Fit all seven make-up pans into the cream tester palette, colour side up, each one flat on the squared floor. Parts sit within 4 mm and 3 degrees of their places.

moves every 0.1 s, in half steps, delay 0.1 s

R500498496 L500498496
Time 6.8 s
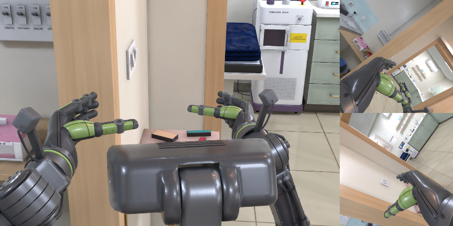C524 R519601497420493559558510581096t515488623i521606624m504606625r487607622l472604602e570673450 L474577433577491563564504423096t515512623i521394624m504394625r487393622l472396602e398633370

B499499501
B497495505
B495490510
B492485515
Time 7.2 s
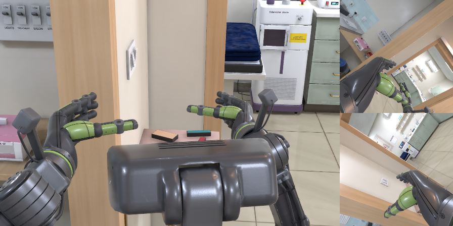C524 R518601497419493558557510581096t515488623i521606624m504606625r487607622l472604602e571673451 L475577433576491564565504424096t515512623i521394624m504394625r487393622l472396602e400633369

B489480520
B487475525
B485470530
B483466534
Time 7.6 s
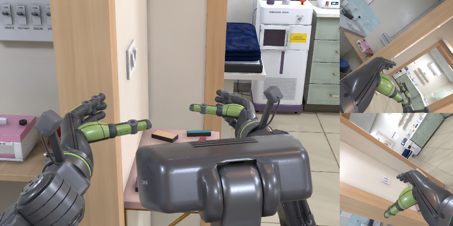C524 R519601499415493552551510585096t515488623i521606624m504606625r487607622l472604602e575673457 L481577432571491570570504429096t515512623i521394624m504394625r487393622l472396602e411632363

B481462539
R502498499 B479458542
B477453546
B476450549
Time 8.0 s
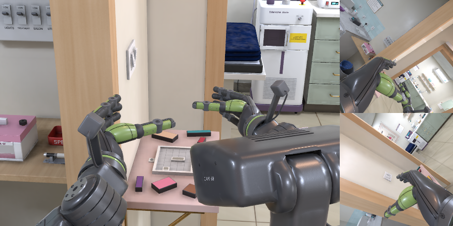C524 R519601503410493542541510590096t515488623i521606624m504606625r487607622l472604602e578673466 L488577432563491577577504437096t515512623i521394624m504394625r487393622l472396602e424633357

B475447553
B474445555
B472442558
B471440560
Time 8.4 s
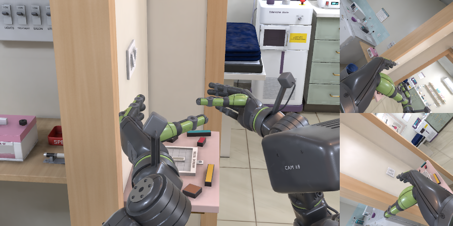C524 R519601510403493525524510597096t515488623i521606624m504606625r487607622l472604602e584673486 L502577435548491587588504452096t515512623i521394624m504394625r487393622l472396602e455633348

B470438562
B470436563
B470435564
R500498500 B470435564
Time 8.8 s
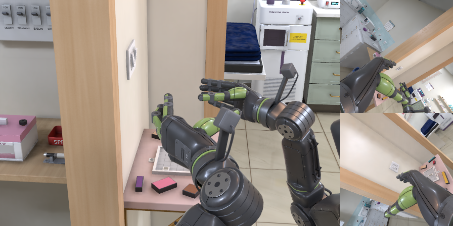C524 R518600517400493506505510599096t515488623i521606624m504606625r487607622l472604602e586673505 L515577439530491595595504470096t515512623i521394624m504394625r487393622l472396602e485633345

B469435564
B469435564
B470435564
B471437563
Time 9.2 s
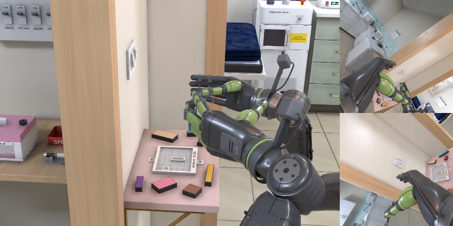C524 R515601522401493488488510599096t515488623i521606624m504606625r487607622l472604602e585673521 L526577446513491599599504487096t515512623i521394624m504394625r487393622l472396602e509633347

B471439561
B471441559
B472443557
B474445554
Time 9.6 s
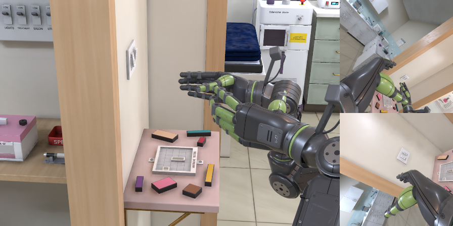C524 R511601528405493470470510595096t515488623i521606624m504606625r487607622l472604602e580673539 L536577455495491599600504506096t515512623i521394624m504394625r487393622l472396602e538633355

L501498497 B475448551
B477452548
B478455545
B480459541
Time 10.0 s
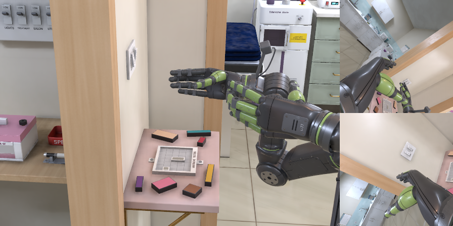C524 R507601532410493456455510589096t515488623i521606624m504606625r487607622l472604602e573673554 L543577464480491598598504521096t515512623i521394624m504394625r487393622l472396602e561633365

B481463537
B484468533
B486472528
B488477523
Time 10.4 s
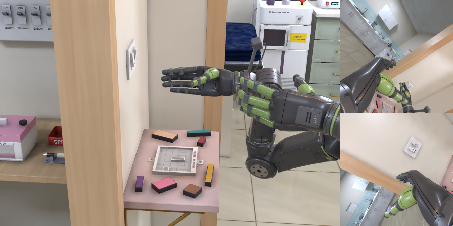C524 R504601535416493446445510583096t515488623i521606624m504606625r487607622l472604602e565673566 L547577471468491594595504532096t515512623i521394624m504394625r487393622l472396602e579633377

B490482518
B493487514
B496491509
hold
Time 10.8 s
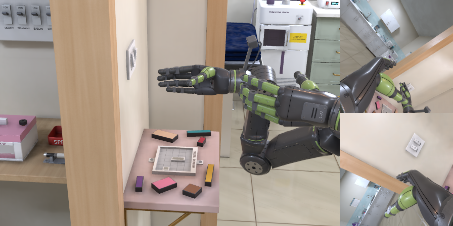C524 R502601535419493442442510581096t515488623i521606624m504606625r487607622l472604602e563673569 L549577473464491593593504536096t515512623i521394624m504394625r487393622l472396602e584633381

hold
hold
hold
hold
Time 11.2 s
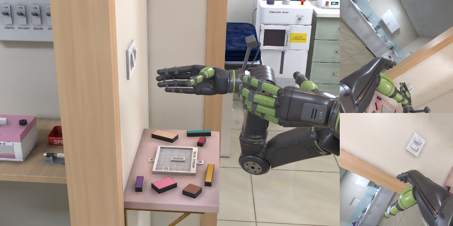C524 R502601535419493442441510580096t515488623i521606624m504606625r487607622l472604602e562673569 L548577473464491593593504537096t515512623i521394624m504394625r487393622l472396602e585633381

hold
hold
hold
hold
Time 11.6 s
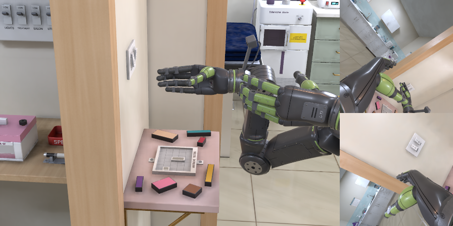C524 R502601535419493442441510580096t515488623i521606624m504606625r487607622l472604602e562673569 L548577474464491593593504537096t515512623i521394624m504394625r487393622l472396602e585633382

hold
hold
Ri499500500m500495500r500499500
Ri497500500m500471496r500482501l500495503
Ri495500500m501446477r501452490l503467506
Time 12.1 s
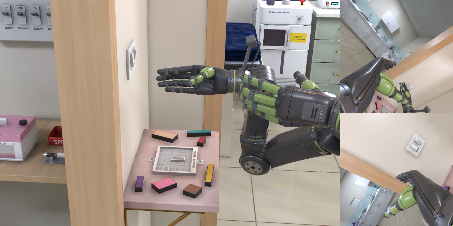C524 R502601535419493442442510580096t515488623i521606624m504605625r487606622l472604602e562673569 L548577473464491593593504537096t515512623i521394624m504394625r487393622l472396602e585633382

Ri495500500m502447460r502437461l507440489
Rm502468455r502456449l507442460
Rr501482461l502470454
Rr501498480
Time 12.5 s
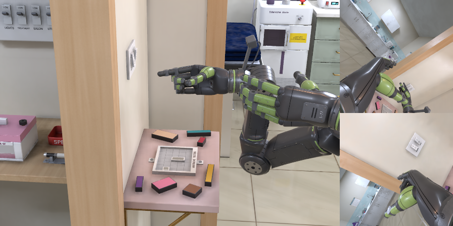C524 R502601535419493442442510580072t515488623i515605624m506544581r489541579l478538580e562673569 L548577473464491593593504537096t515512623i521394624m504394625r487393622l472396602e585633382

Rl501502489
Rm500500499r500500495l501500496
Rr500500498
hold
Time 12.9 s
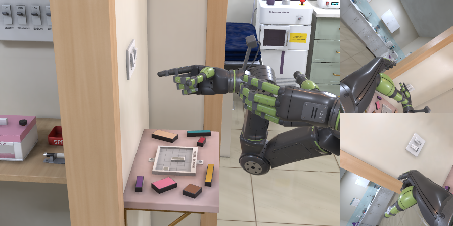C524 R502601535419493442442510580072t515488623i515605624m506544575r490540567l479539560e562673569 L548577473464491593593504537096t515512623i521394624m504394625r487393622l472396602e585633382

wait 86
R504500500t500501501i500498501
R508516507505498497500t500512502i500483502
R512534514512494492500t500512501
R518554522518490487500t500513501i500487500
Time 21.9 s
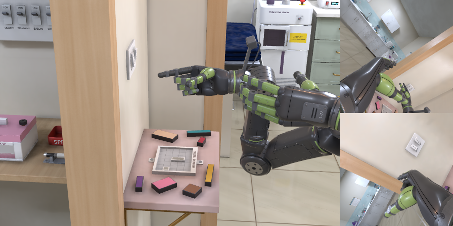C524 R502602536419495441441510580067t515490624i515601625m506544575r490540566l479539560e564674570 L548577473464491593593504537096t515512623i521394624m504394625r487393622l472396602e585633382

R520568528521488483500t500508500i500491499
R522578531522488482500i500496500
R522582531524486481500t500503498i500496500
R521584530526486480500t500504499i500499500
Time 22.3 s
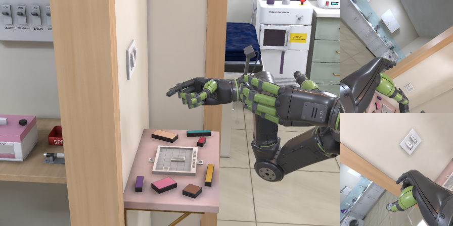C524 R506618542425513435435505576045t515504625i515584625m506544575r490540566l479539560e577682573 L548577474464491593593504536096t515512623i521394624m504394625r487393622l472396602e585633382

R519584529526488480500t500506500i500490499m500500499r500501499l500500499
R519584529526488480500t500504500i500499500r500501500l501500500e572520511
R518586527526486480500t500508500i500494500r500500499l500500499
R517588525526486480500t500502500i500504500r500500501l500500501
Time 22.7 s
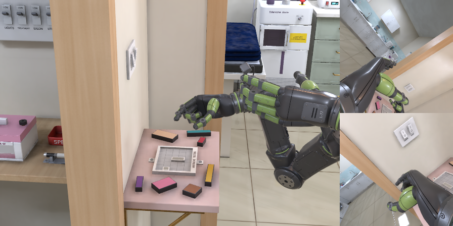C524 R511640549437539433427501568037t515510624i515579625m506544574r490541566l479539559e597689576 L548577473464491593593504537096t515512623i521394624m504394625r487393622l472396602e585633381

R516588523526486480500i500503500m500500501
R515588522526486480500
R513588518526486480500
R512588514526488480500r500500499l500500499
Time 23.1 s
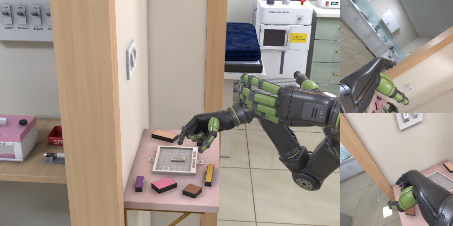C524 R514658554450558435421499561036t515511624i515582625m506544574r490540567l478539560e606691576 L548577473464491593593504536096t515512623i521394624m504394625r487393622l472396602e585633381

R510586511524488481500
R507576510516492488500
R505566506508496494500
R505548502504498498500
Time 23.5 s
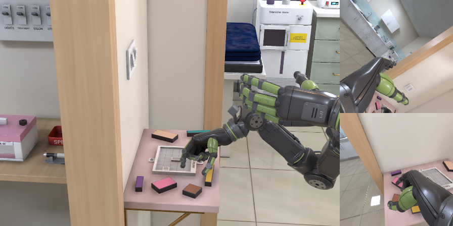C524 R516678557464573442415500553037t515511624i515582625m506544575r490540566l478539559e615691577 L548577473464491593593504537096t515512623i521394624m504394625r487393622l472396602e585633381

R503532501
R502514499
hold
hold
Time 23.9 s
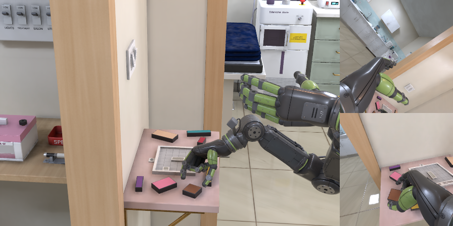C524 R516686557465574443415500553037t515511624i515582625m506544575r490540566l478539559e619693574 L548577473464491593593504537096t515512623i521394624m504394625r487393622l472396602e585633381

hold
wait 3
R504494498
hold
hold
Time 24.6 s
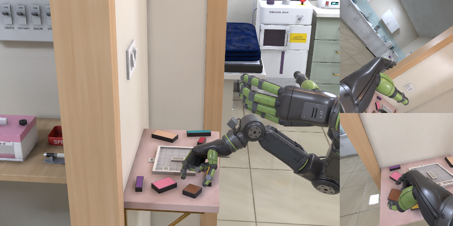C524 R516686557465574443415500553037t515511624i515582625m506544575r490540566l478539559e619693574 L548577473464491593593504537096t515512623i521394624m504394625r487393622l472396602e585633382

hold
R499502498
R496506497
R496512497
R499518498
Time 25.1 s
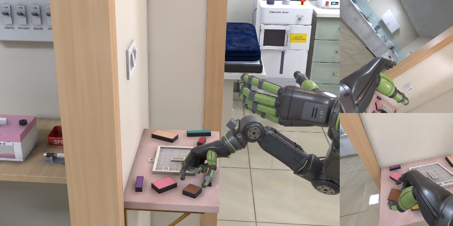C524 R515687557465574443415500553037t515511624i515582625m506544575r490540566l478539559e619693574 L548577473464491593593504537096t515512623i521394624m504394625r487393622l472396602e585633382

R502520499
R502518499t500506500i500494500
R502514499t500502500i500498500
R502510499t500506500i500494500m500500498r500500499l501500499
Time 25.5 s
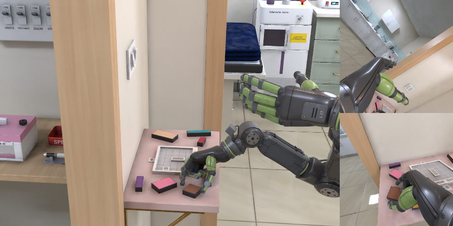C524 R515691557465574443415500553033t515514624i515579625m506544575r490540566l478539559e620694572 L548577473464491593593504537096t515512623i521394624m504394625r487393622l472396602e585633382

Ri500495500m500500499r500500501l501500500
Rt500504500r500500501
Rt500504500i500495500m500500501l500500501
Rt500504500
Rt500501500i500499500
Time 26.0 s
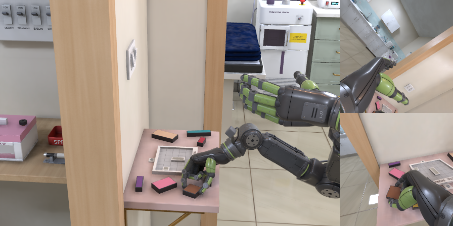C524 R515693557465574443415500553025t515518625i515574626m506543574r490540566l479539560e621695571 L548577473464491593593504537096t515512623i521394624m504394625r487393622l472396602e585633382

R502494499t500505499i501495499m500500499r500500499l500500499
R502480499t500509498i501491498m500500497r500500497l501500497
R501464502500502500500i501490498
R496454520500512500500t501510498i501490498m500500497r500500497l501501497
R491452540500522500500m500500497r500500497l501500497
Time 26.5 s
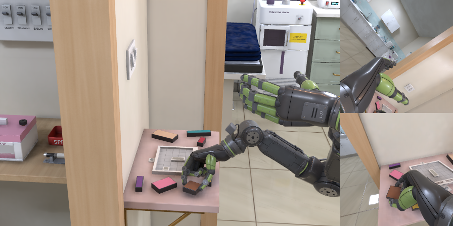C524 R515688558464574444416500554024t515519624i515573625m506544571r490540564l479539557e618693573 L548577473464491593593504537096t515512623i521394624m504394625r487393622l472396602e585633382

R485468556500530500500m500500497r500500497
R483484566500536500500m500500497r500500497l500500498
R484494568500538500500
R484498568500538500500m500500497r500501497l500500498
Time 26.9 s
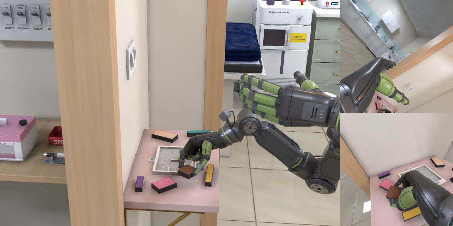C524 R511682569453574452429500570024t515519624i515573625m506544568r490540561l479539554e614693574 L548577474464491593593504537096t515512623i521394624m504394625r487393622l472396602e585633382

R483498566502538499500e477500503
R482498567502538499500m500500497r500501498l500501498e472498503
R482498567500538500500e469498500
R481498565500538500500m500501498r499501498
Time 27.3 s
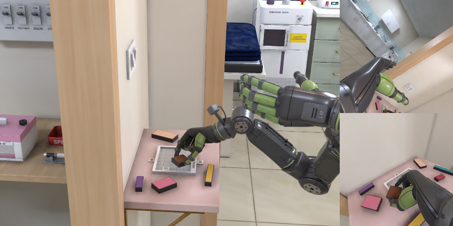C524 R505682587440574470455500589024t515519624i515573625m506544565r490541558l479540552e607693574 L548577473464491593593504537096t515512623i521394624m504394625r487393622l472396602e585633381

R483498564502538499500
R481498565502538499500m500501499r499501499l500501499
R481500565500538500500
R482504562500536500500
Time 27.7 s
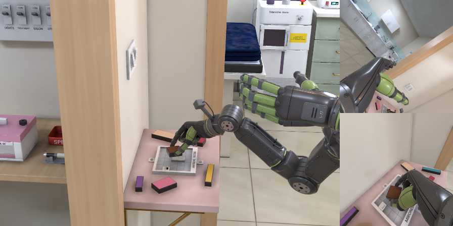C524 R501682601435575486479500598024t515519624i515573625m506545563r490542556l478541551e600692574 L548577473464491593593504537096t515512623i521394624m504394625r487393622l472396602e585633381

R483510555502532499500e467490501
R485516547503528501500e473490500
R493522530501520502500e487498495
R498524514500510500500
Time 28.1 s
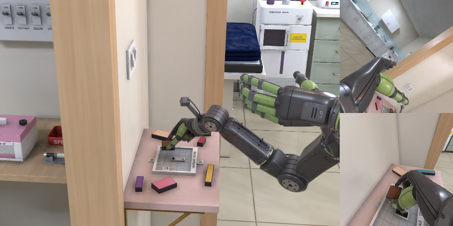C524 R496686616433574504505500600024t515519624i515573625m506545563r490542556l478541551e592690573 L548577474464491593593504537096t515512623i521394624m504394625r487393622l472396602e585633381

R500516504500504500500
hold
hold
R504496498
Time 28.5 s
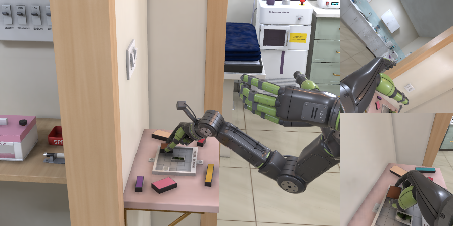C524 R496689617433574506508500600024t515519624i515573625m506545563r490542556l478541551e592691572 L548577473464491593593504537096t515512623i521394624m504394625r487393622l472396602e585633381

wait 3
R504496500501502502500
R506494499502504504500
R506498499
R504502500
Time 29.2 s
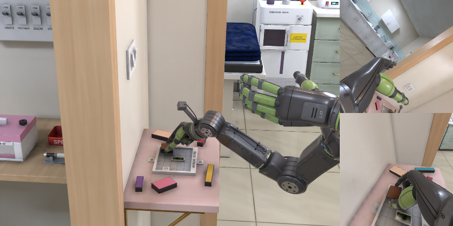C524 R496689617432573507510500600024t515519624i515573625m506545563r490542556l478541551e592691572 L548577473464491593593504537096t515512623i521394624m504394625r487393622l472396602e585633381

R503506501
R499504503
R497502504
hold
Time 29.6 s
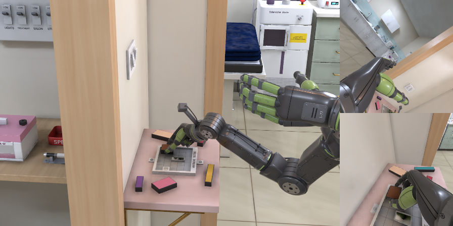C524 R496690618432573507510499599024t515519624i515573625m506545563r490542556l478541551e592691571 L548577473464491593593504537096t515512623i521394624m504394625r487393622l472396602e585633381

R502498499
R504498498
hold
hold
Rt501508499i500492499r500501500
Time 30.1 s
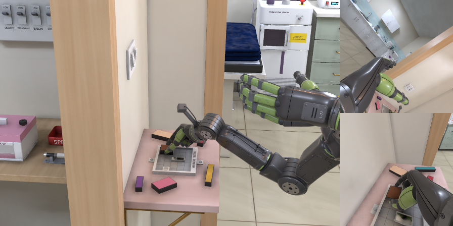C524 R496691618432573507510499599024t515519624i515573625m506545563r490542556l478541551e592692571 L548577473464491593593504537096t515512623i521394624m504394625r487393622l472396602e585633381

Rt500503500i500497500
Rt500499500i500501500r500499500
Rt500497500i500503500r500499500
Rt500496500i500504500
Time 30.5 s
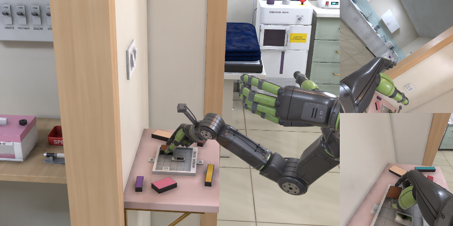C524 R496690618432573507510499599027t515518624i515574625m506545563r490542556l478541551e592692571 L548577473464491593593504537096t515512623i521394624m504394625r487393622l472396602e585633381

hold
Ri500503500m500500501r500500501l500500501
Ri500502500m500499505r500500503l500499503
Ri500502500m500498507r500499504
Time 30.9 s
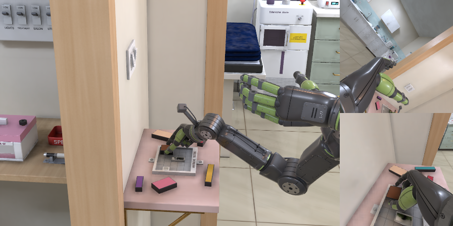C524 R496691618432573507510499599031t515515624i515577625m506545563r490541557l478541551e592692571 L548577473464491593593504537096t515512623i521394624m504394625r487393622l472396602e585633381

Rm500498508r500499507l501498505
R502494499m500500506l501500504
R502484499m500501504r500500504l500500503
R503470501r500500502l500500502
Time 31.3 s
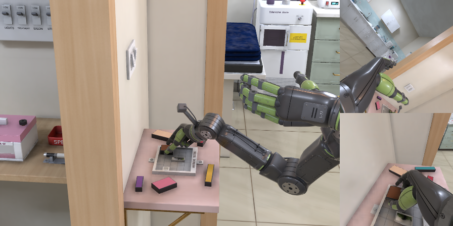C524 R496690618432573507510500599032t515514624i515579625m506543573r490540564l478540557e592691571 L548577473464491593593504537096t515512623i521394624m504394625r487393622l472396602e585633381

R512456512r500500502
R527450527500496500500t500505500i500495500m500500501l501499502
R545462547500492500500
R560478564500492500500t500505500i500495500e542490531
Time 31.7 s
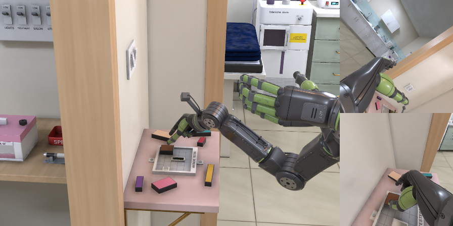C524 R499682622432573506508500600029t515516624i515577625m506544574r490540566l479539559e592689574 L548577473464491593593504537096t515512623i521394624m504394625r487393622l472396602e585633381

R567490572500490500500t500504500i500496500e548490530
R567494572500490500500t500501500i500499500
R564496571502490499500t500505499i500494499m500500499r500500499l500500499
R562498567502490499500t500501500i500498500m499500500r500499500l500500501
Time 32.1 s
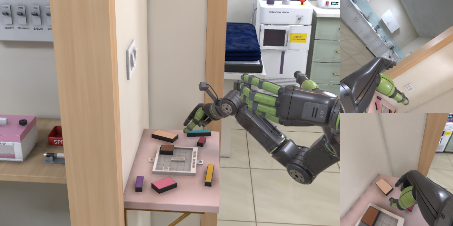C524 R513680638432574500500500600023t515520624i515573625m506544574r490540566l479539559e601687580 L549577474464491593593504536096t515512623i521394624m504394625r487393622l472396602e585633381

R556504559500492500500t500505499i500495499m500500499r500500499l500500499
R545508547500494500500t500500501i500500501m500500501r500500501l500500501
R531514532500496500500i500501500
R520516517m500500501
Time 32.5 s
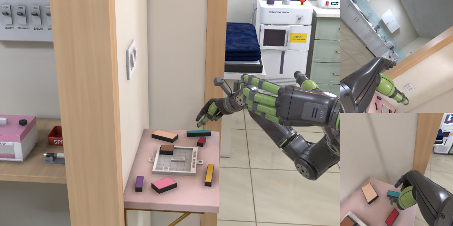C524 R523682650433574496494500600018t515524624i515570625m506543574r490540566l478539559e608685583 L549577474464491593593504537096t515512623i521394624m504394625r487393622l472396602e585633381

R510512506
hold
Rr500500499
hold
hold
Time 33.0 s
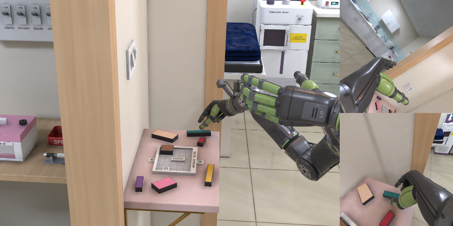C524 R524685651433574496493500600020t515523625i515571625m506543574r490540566l478539560e609686583 L549577473464491593593504537096t515512623i521394624m504394625r487393622l472396602e585633381

R497502499
R495508498
R495514498500498500500
R497520499
R500522500
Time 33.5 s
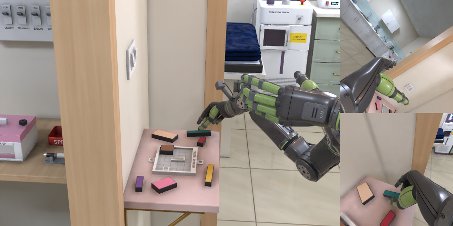C524 R523687651433574495493500600020t515523625i515571625m506543574r490540566l478539560e609687582 L548577474464491593593504537096t515512623i521394624m504394625r487393622l472396602e585633381

R502520499t500507499i500496500e507502496
R501514497i500490501
R501510497t500506500
R502504499t500503500i500495500
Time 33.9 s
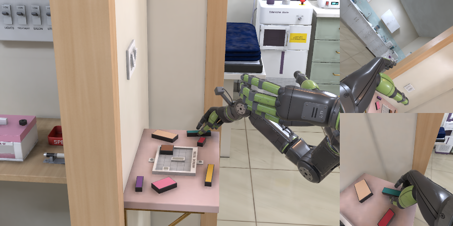C524 R523691651433574495493500600013t515527624i515567626m506543574r490540566l478539560e610687581 L549577474464491593593504537096t515512623i521394624m504394625r487393622l472396602e585633381

Rt500503500i500497499
Rt500502499i501494498m500500499l501500499
Rt500506498i501490497m500500497r500500498l501501498
Rt501509498i502488497r500500497l501500497
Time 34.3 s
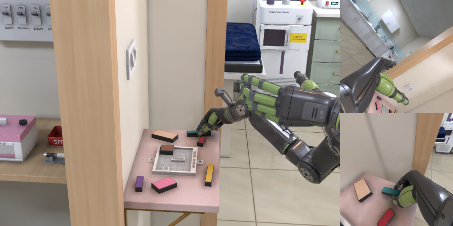C524 R523692652433574495493500600009t515529624i516562626m506543574r490540566l479539560e610687581 L549577473464491593593504537096t515512623i521394624m504394625r487393622l472396602e585633381

R501494497t500510497m500500497r500500497l501500497
R501480497i501491497m500500497r500500497l501500497
R500462496502498499500t501510497i501491497m500500497r500500497
R498450487502488499500m500500497r500500497l500500498
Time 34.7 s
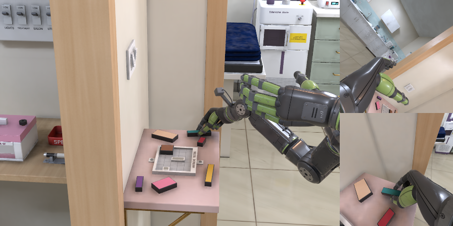C524 R523690651433574495493500600008t515529624i516560625m506544570r490540562l479539556e610686582 L548577474464491593593504537096t515512623i521394624m504394625r487393622l472396602e585633381

R496448478500476500500m500500497r500500497l500500498
R493464472498468501500
R491482469500464500500m500500497r500501497l500501498
R492494466500462500500
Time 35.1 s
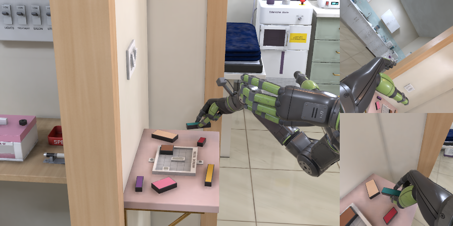C524 R522682647435575485477500597008t515529624i516560625m506544567r490540559l479539554e610683585 L549577473464491593593504537096t515512623i521394624m504394625r487393622l472396602e585633381

R491496464501460502500m500500497l500501498
R489496465501460502500
R489496465500462500500m500501498r500501499l500501499
R489496463498462501500
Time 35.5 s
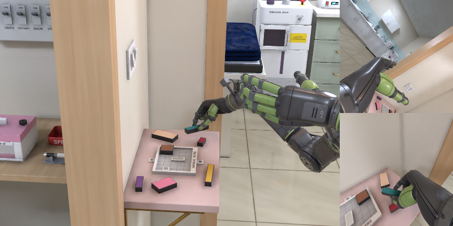C524 R520682638444575465446500584008t515529624i516560625m507544564r490541557l478541551e611680588 L549577474464491593593504537096t515512623i521394624m504394625r487393622l472396602e585633381

R489496463498462501500
R489498463500462500500r499502499l500501500
R489496463500462500500
R489498463500462500500
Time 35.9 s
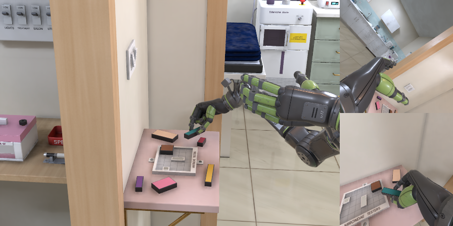C524 R518682629457575449424500565009t515529624i516560625m507545563r490542556l478542551e608677591 L549577474464491593593504537096t515512623i521394624m504394625r487393622l472396602e585633381

R489498463500462500500
R488498461500462500500
R487496460500462500500
R486498462500462500500
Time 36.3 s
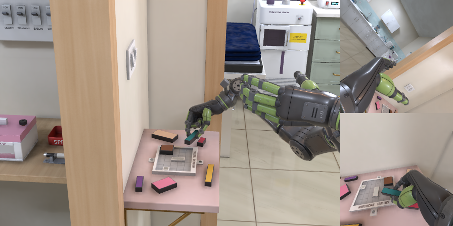C524 R516682622471574440410500544009t515529624i516560625m507545563r490543556l478542551e604673593 L549577474464491593593504537096t515512623i521394624m504394625r487393622l472396602e585633381

R486502462500462500500
R489510465500466500500
R492516470500472500500
R497522479498482501500
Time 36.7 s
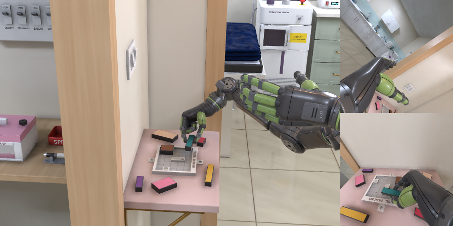C524 R513684613491575434401501515009t515529624i516560625m507545563r490543556l478542551e596668595 L548577473464491593593504537096t515512623i521394624m504394625r487393622l472396602e585633381

R498524487501490502500
R501516493
R501504497500500500500
hold
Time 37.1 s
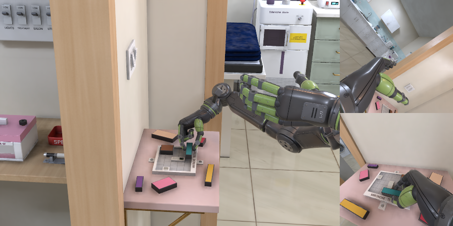C524 R513688611495575434400500508009t515529624i516560625m507545563r490543556l478542551e595668594 L548577474464491593593504537096t515512623i521394624m504394625r487393622l472396602e585633381

hold
hold
R504496498
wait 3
R504496498501500506500
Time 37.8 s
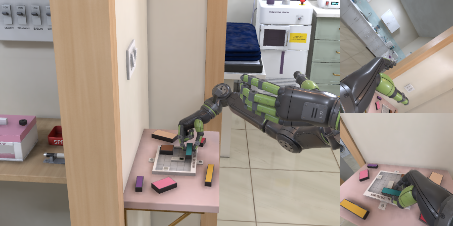C524 R513688611495574433400500508009t515529624i516560625m507545563r490543556l478542551e595668594 L548577473464491593593504537096t515512623i521394624m504394625r487393622l472396602e585633381

R504496498503502514500
R505498497503502521500
R505498497503502523500
R505500497503502519500
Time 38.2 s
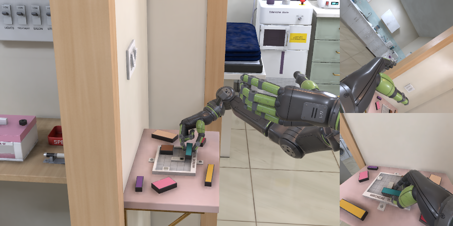C524 R513688611486574434401489509009t515529624i516560625m507545563r490543556l478542551e597672592 L548577473464491593593504537096t515512623i521394624m504394625r487393622l472396602e585633381

R504504498
R504504498
R508502498
R508500498499500494500
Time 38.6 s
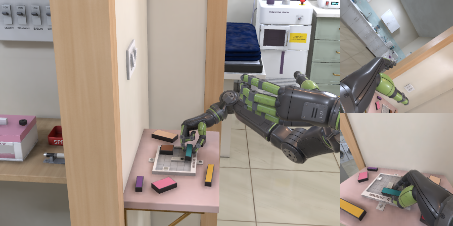C524 R513689611481574435402483509009t515529624i516560625m507545563r490543556l478542551e598675590 L548577473464491593593504537096t515512623i521394624m504394625r487393622l472396602e585633381

R502500499497500486500
R496500497498500479500
R496500497498498474500
R497498499497500481500
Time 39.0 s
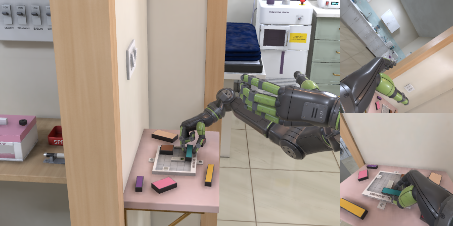C524 R513690611490575434401495509008t515529624i516560625m507545563r490543556l478542551e597673592 L548577473464491593593504537096t515512623i521394624m504394625r487393622l472396602e585633381

R502498504498500492500
R504500503
R503500501
hold
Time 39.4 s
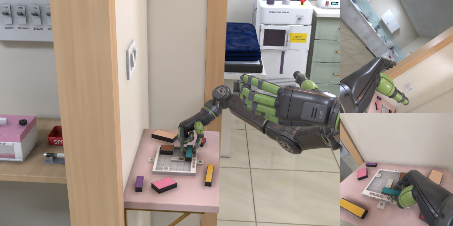C524 R513691612495575434400502509008t515529624i516560625m507545563r490543556l478542551e595669594 L548577474464491593593504537096t515512623i521394624m504394625r487393622l472396602e585633381

Rt502510498i501491498
hold
hold
hold
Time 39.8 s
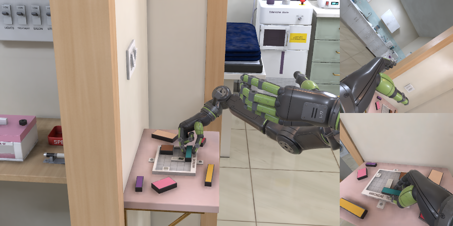C524 R513691612495575434400501509008t516530624i515561626m507545563r490543556l478542551e595669594 L548577473464491593593504537096t515512623i521394624m504394625r487393622l472396602e585633381

Rt501504499i501495499
Rt500499500i500499500
Rt500498500i500502500
Rt500496500i500504499
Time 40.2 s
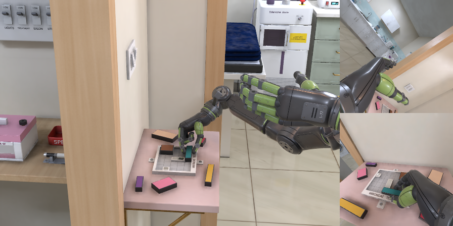C524 R513691612495575434400501509010t516529624i515563626m507545563r490543556l478542551e595669594 L548577473464491593593504537096t515512623i521394624m504394625r487393622l472396602e585633381

Rt500494500i500508499m500500502r500499502l500499501
Rt499495500i499506499m500497504r501497503l501498505
Rt499499500m500500505r500499505l500499503
Ri499500500m500500506r500499503l501498505
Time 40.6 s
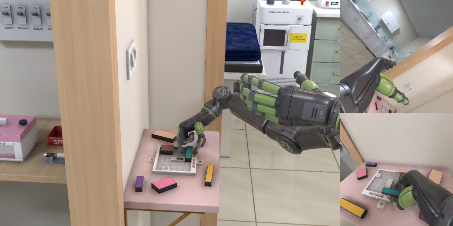C524 R513691612495575434400501509018t516524624i515569625m507543566r490541558l478541554e595669594 L548577473464491593593504537096t515512623i521394624m504394625r487393622l472396602e585633381

Ri500499500m500500503r500501505l501499504
Rt499502500m500500502r500499505
R502490499m500500502r500499505
R502474499m500501503r500500502l500500502
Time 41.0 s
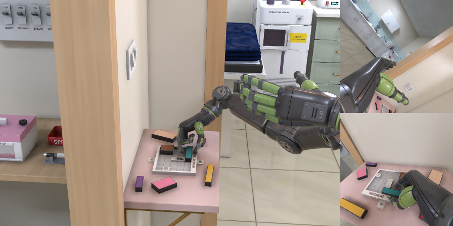C524 R513690612495575434400501509016t515526624i515569625m507543570r490540565l479539558e595669594 L548577473464491593593504537096t515512623i521394624m504394625r487393622l472396602e585633381

R509458509503504501500m500500502r500500501
R520450528504510500500t500499500m500500502
R532456551508516498500t500496500i500502500m499500502
R542474571511522499500
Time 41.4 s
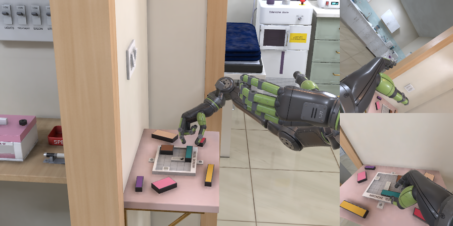C524 R516682618491577437401501516017t515525624i515569625m507543573r490540566l479539560e597666596 L548577473464491593593504536096t515512623i521394624m504394625r487393622l472396602e585633381

R546492575511522499500
R542504566511520499500i500501500m500500501
R531512549508516498500
R519518529505510497500
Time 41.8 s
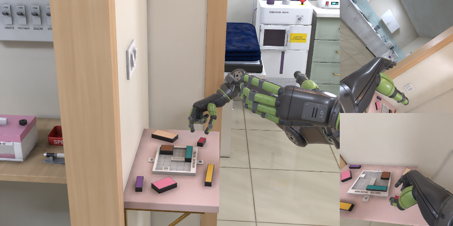C524 R524682633482581444405500531020t515522624i515571625m506544574r490540566l479539560e602665598 L549577474464491593593504536096t515512623i521394624m504394625r487393622l472396602e585633381

R511516513
R504506503503502501500
hold
R501496497500500500500
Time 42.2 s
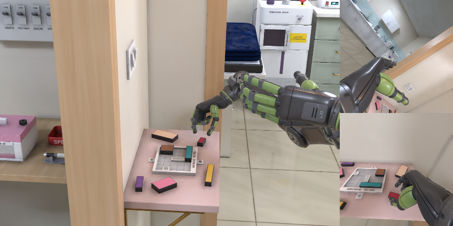C524 R525685635481582446406500533020t515522624i515571625m506544574r490540566l479539560e602665598 L548577474464491593593504537096t515512623i521394624m504394625r487393622l472396602e585633381

hold
hold
R502502499
R502508499
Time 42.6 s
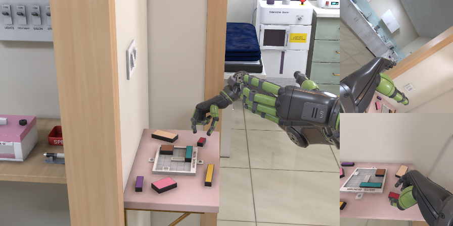C524 R525685635481582446406500533020t515522624i515571625m506544574r490540566l479539560e602665598 L549577474464491593593504537096t515512623i521394624m504394625r487393622l472396602e585633381

R501514497
R503518496e504502500
R504520498
R504520498t500505500i500494500
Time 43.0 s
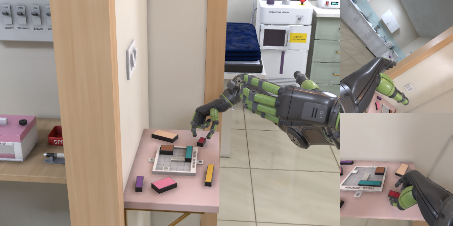C524 R525689635481582446406500533020t515522624i515571625m506544574r490540566l479539560e603666597 L548577474464491593593504537096t515512623i521394624m504394625r487393622l472396602e585633381

R501516497t500501500i500497500
R502510499t501506499i501494499m500500498r500500499l500500499
R502504499t500504500i500495500m501500500r500500501l501500500
Rt500508500m500500501r500500501
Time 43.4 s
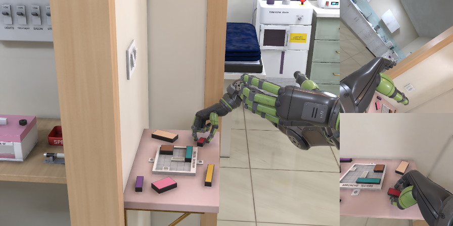C524 R525692635481582446406500533012t515527624i516565625m506544573r490540566l479539559e603667597 L548577474464491593593504537096t515512623i521394624m504394625r487393622l472396602e585633381

Rt500502501m500500501
Rt500503500i500496500
Rt500501500i500496499r500500499
R501494497t501506498i501493498m500500498r500500497l500500498
R501480497t501509497i502490497m500500497l500500497
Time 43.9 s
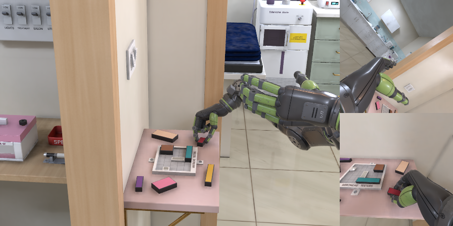C524 R525692635481582446406500533009t515530624i515563626m506544574r490540567l479539560e603667597 L549577474464491593593504537096t515512623i521394624m504394625r487393622l472396602e585633381

R497464495i501492497m500500497r500500497
R483450479500494500500t501510497i501490497m500500497r500500497l501500497
R464448464500490500500m500500497r500500497
R444462445500486500500m500500497r500500497l500500498
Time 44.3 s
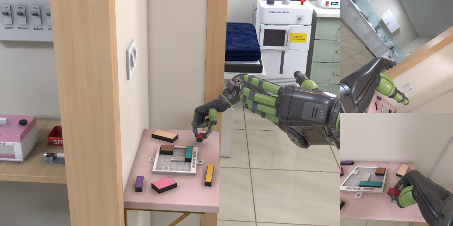C524 R523686634482582446405500532007t515530624i515562625m507544571r490540563l479539557e602665598 L549577474464491593593504537096t515512623i521394624m504394625r487393622l472396602e585633381

R430484430498482501500t501509498m500500497r500500497l500500498
R423494424499480503500
R424498428501480502500m500500497r500501497l500501498
R435502436500482500500e458480496
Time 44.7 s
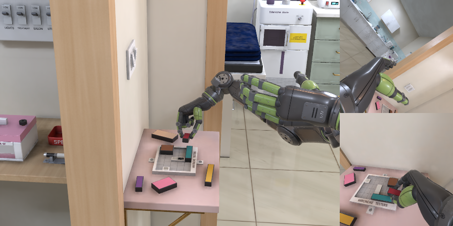C524 R509682620489582444402500519007t515530624i515561625m507544568r491540559l479539554e594663597 L548577473464491593593504537096t515512623i521394624m504394625r487393622l472396602e585633381

R448508448500486500500m500500497l500501498
R466514463499492503500
R480516478499496503500m500501498r499501499l500501499
R495512489
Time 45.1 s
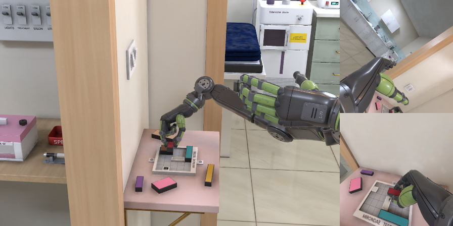C524 R497685608495582443400500508007t515530624i515561625m507544564r491541557l479541552e585660595 L548577473464491593593504537096t515512623i521394624m504394625r487393622l472396602e585633381

R501502497
Rm500500499r500502499
hold
hold
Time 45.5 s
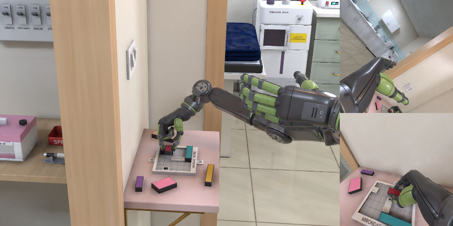C524 R496686608495582443400500508008t515530624i515561625m507545563r490543556l478541551e585661595 L548577474464491593593504536096t515512623i521394624m504394625r487393622l472396602e585633381

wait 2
R503498496
R502500495504500498500
R502504495
R503506496
R503508496
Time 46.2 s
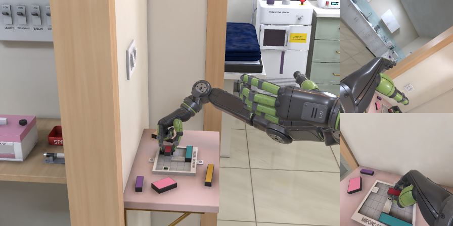C524 R496687607496583444400501508008t515530624i515561625m507545563r490543556l478542551e585661595 L548577473464491593593504537096t515512623i521394624m504394625r487393622l472396602e585633381

R500508500
R500506500
R502506499
R504506498
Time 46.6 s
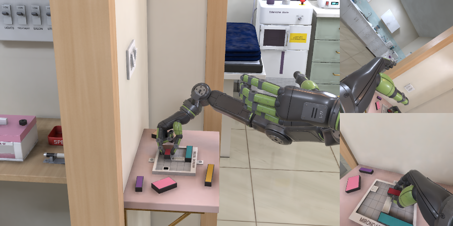C524 R496689607496583444400501508008t515530624i515561625m507545563r490543556l478542551e585662594 L548577473464491593593504537096t515512623i521394624m504394625r487393622l472396602e585633381

R505502502
R507500501
R506500499
hold
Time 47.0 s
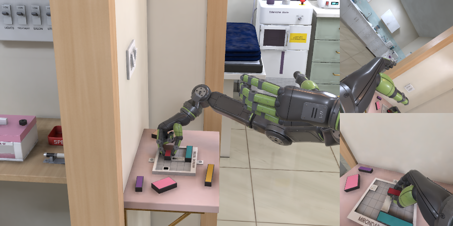C524 R496691608496583444400501508008t515530624i515561625m507545563r490543556l478542551e585662594 L548577473464491593593504537096t515512623i521394624m504394625r487393622l472396602e585633381

R502498499
hold
hold
Rt500508498i501493498
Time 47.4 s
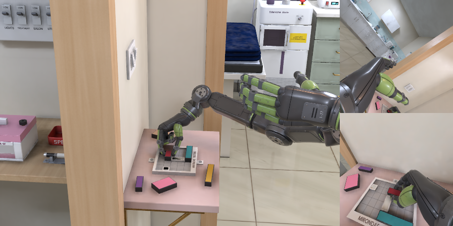C524 R496691608496583444400501508008t515530624i515561625m507545563r490543556l478542551e585662594 L548577473464491593593504537096t515512623i521394624m504394625r487393622l472396602e585633381

Rt500503499i500497499
Rt500499500i500501500
Rt500497500i500503500
Rt500496500i500504500
Rt500496500
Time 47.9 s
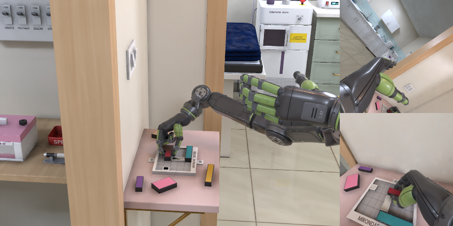C524 R496691608496583444400501508011t515528624i515565625m507545563r490543556l478542551e585662594 L548577473464491593593504537096t515512623i521394624m504394625r487393622l472396602e585633381

hold
Rt500498500
Rt500498500
hold
R504496498
R504482498
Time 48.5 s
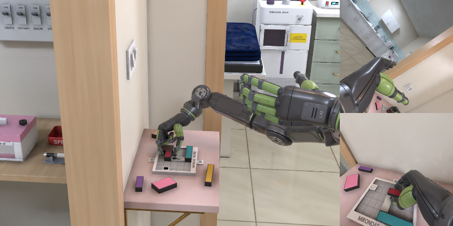C524 R496691608496583444400501508015t515526624i515567625m507545563r490543556l478542551e585662594 L548577473464491593593504537096t515512623i521394624m504394625r487393622l472396602e585633381

R505466497
R521454483500502500500t500501501i500501500m500499505r500498503l500499502
R544452463t500498501i500504500m500499506r500497504l500498505
R565466446498504501500i500504500m499501507r500499505l500499504
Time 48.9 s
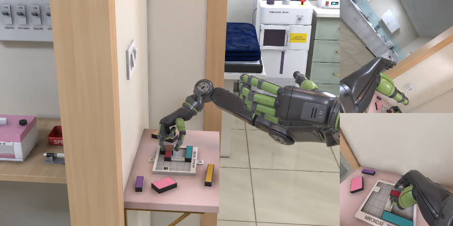C524 R499684605496583444400501509016t515525624i515567625m507544565r490542557l478541552e587662595 L548577474464491593593504537096t515512623i521394624m504394625r487393622l472396602e585633381

R579484434498504501500m499501504r500499503
R585494429498504501500m500500502r500500502l501500502
R585498427498504501500t500499500m500500502r500500502
R575502434498504501500m500500502r500500502
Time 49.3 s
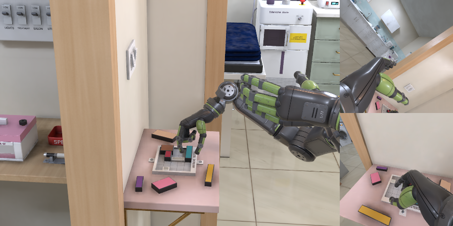C524 R515681591493582444401500512020t515523625i515571625m506544570r490541562l478540556e604675592 L549577473464491593593504537096t515512623i521394624m504394625r487393622l472396602e585633381

R564508444m500500502r500500502l500500502
R547514459497500499500m500500502r500500502
R530518474r500500502
R514512487m500500502r500500502l500500501
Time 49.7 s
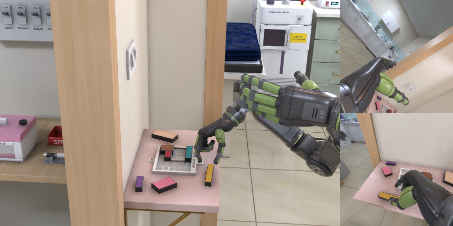C524 R528684580492582443401500515020t515523625i515571625m506544573r490541565l478540559e618685584 L549577473464491593593504536096t515512623i521394624m504394625r487393622l472396602e585633381

R504504494500500500500
Rl501499501
hold
hold
R502502499
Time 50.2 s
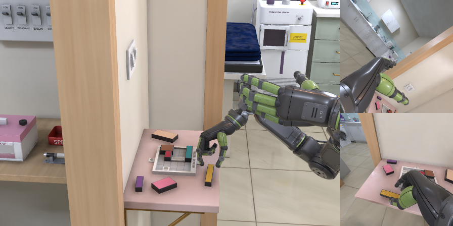C524 R529685580492582443401500515020t515523625i515571625m506544574r490541566l479539560e619685583 L548577474464491593593504537096t515512623i521394624m504394625r487393622l472396602e585633381

R502508499
R502516499
R501520497
R501522497
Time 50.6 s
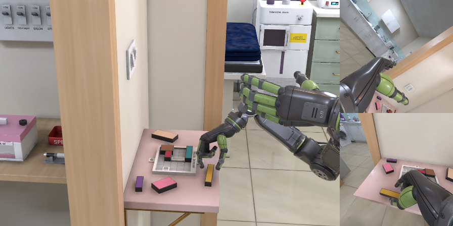C524 R528689580492582443401500515020t515523625i515571625m506544574r490541566l479539560e619686582 L549577474464491593593504537096t515512623i521394624m504394625r487393622l472396602e585633381

R502522499t500506500i500494500
R502516499i500489500
R502510499t500506500
R502504499t500505500i500495500
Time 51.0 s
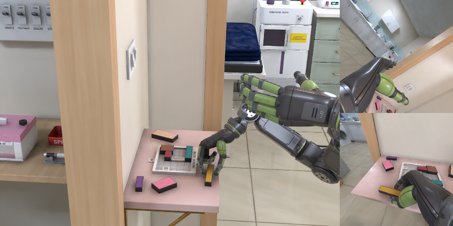C524 R528693580492582443401500514012t515527625i515564626m506544574r490541566l479539560e620687581 L549577474464491593593504537096t515512623i521394624m504394625r487393622l472396602e585633381

Rt500502500i500499500
Rt501504499i501495499l500500499
Rt501508497i502491497m500499497r500500497l500500498
Rt501510497i502489497m500500497l501500497
R501496497t500511497i501489497m500500497r500500497
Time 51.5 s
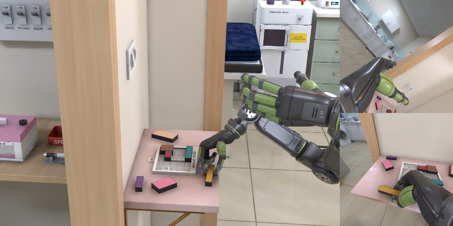C524 R528693580491582443401500514008t515529624i516561626m506544574r490541565l479539559e620688581 L549577473464491593593504537096t515512623i521394624m504394625r487393622l472396602e585633381

R501484497m500500497r500500497l501501497
R498468501m500500497r500500497
R487452506m500500497r500500497l500500498
R471446514500498500500t502511498m500500497r500500497l500500498
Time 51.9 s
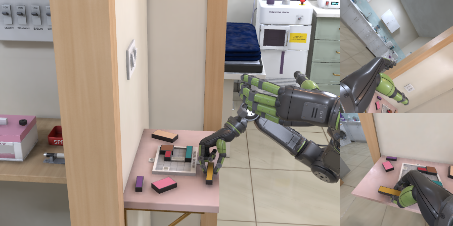C524 R528690580492582443401500514008t514529624i515560626m506544569r490540561l479540555e619687582 L549577474464491593593504537096t515512623i521394624m504394625r487393622l472396602e585633381

R446460526500496500500
R427478538500496500500m500500497r500501497l500501498
R418490542500496500500
R418496542500496500500t501509497i502491497m500500497l500501498
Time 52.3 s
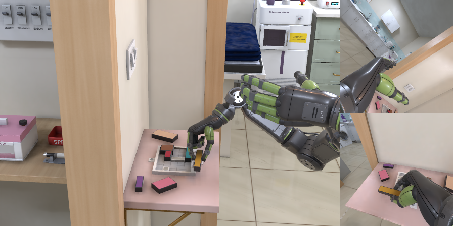C524 R517682586493582443401500512008t515530625i515560626m507544566r491541558l479540553e608679589 L549577473464491593593504537096t515512623i521394624m504394625r487393622l472396602e585633381

R420498542501496502500t500508498i501492498m500501498r499501499
R423500538i501493498r499502499l500501499
R434506533501498502500t501509497i501491497l500501500
R446510526
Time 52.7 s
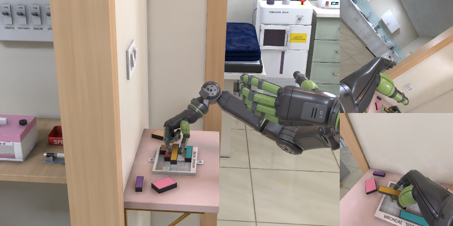C524 R497682596495582443400501509009t515529624i515561626m507545563r490542556l478541551e588665594 L548577473464491593593504537096t515512623i521394624m504394625r487393622l472396602e585633381

R467514519
R483516511501500502500t501510498i501490497
R495510503t501511498m500500499
hold
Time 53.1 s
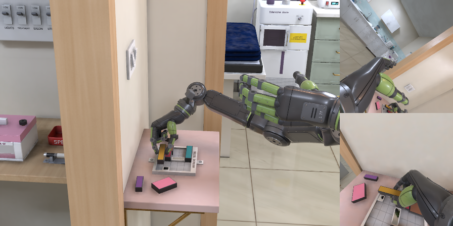C524 R491685600496582442400500508009t515529624i516560625m507545563r490543556l478542551e583662593 L548577473464491593593504537096t515512623i521394624m504394625r487393622l472396602e585633381

Ri502490497
hold
hold
hold
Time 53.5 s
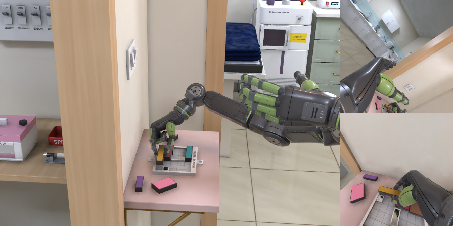C524 R490686600495582443400500508008t515530625i516561626m507545562r490543556l478542551e583662593 L548577473464491593593504537096t515512623i521394624m504394625r487393622l472396602e585633381

hold
R501498497
R496500497499500498500
R496502495499502498500
R498504496
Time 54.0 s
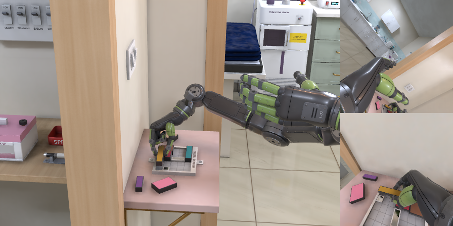C524 R490686600496582442400501508008t515530625i516561626m507545562r490543556l478542551e582662593 L548577473464491593593504537096t515512623i521394624m504394625r487393622l472396602e585633381

R501508497499500498500
R501504497499500489500t502509498i501490497
R502500499499500480500
R500500500497500477500
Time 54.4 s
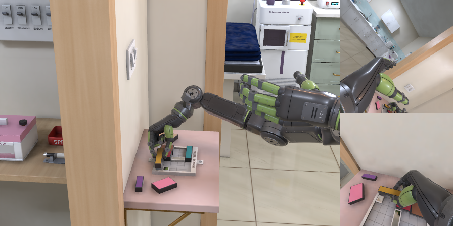C524 R489688599500582442401507509008t515529625i516561626m507545562r490543556l478542551e579659592 L548577474464491593593504537096t515512623i521394624m504394625r487393622l472396602e585633381

R500500500497500477500
R503502501
R504502500500500496500
R504502498
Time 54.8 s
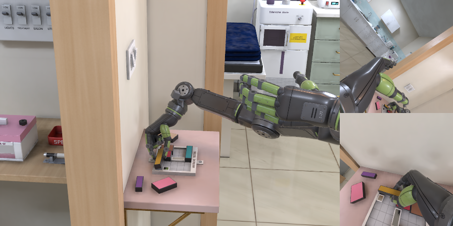C524 R489689600510580441402519509009t516529625i516560626m507545562r490543556l478542551e574655591 L548577473464491593593504537096t515512623i521394624m504394625r487393622l472396602e585633381

R501500497501500502500
R504500498502500513500
R508498498502500521500
R511498499503502525500e546530513
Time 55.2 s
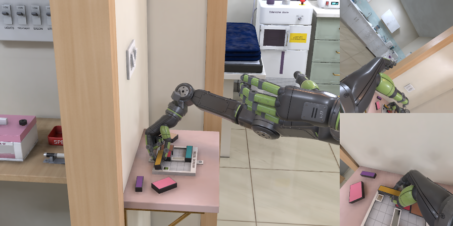C524 R489690600508580441402516509009t516529625i516560626m507545562r490543556l478542551e575656592 L548577473464491593593504536096t515512623i521394624m504394625r487393622l472396602e585633381

R511498499503502523500
R508498498501500515500
R503500496t500509497i501492497
R503500496500500500500
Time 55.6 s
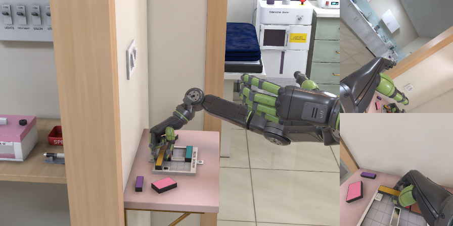C524 R490691600495581442400500509009t516529625i516560626m507545562r490543556l478542551e583662593 L549577474464491593593504536096t515512623i521394624m504394625r487393622l472396602e585633381

R504500498
Rt501511497i501490497
R504498498
hold
hold
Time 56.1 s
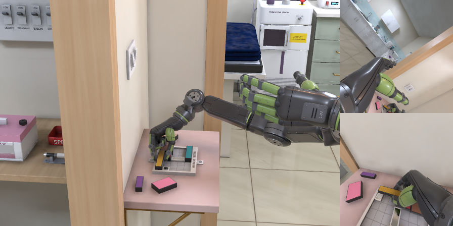C524 R490691600495581442400501509008t515529624i516560625m507545562r490543556l478542551e583662593 L548577473464491593593504537096t515512623i521394624m504394625r487393622l472396602e585633381

Rt501508498i501492498
Rt500503499i500497499
R504500498t500499500i500501500
Rt500497500i500503500
Rt500496500i499505500
Ri499505500
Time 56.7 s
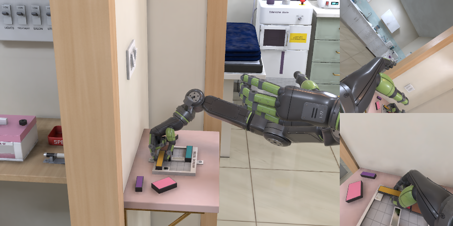C524 R490691600495581442400501509011t515527624i516561625m507545562r490543556l478542551e583663593 L548577473464491593593504537096t515512623i521394624m504394625r487393622l472396602e585633381

Ri499505501
Rt500501500i499505501
Ri499506501
Ri499506501
R502496499i499506501
R502484499i499506501
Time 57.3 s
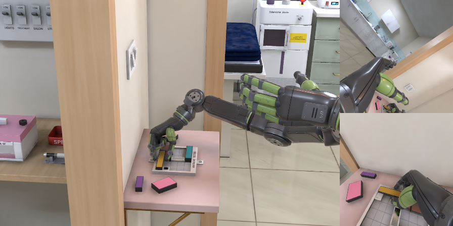C524 R490691600495581442400501509014t515525624i515564625m507545562r490543556l478542551e583663593 L548577473464491593593504537096t515512623i521394624m504394625r487393622l472396602e585633381

R502466495i500502500m500499504r500499502l500498502
R503454483501492502500i500500499m500498507r500497504l500499503
R505452469501482502500t500495500i500504499m500498508r500498506l501498506
R505462455500474500500t500483500i500516500m500498504r500499503
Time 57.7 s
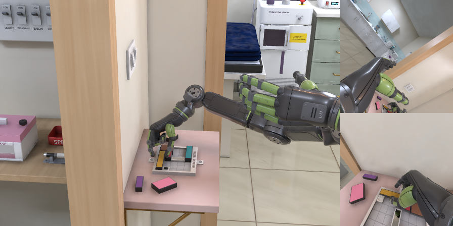C524 R490685598498582442400501505016t515526624i515569625m507543567r490541559l478540554e582660594 L548577474464491593593504537096t515512623i521394624m504394625r487393622l472396602e585633381

R505480446500468500500t500475500i500523500m500499503r500500502l500500503
R504492440498466501500t500480500m500501504r500500502l500500502
R506496439498466501500
R506496439501466502500r500500502
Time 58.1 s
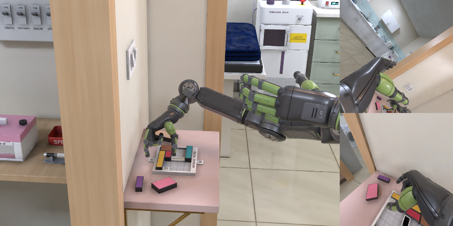C524 R491681586511581443402501481050t515502624i515592625m507543573r490540563l478540558e577658592 L548577473464491593593504537096t515512623i521394624m504394625r487393622l472396602e585633381

R507496441501466502500r500500502l501500501
R507498441500466500500r500500502
R507500441500468500500
R506504448500472500500r500500501
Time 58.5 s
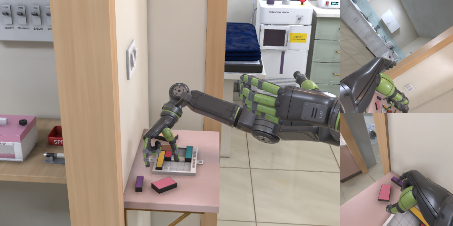C524 R493681574525582448410501457053t515500624i515593625m507544574r490540565l479539559e570658588 L548577473464491593593504537096t515512623i521394624m504394625r487393622l472396602e585633381

R505508460498478501500
R506514471498484501500
R505516482500490500500
R505510491
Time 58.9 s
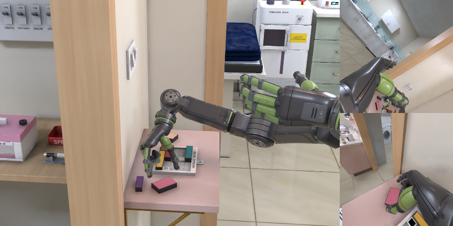C524 R494684566533582453418500443053t515500624i515593625m507544574r490540566l479539559e567660584 L548577473464491593593504537096t515512623i521394624m504394625r487393622l472396602e585633381

hold
hold
hold
hold
R502502499501500502500
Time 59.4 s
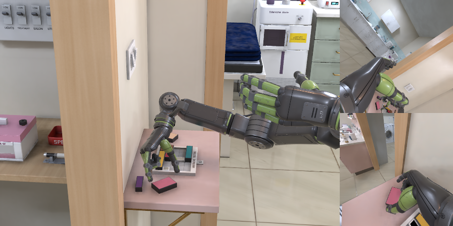C524 R494685566533582453418500443053t515500624i515593625m507544574r490540566l479539559e567660584 L548577474464491593593504536096t515512623i521394624m504394625r487393622l472396602e585633381

R504506500
R504514500
R504518498
R504520498
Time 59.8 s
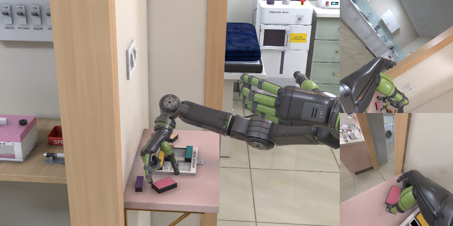C524 R494688566533582453418500443053t515500624i515593625m507544574r490540566l479539559e567661584 L548577473464491593593504537096t515512623i521394624m504394625r487393622l472396602e585633381

R504518498t500506500i500494500
R504514498t500511500
R504510498i500494500
Rt500504500i500494500
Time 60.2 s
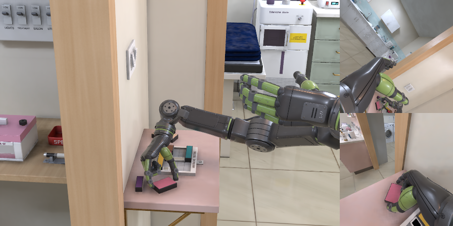C524 R494692566533582453418500443042t515509624i515587625m507544574r490540566l479539559e568663583 L548577473464491593593504537096t515512623i521394624m504394625r487393622l472396602e585633381

Ri500497500
Rt500504500i501493500m500500499r500500499l500500499
Rt500510500i501490500m500500497r500500497l500500497
hold
R502496499t500511499i501490500m500500497r500500497
R503480501m500500497r500500497l501501498
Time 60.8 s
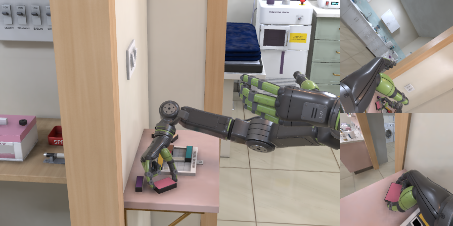C524 R494692566533582453418500443040t515509625i515585625m507544572r490540563l479539557e568663583 L548577473464491593593504537096t515512623i521394624m504394625r487393622l472396602e585633381

R504464500500502500500i501489500m500500497l501501498
R506450508500512500500m500500497r500500497l501501498
R510448520500522500500m500500497l500500498
R513462527498532501500m500500497r500501497l500500498e546498535
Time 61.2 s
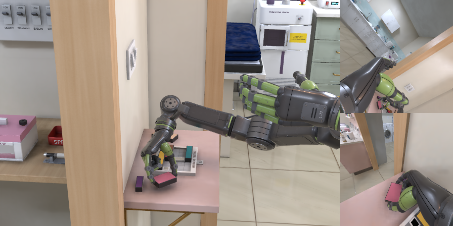C524 R494685567530582451415500448040t515509624i515585625m507544568r490540560l479541554e571661587 L548577473464491593593504536096t515512623i521394624m504394625r487393622l472396602e585633381

R514480529498536501500e556506533
R512492530500538500500t501511500m500500497r500501498l500501498
R512494530500538500500
R514496529500538500500
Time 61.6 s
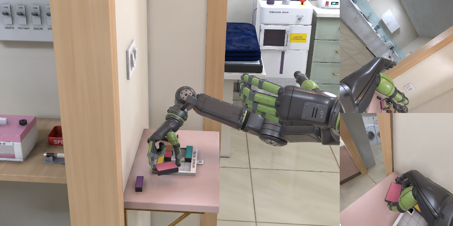C524 R495682573518582445405500469040t515509624i515584625m507544565r490541558l479541552e580662592 L549577474464491593593504536096t515512623i521394624m504394625r487393622l472396602e585633381

R514496529500538500500m500501499r500501499l500501499
R514498529500536500500
R514498529500536500500
R514498529500538500500t502511499i500490499r499501499
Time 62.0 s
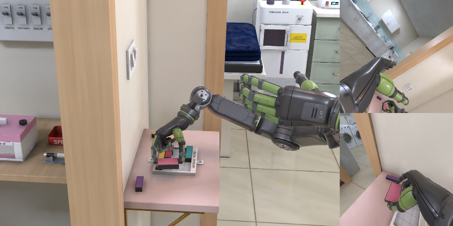C524 R497682580499582443400500501040t515509624i515584625m507545563r490542556l478542551e593669594 L548577473464491593593504536096t515512623i521394624m504394625r487393622l472396602e585633381

R515496526500538500500
R515496526500536500500
R515496526500536500500
R514498524499538498500
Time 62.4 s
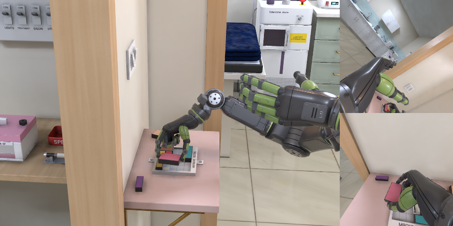C524 R499682586483582445404500529040t516510624i515585625m507545563r490543556l478542551e601673592 L548577473464491593593504537096t515512623i521394624m504394625r487393622l472396602e585633381

R512498525500538500500
R512498525500536500500t499510500i501489500
R514498524500536500500
R513498522500538500500
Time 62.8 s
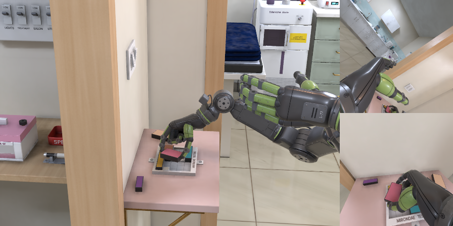C524 R501682592468582452417500555040t516509624i515585625m507545563r490543556l478542551e606677591 L548577473464491593593504537096t515512623i521394624m504394625r487393622l472396602e585633381

R511496523500538500500
R511496523499536498500
R511496522501536497500
R511498522502538499500
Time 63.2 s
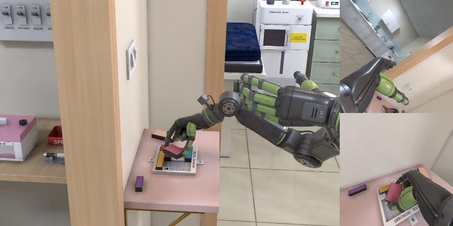C524 R502682597457582461433500574040t515509625i515584625m507545563r490543556l478542551e607679589 L548577473464491593593504537096t515512623i521394624m504394625r487393622l472396602e585633381

R511498522500538500500
R511498522500536500500
R511498522500536500500e492502497
R511498522500538500500
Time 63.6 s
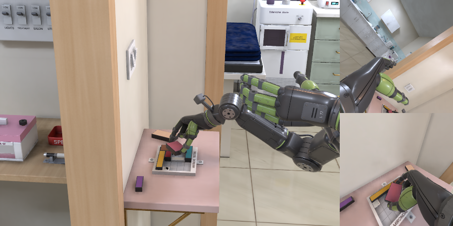C524 R503682603448582475457500590040t515509625i515584625m507545563r490543556l478542551e606682587 L548577473464491593593504537096t515512623i521394624m504394625r487393622l472396602e585633381

R509498522500538500500
R509500522499536498500
R508502521499536498500
R509504518500534500500
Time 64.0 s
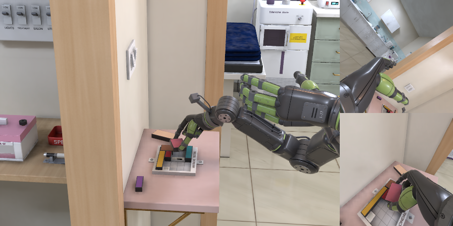C524 R505682609443582491484500599040t515509625i515584625m507545563r490543556l478542551e603682586 L548577473464491593593504537096t515512623i521394624m504394625r487393622l472396602e585633381

R507506514500526500500t502511499
R504504509500514500500
hold
hold
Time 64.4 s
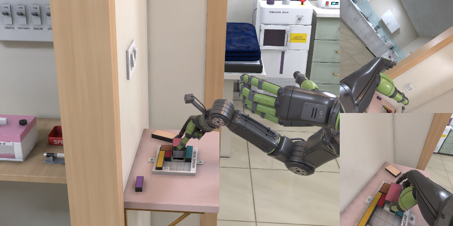C524 R506683613442582502504500600040t516509624i515584625m507545563r490543556l478542551e600683584 L548577473464491593593504537096t515512623i521394624m504394625r487393622l472396602e585633381

R504496498502500499500
hold
hold
R503506501500504500500t500511500
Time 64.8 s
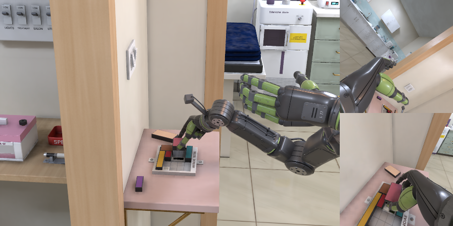C524 R506683613443582503504500600040t516509624i515584625m507545563r490543556l478542551e600683584 L548577473464491593593504537096t515512623i521394624m504394625r487393622l472396602e585633381

R504514503500508500500e502502499
R503510501
hold
hold
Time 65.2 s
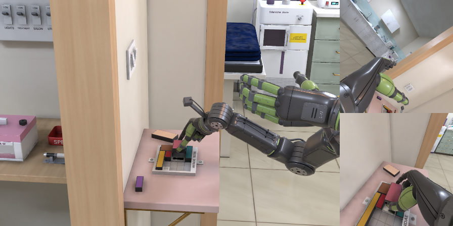C524 R506686614443582505508500600040t516509625i515584625m507545563r490543556l478542551e600683584 L548577473464491593593504537096t515512623i521394624m504394625r487393622l472396602e585633381

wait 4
R502498499499500498500
R502498499500500491500
R499496498500502487500
R499496498502502486500t499511499
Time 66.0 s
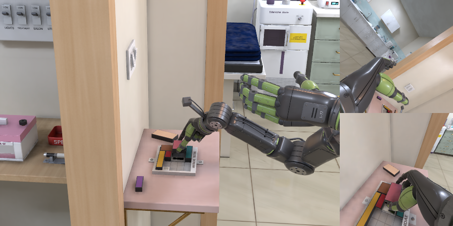C524 R506686614447584505508499600040t516509625i515584625m507545563r490543556l478542551e598681585 L548577473464491593593504537096t515512623i521394624m504394625r487393622l472396602e585633381

R502500499501500488500
R502502499
R502502499
R499502498
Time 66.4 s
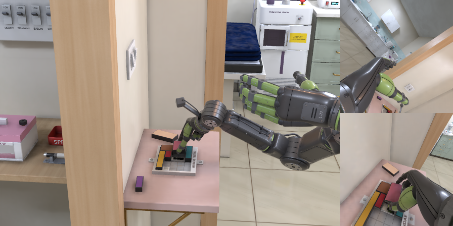C524 R506687614452588505508498600040t514509624i515584625m507545563r490543556l478542551e596680586 L548577473464491593593504537096t515512623i521394624m504394625r487393622l472396602e585633381

R497502499502500504500
R502500499503500510500
R506500499501500515500
R508500498502500517500
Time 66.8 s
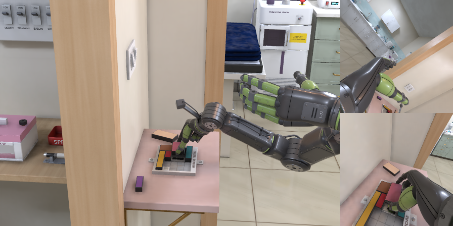C524 R505688614450586506508498600040t514509624i515584625m507545563r490543556l478542551e597681585 L548577473464491593593504537096t515512623i521394624m504394625r487393622l472396602e585633381

R508502498497500513500
R506500499488500508500t502511500
R504502500486500503500
R503502501
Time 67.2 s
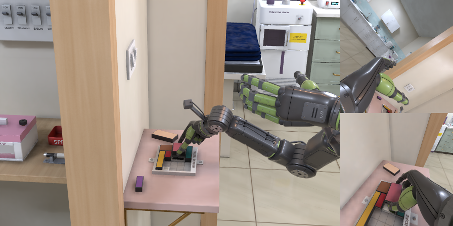C524 R506688614442581503508502600040t514509624i515584625m507545563r490543556l478542551e600685583 L549577473464491593593504537096t515512623i521394624m504394625r487393622l472396602e585633381

R503504501
R504502503
R503500501504500500500e506496504
R503500496513500500500e509496505
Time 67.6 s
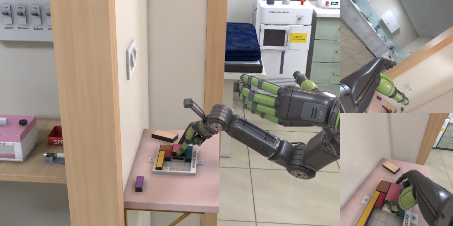C524 R506690614442581500508506600040t515509625i515584625m507545563r490543556l478542551e600685582 L548577473464491593593504537096t515512623i521394624m504394625r487393622l472396602e585633381

R502502495515500499500
hold
R503500496
R504500498
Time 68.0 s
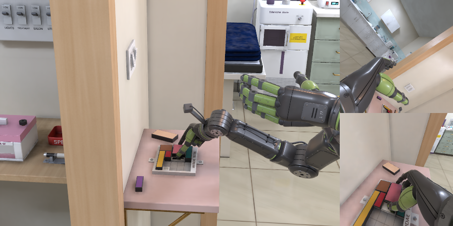C524 R506690614442581506508498600040t516509625i515584625m507545563r490543556l478542551e602685583 L548577473464491593593504537096t515512623i521394624m504394625r487393622l472396602e585633381

R502500499t499510499
R502500499
hold
hold
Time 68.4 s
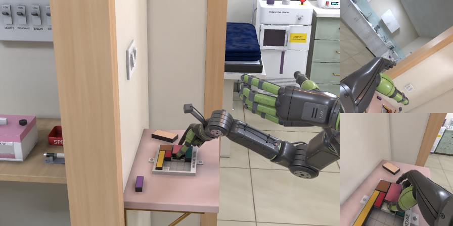C524 R506691614442581506508498600040t516509624i515584625m507545563r490543556l478542551e602685583 L548577473464491593593504537096t515512623i521394624m504394625r487393622l472396602e585633381

R502502499t499508500i501492500
Rt499503500i500497500
Rt500499500i500501500
R501500497t500497500i500503500
R501486497t500495500i500505500
R500470500502502499500
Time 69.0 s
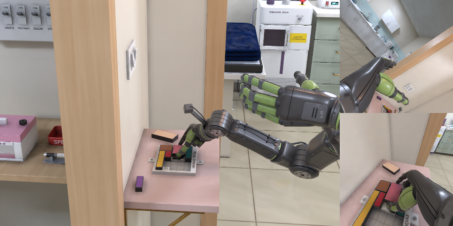C524 R506691614442581506508499600043t517507625i515587625m507545563r490543556l478542551e602685583 L548577474464491593593504537096t515512623i521394624m504394625r487393622l472396602e585633382

R495454516501508502500t499497500m500499503r500499502l500499502
R488450535500514504500t498505500i500495500m499499512r500498510l501497509
R480464559499522507500t498505500i500495500e459472516
R474482575500530509500t499504500i500495500e455470513
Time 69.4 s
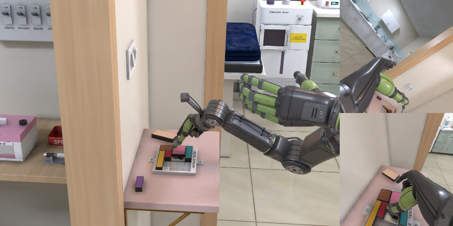C524 R503682620441580511516499599044t515506625i515587625m506543570r490541562l478540556e597682584 L548577473464491593593504537096t515512623i521394624m504394625r487393622l472396602e585633381

R471494581502532508500t500503500i500496500e452472506
R472498579502532508500m501500500e449470501
R475504568502528508500t501507500i501493500m501500497r500500498l500500498e453472501
R480508554504524507500t500501500i500498500m500500499r500500501l501500500
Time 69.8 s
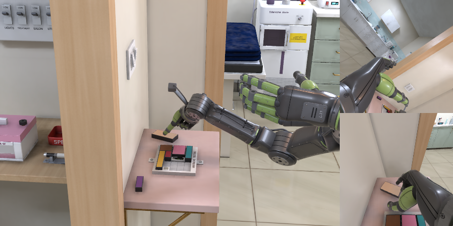C524 R496681638441577525539500592038t515510625i515582625m506544574r490541566l479539560e586675586 L548577474464491593593504537096t515512623i521394624m504394625r487393622l472396602e585633381

R487512537503516505500t500505500i500495500m500500499r500500499l500500499
R494512521502510504500t500498500i500503500m500500502r500500501l500500501
R499508507
Rm500500501
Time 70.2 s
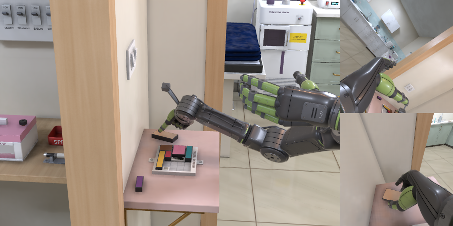C524 R493684646442574532549500587035t515512625i515581625m506544574r490541565l478539559e580672585 L548577473464491593593504537096t515512623i521394624m504394625r487393622l472396602e585633381

hold
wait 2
R502502499
R503508501
R502514499
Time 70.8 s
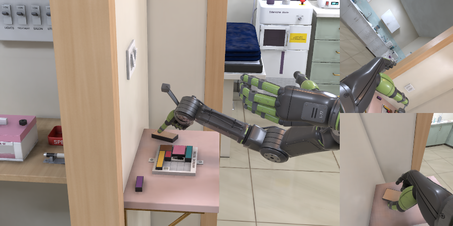C524 R493685646442574532549500587037t515511625i515582625m506544574r490541566l478539560e580672585 L548577473464491593593504537096t515512623i521394624m504394625r487393622l472396602e585633381

R502518499
R502520499
R504518498t500506500i500494500
R504514498t500503500i500498500
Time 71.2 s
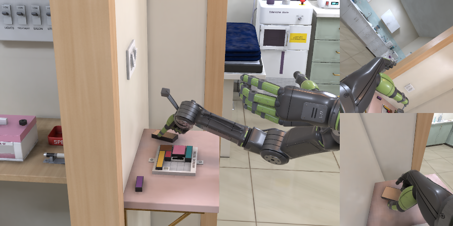C524 R493690646441574532548500587036t515511625i515582625m506544574r490541566l478539560e580674584 L548577473464491593593504537096t515512623i521394624m504394625r487393622l472396602e585633381

R504510498t500507499i500494499m500500498r500500499l501500499
Rt500504500i500495500m499500500r500500501l501500500
R502498499t500504500m500500501
Rt500503500i500496500m500500501
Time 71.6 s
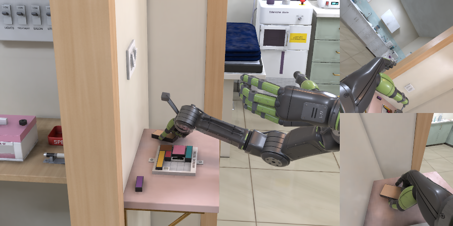C524 R493692646441574532549500587027t515518624i515575625m506543574r490541566l479539559e580675583 L548577473464491593593504537096t515512623i521394624m504394625r487393622l472396602e585633381

Rt500504500i500496500
Rt500503500r500500499
R502492499t500507499i501493499m500500497r500500497l500500498
R504478498t500509498i501490498l500500497
R504462494m500500497r500500497
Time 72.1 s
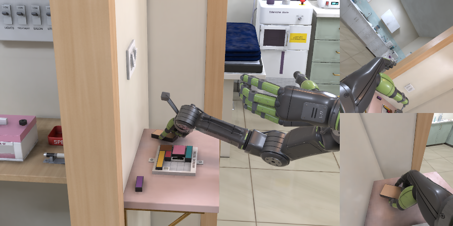C524 R493691646441574532548500587024t515519624i515573625m506544572r490541564l479539558e580674584 L548577474464491593593504537096t515512623i521394624m504394625r487393622l472396602e585633381

R509452473501494502500t501511498i501489498m500500497r500500497l501501497
R514450446501486502500m500500497r500500497e527508509
R522466422500482500500m500500497r500500497l501501498e538520504
R525482405500478500500m500500497r500501497l500500498e542530495
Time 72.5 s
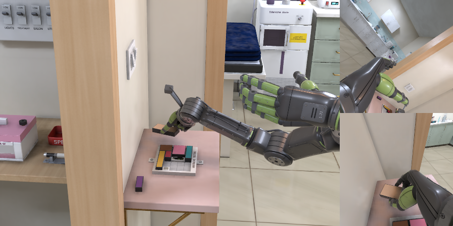C524 R496682635438574527541500591024t515520624i515573625m506544569r490541561l479540555e585676585 L548577473464491593593504536096t515512623i521394624m504394625r487393622l472396602e585633381

R526494398500476500500
R524498399500474500500m500500497r500501497l500500498
R523500397500474500500e538528486
R522500400500476500500m500500497r500501498l500501498e534522488
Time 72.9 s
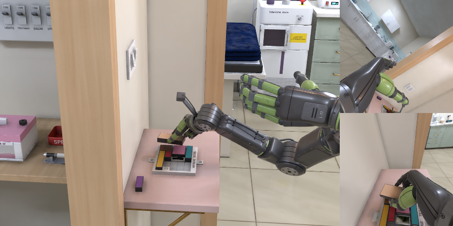C524 R501682613434574516523500597024t515520624i515573625m506544565r490541558l479540553e594683582 L548577473464491593593504537096t515512623i521394624m504394625r487393622l472396602e585633381

R520504410500478500500e530520488
R518510424499480498500e525518488
R513516449499486498500m500501499r500501499l500501499e520514490
R508518471e516512492
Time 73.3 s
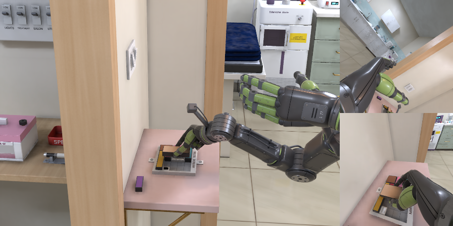C524 R504684596433574506509500600024t515520624i515573625m506544563r490542556l478541551e600687580 L548577473464491593593504537096t515512623i521394624m504394625r487393622l472396602e585633381

R505512487500498500500
hold
hold
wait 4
R504498498498500501500
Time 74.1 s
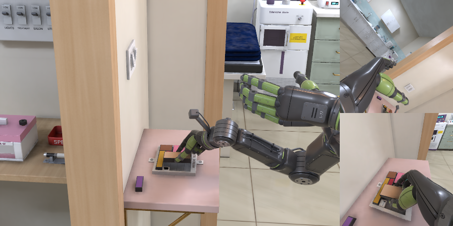C524 R505686595434574506508500600024t515520624i515573625m506545563r490543556l478542551e601688579 L548577473464491593593504537096t515512623i521394624m504394625r487393622l472396602e585633381

R506502495496502502500
R508504494496502502500
R505506496
R502506499503500501500
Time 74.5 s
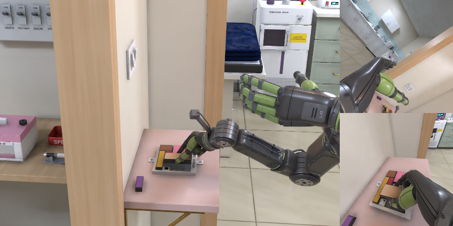C524 R505687594433574505509502600024t515520624i515573625m506545563r490543556l478542551e602689578 L548577473464491593593504537096t515512623i521394624m504394625r487393622l472396602e585633381

R500504500509500500500
R499500498513500498500
R497498499515500499500
R497500499513500498500
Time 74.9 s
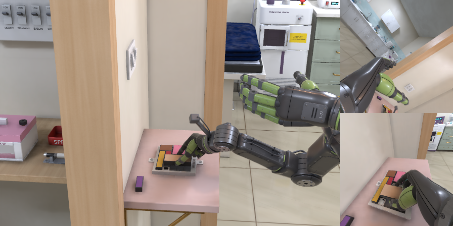C524 R505688594433574510509495599024t515520624i515573625m506545563r490543556l478542551e602689578 L548577473464491593593504537096t515512623i521394624m504394625r487393622l472396602e585633381

R500502500506500499500
R502504499
R503504496
R503500496498500501500
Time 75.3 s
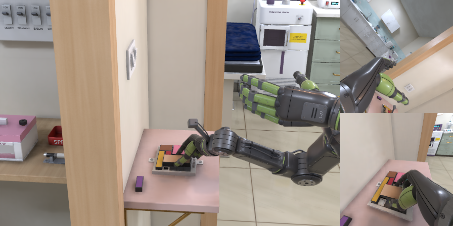C524 R504690595434574513509491599024t515520624i515573625m506545563r490543556l478542551e602689578 L548577473464491593593504537096t515512623i521394624m504394625r487393622l472396602e585633381

R504498498492500502500
R503498501487500502500
R503500501485500501500e500500500
R504500503487500502500
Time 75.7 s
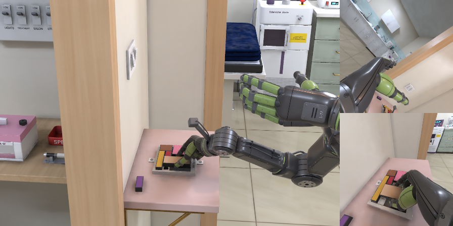C524 R504690594433574509509496599024t515520624i515573625m506545563r490543556l478542551e602690577 L548577473464491593593504537096t515512623i521394624m504394625r487393622l472396602e585633381

R504498503492500502500
R505498502
R504498500
hold
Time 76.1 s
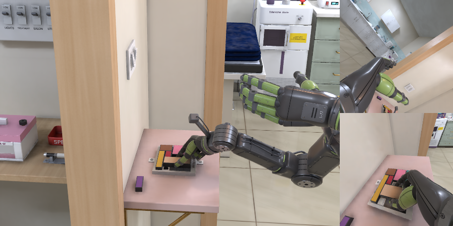C524 R505691595433574504509503600024t515520624i515573625m506545563r490543556l478542551e603690577 L548577474464491593593504537096t515512623i521394624m504394625r487393622l472396602e585633381

Rt502511498
R502498499
hold
hold
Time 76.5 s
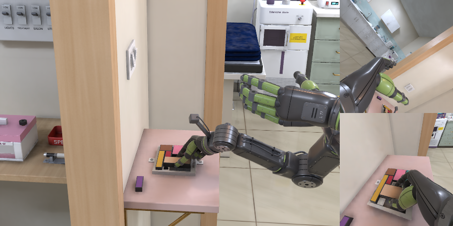C524 R505691595433574504509503600024t516520624i515573625m506545563r490543556l478542551e603690577 L548577473464491593593504537096t515512623i521394624m504394625r487393622l472396602e585633381

R502500499t500506499i500494499
Rt500501500i500499500
Rt500498500i500502500
Rt500497500i500504500
Rt500496500i500505500
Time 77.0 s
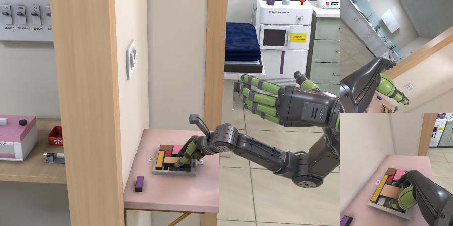C524 R504691595433574505509502600027t516517624i516573625m506545563r490543556l478542551e603690577 L548577473464491593593504537096t515512623i521394624m504394625r487393622l472396602e585633382

hold
Rt500499500i499505500
hold
Ri499504500
Ri499504501
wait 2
R502494499i499504500
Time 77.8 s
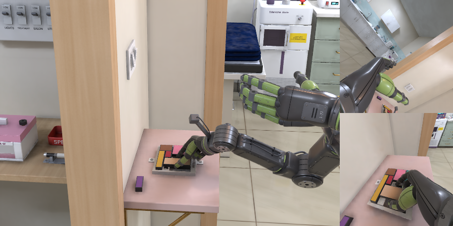C524 R504691595433574505509502600031t516515624i515578626m506545563r490543556l478542551e603690577 L548577473464491593593504537096t515512623i521394624m504394625r487393622l472396602e585633382

R502480499
R494462492500500500500
R476448474501498497500i501499500m500499505r500499502l500499501
R456452455502496495500t500490500i501508500m500499506r500498506l501498505e428472507
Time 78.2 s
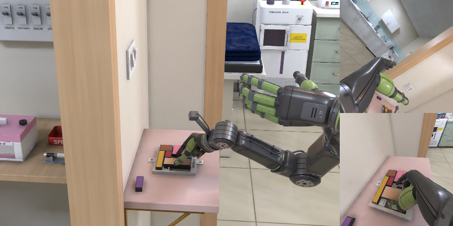C524 R504687595433574504509503600033t516515624i515581626m506545563r490543556l478542551e600689578 L548577474464491593593504537096t515512623i521394624m504394625r487393622l472396602e585633382

R439470439501496493500t499486500i500512500m500501507r500499505l500498504e413472496
R427486429500496491500m500500506r500499503l501498506e409478478
R424494426500494491500m500500505r500498503e411480464
R429498428500494491500t500497500r500498503l501500504e421482457
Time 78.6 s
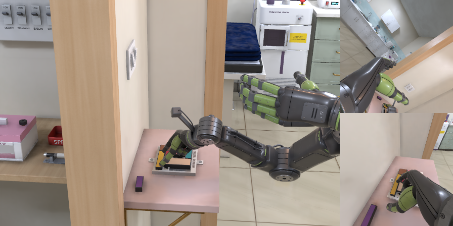C524 R491681582437578504507501600050t515503624i515592626m506544570r490541561l478539555e582684576 L548577473464491593593504537096t515512623i521394624m504394625r487393622l472396602e585633381

R440504436501494493500m500500502r500499503l500500502
R453508450500496496500
R471514468498496496500r500501502
R485514483
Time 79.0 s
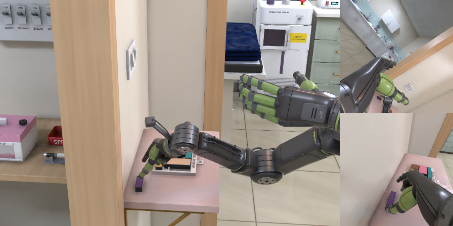C524 R478682569442581502504500600053t515500624i515593626m506544574r490539564l479539559e568681566 L548577473464491593593504537096t515512623i521394624m504394625r487393622l472396602e585633382

R496508493
hold
hold
hold
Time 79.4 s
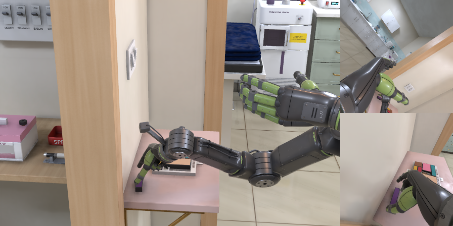C524 R476685567442582501503501600053t515500624i515593626m506544574r490540566l478539559e567681564 L548577474464491593593504536096t515512623i521394624m504394625r487393622l472396602e585632382

hold
R502502499
R502506499502500499500
R504512498
R504518498
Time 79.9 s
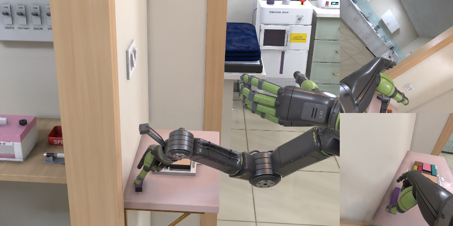C524 R475686567443582502503500600053t515500624i515593626m506544574r490540566l478539559e567681564 L548577473464491593593504537096t515512623i521394624m504394625r487393622l472396602e585633382

R504520498
R504520500t500506500i500495500
R502514499t500502500i500499500
R502510499t500507500i500495500m500500499r500500499l501500499
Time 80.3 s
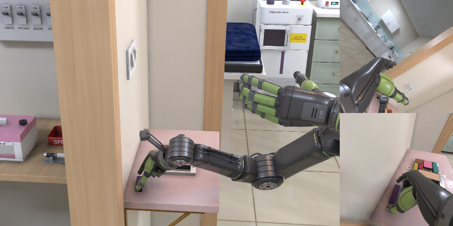C524 R476691567443582502503500600050t515503624i515590626m506544574r490540566l478539559e569683564 L548577473464491593593504537096t515512623i521394624m504394625r487393622l472396602e585633382

Rm500500501r499500500l501500500
Rt500505500
Rt500504500i500496500m500500501r500500501l500500501
Rt500504500
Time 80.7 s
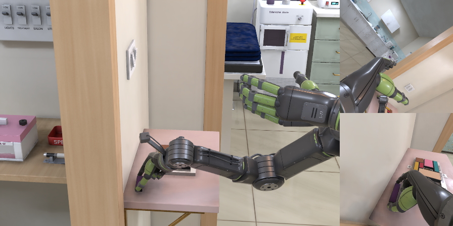C524 R476692567443582502503500600042t515508624i515586626m506544575r490540566l479539559e569684564 L548577473464491593593504537096t515512623i521394624m504394625r487393622l472396602e585633382

Ri500496500
R502494499i500498500m500500499r500500499
R502480499t501507500i501493500m500500497r500500497l500501498
R504464500500496500500t501510500i501491500l501500497
R512456505501486502500m500500497r500500497l501500497e504486527
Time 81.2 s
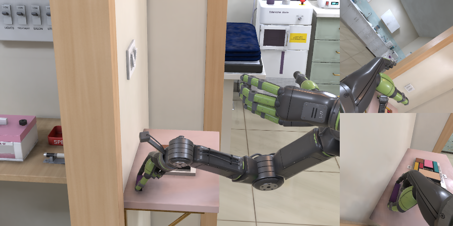C524 R476690567443582501502500600040t515509624i515585626m506544573r490540564l479539559e569683564 L548577473464491593593504537096t515512623i521394624m504394625r487393622l472396602e585633382

R520456513501478502500t500510499i500490499m500500497r500500497l501500497e519486544
R525468519500470500500m500500497r500500497
R528482520498464501500m500500497r500500497l500500498
R528492520499464503500i501490500m500500497r500500497l500500498
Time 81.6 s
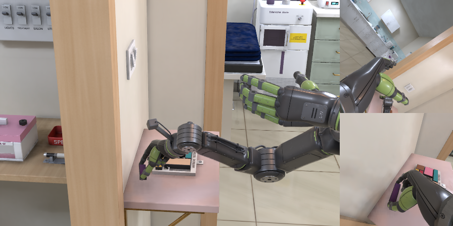C524 R479683570444582491483500599040t515510624i515585625m506544569r490540561l479539555e576681575 L548577474464491593593504536096t515512623i521394624m504394625r487393622l472396602e585633382

R527494518501464502500
R527496518500464500500m500500497r500501497l500501498
R528496520500464500500
R528496520501462502500t501510500m500500497l500501498
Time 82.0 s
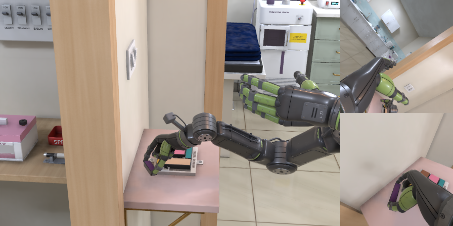C524 R485683573448582475457500590040t515510624i515585625m506544566r490540558l479540553e588680583 L548577473464491593593504537096t515512623i521394624m504394625r487393622l472396602e585633381

R528494520501462502500
R527496518500464500500m500501498r499501499l500501499e544486525
R527496518500464500500
R527496518501464502500
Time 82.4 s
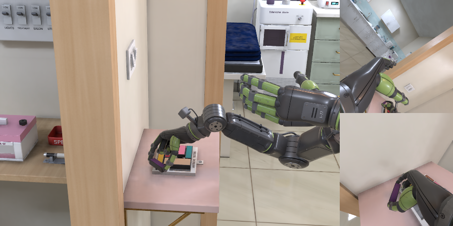C524 R491683577458582461433500574040t515510624i515585625m506544563r490541556l478541551e598677589 L548577473464491593593504537096t515512623i521394624m504394625r487393622l472396602e585633381

R527496518501464502500r500502499l500501500
R525496519500464500500
R524496517500464500500
R525498514501464502500
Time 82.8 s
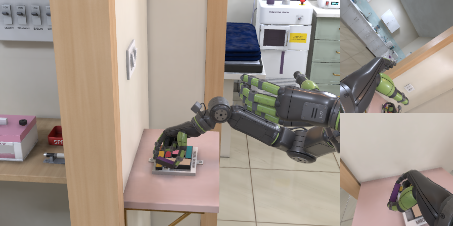C524 R496682580470582451415500553040t515510624i515585625m506545563r490543556l478542551e603675592 L548577473464491593593504537096t515512623i521394624m504394625r487393622l472396602e585633381

R525498514501464502500
R526500516502464499500
R525500514502464499500
R521502512500468500500
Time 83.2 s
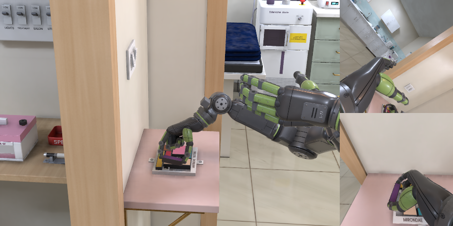C524 R502683584484582445404500528040t515510624i515585625m506545563r490543556l478542551e603672593 L548577473464491593593504537096t515512623i521394624m504394625r487393622l472396602e585633381

R518506509500472500500
R514512506500480500500
R508516503500488500500
R504510500
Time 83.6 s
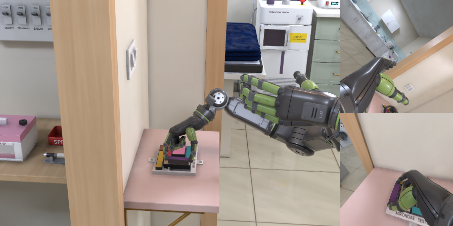C524 R505685586494582443400500510040t515510624i515585625m506545563r490543556l478542551e601672594 L548577474464491593593504537096t515512623i521394624m504394625r487393622l472396602e585633381

R504502500
hold
hold
hold
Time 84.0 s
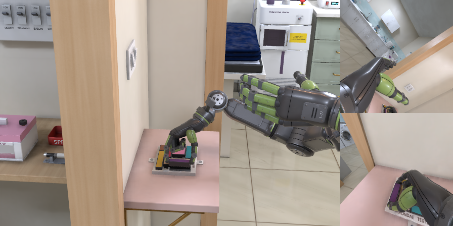C524 R506686586495582443400500508040t515510624i515585625m506545563r490543556l478542551e602672594 L548577473464491593593504537096t515512623i521394624m504394625r487393622l472396602e585633381

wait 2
R503498496502498499500
R504500494504498498500
R504504494504498498500
R505506496
R504508500502500504500
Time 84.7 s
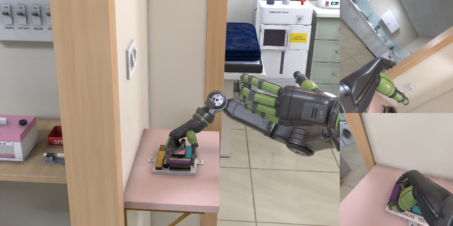C524 R506688585497583444400501507040t515510624i515585625m506545563r490543556l478542551e602672594 L548577473464491593593504537096t515512623i521394624m504394625r487393622l472396602e585633381

R504506505502500513500
R504502507501500515500
R504502505
R504504500
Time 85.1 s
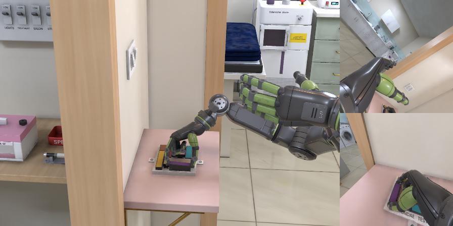C524 R506689586491583445400493507040t515510624i515585625m506545563r490543556l478542551e604675592 L548577473464491593593504537096t515512623i521394624m504394625r487393622l472396602e585633381

R505502497
R505502497500500496500
R502502499499500489500
R499500498500500487500
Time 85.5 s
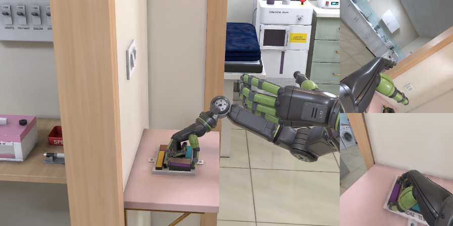C524 R507690586493583444400496507040t515510624i515585625m506545563r490543556l478542551e603674592 L548577473464491593593504537096t515512623i521394624m504394625r487393622l472396602e585633381

R498500496500500491500
hold
R501500497
hold
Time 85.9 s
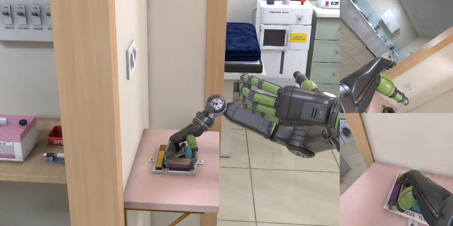C524 R506691586497583444400501507040t515510624i515585625m506545563r490543556l478542551e602673593 L548577474464491593593504537096t515512623i521394624m504394625r487393622l472396602e585633381

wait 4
R504500498
hold
hold
Rt499505500i500494500
Rt500501500i500499500
Rt500498500i500502500
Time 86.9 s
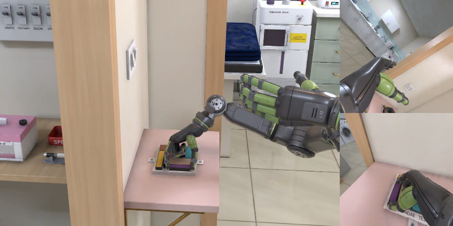C524 R506691586497583444400501507040t516510625i515585625m506545563r490543556l478542551e602673593 L548577473464491593593504537096t515512623i521394624m504394625r487393622l472396602e585633381

Rt500496500i500504500
R504500498t500495500i500504500
hold
Ri500503500
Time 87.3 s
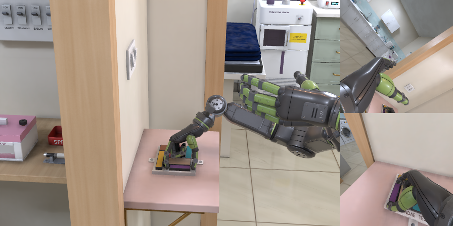C524 R506691586497583444400501507047t517506625i515590625m506545563r490543556l478542551e602673593 L548577473464491593593504537096t515512623i521394624m504394625r487393622l472396602e585633381

Rt499497500
hold
Rt498498500
R502492499
R504478498
R507458501i500499500m500499502r500499502l500499501
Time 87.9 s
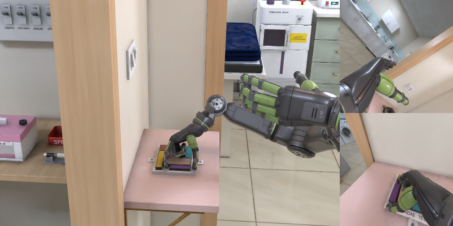C524 R506690586497583444400501507050t515503625i515591625m506545563r490543556l478542551e602672593 L548577474464491593593504537096t515512623i521394624m504394625r487393622l472396602e585633381

R514438506m500499506r500498504l501498503
R527424514t500488499i500511499r500497505l501498506
R545418523t500484498i500515498m500500506r500499506l500499503
R561424533m500500506l500500502
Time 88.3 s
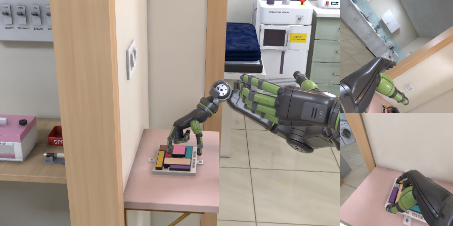C524 R510677589497583445400501507058t515497625i515597625m506544568r490540560l478540555e602669595 L548577473464491593593504536096t515512623i521394624m504394625r487393622l472396602e585633381

R569438540r500500502l500500502
R568454538m500500503r500500502
R558468532r500500502
R542480522r500500502l500500502
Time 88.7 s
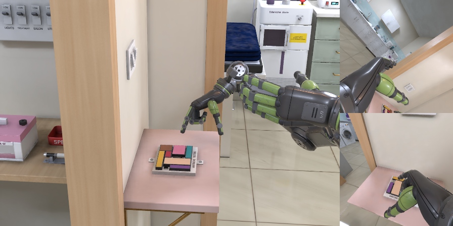C524 R525665598497583445400501507072t515488623i515605624m506544574r490541564l478540558e607668597 L549577474464491593593504536096t515512623i521394624m504394625r487393622l472396602e585633381

R521492510r500500502
Rl501500501
Rl501499501
hold
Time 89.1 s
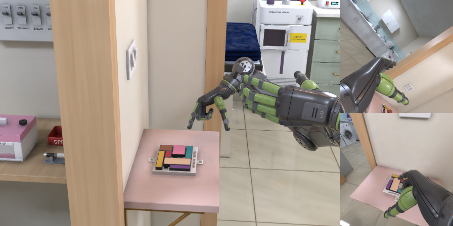C524 R528664599497583445400501507072t515488623i515605624m506544574r490541566l478540559e608668597 L548577474464491593593504537096t515512623i521394624m504394625r487393622l472396602e585633381

hold
hold
hold
hold
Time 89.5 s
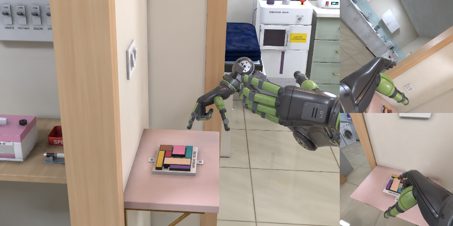C524 R528664599497583445400501507072t515488623i515605624m506544574r490540566l479539560e608668597 L549577474464491593593504537096t515512623i521394624m504394625r487393622l472396602e585633381

hold
hold
hold
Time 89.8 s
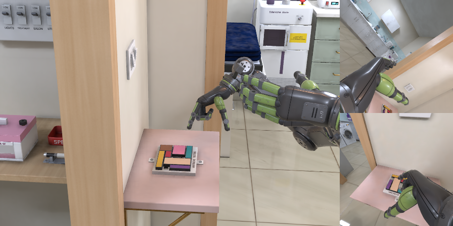C524 R527664599497583445400501507072t515488623i515605624m506544574r490540566l479539560e608668597 L548577474464491593593504537096t515512623i521394624m504394625r487393622l472396602e585633381

hold
hold
hold
hold
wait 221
done
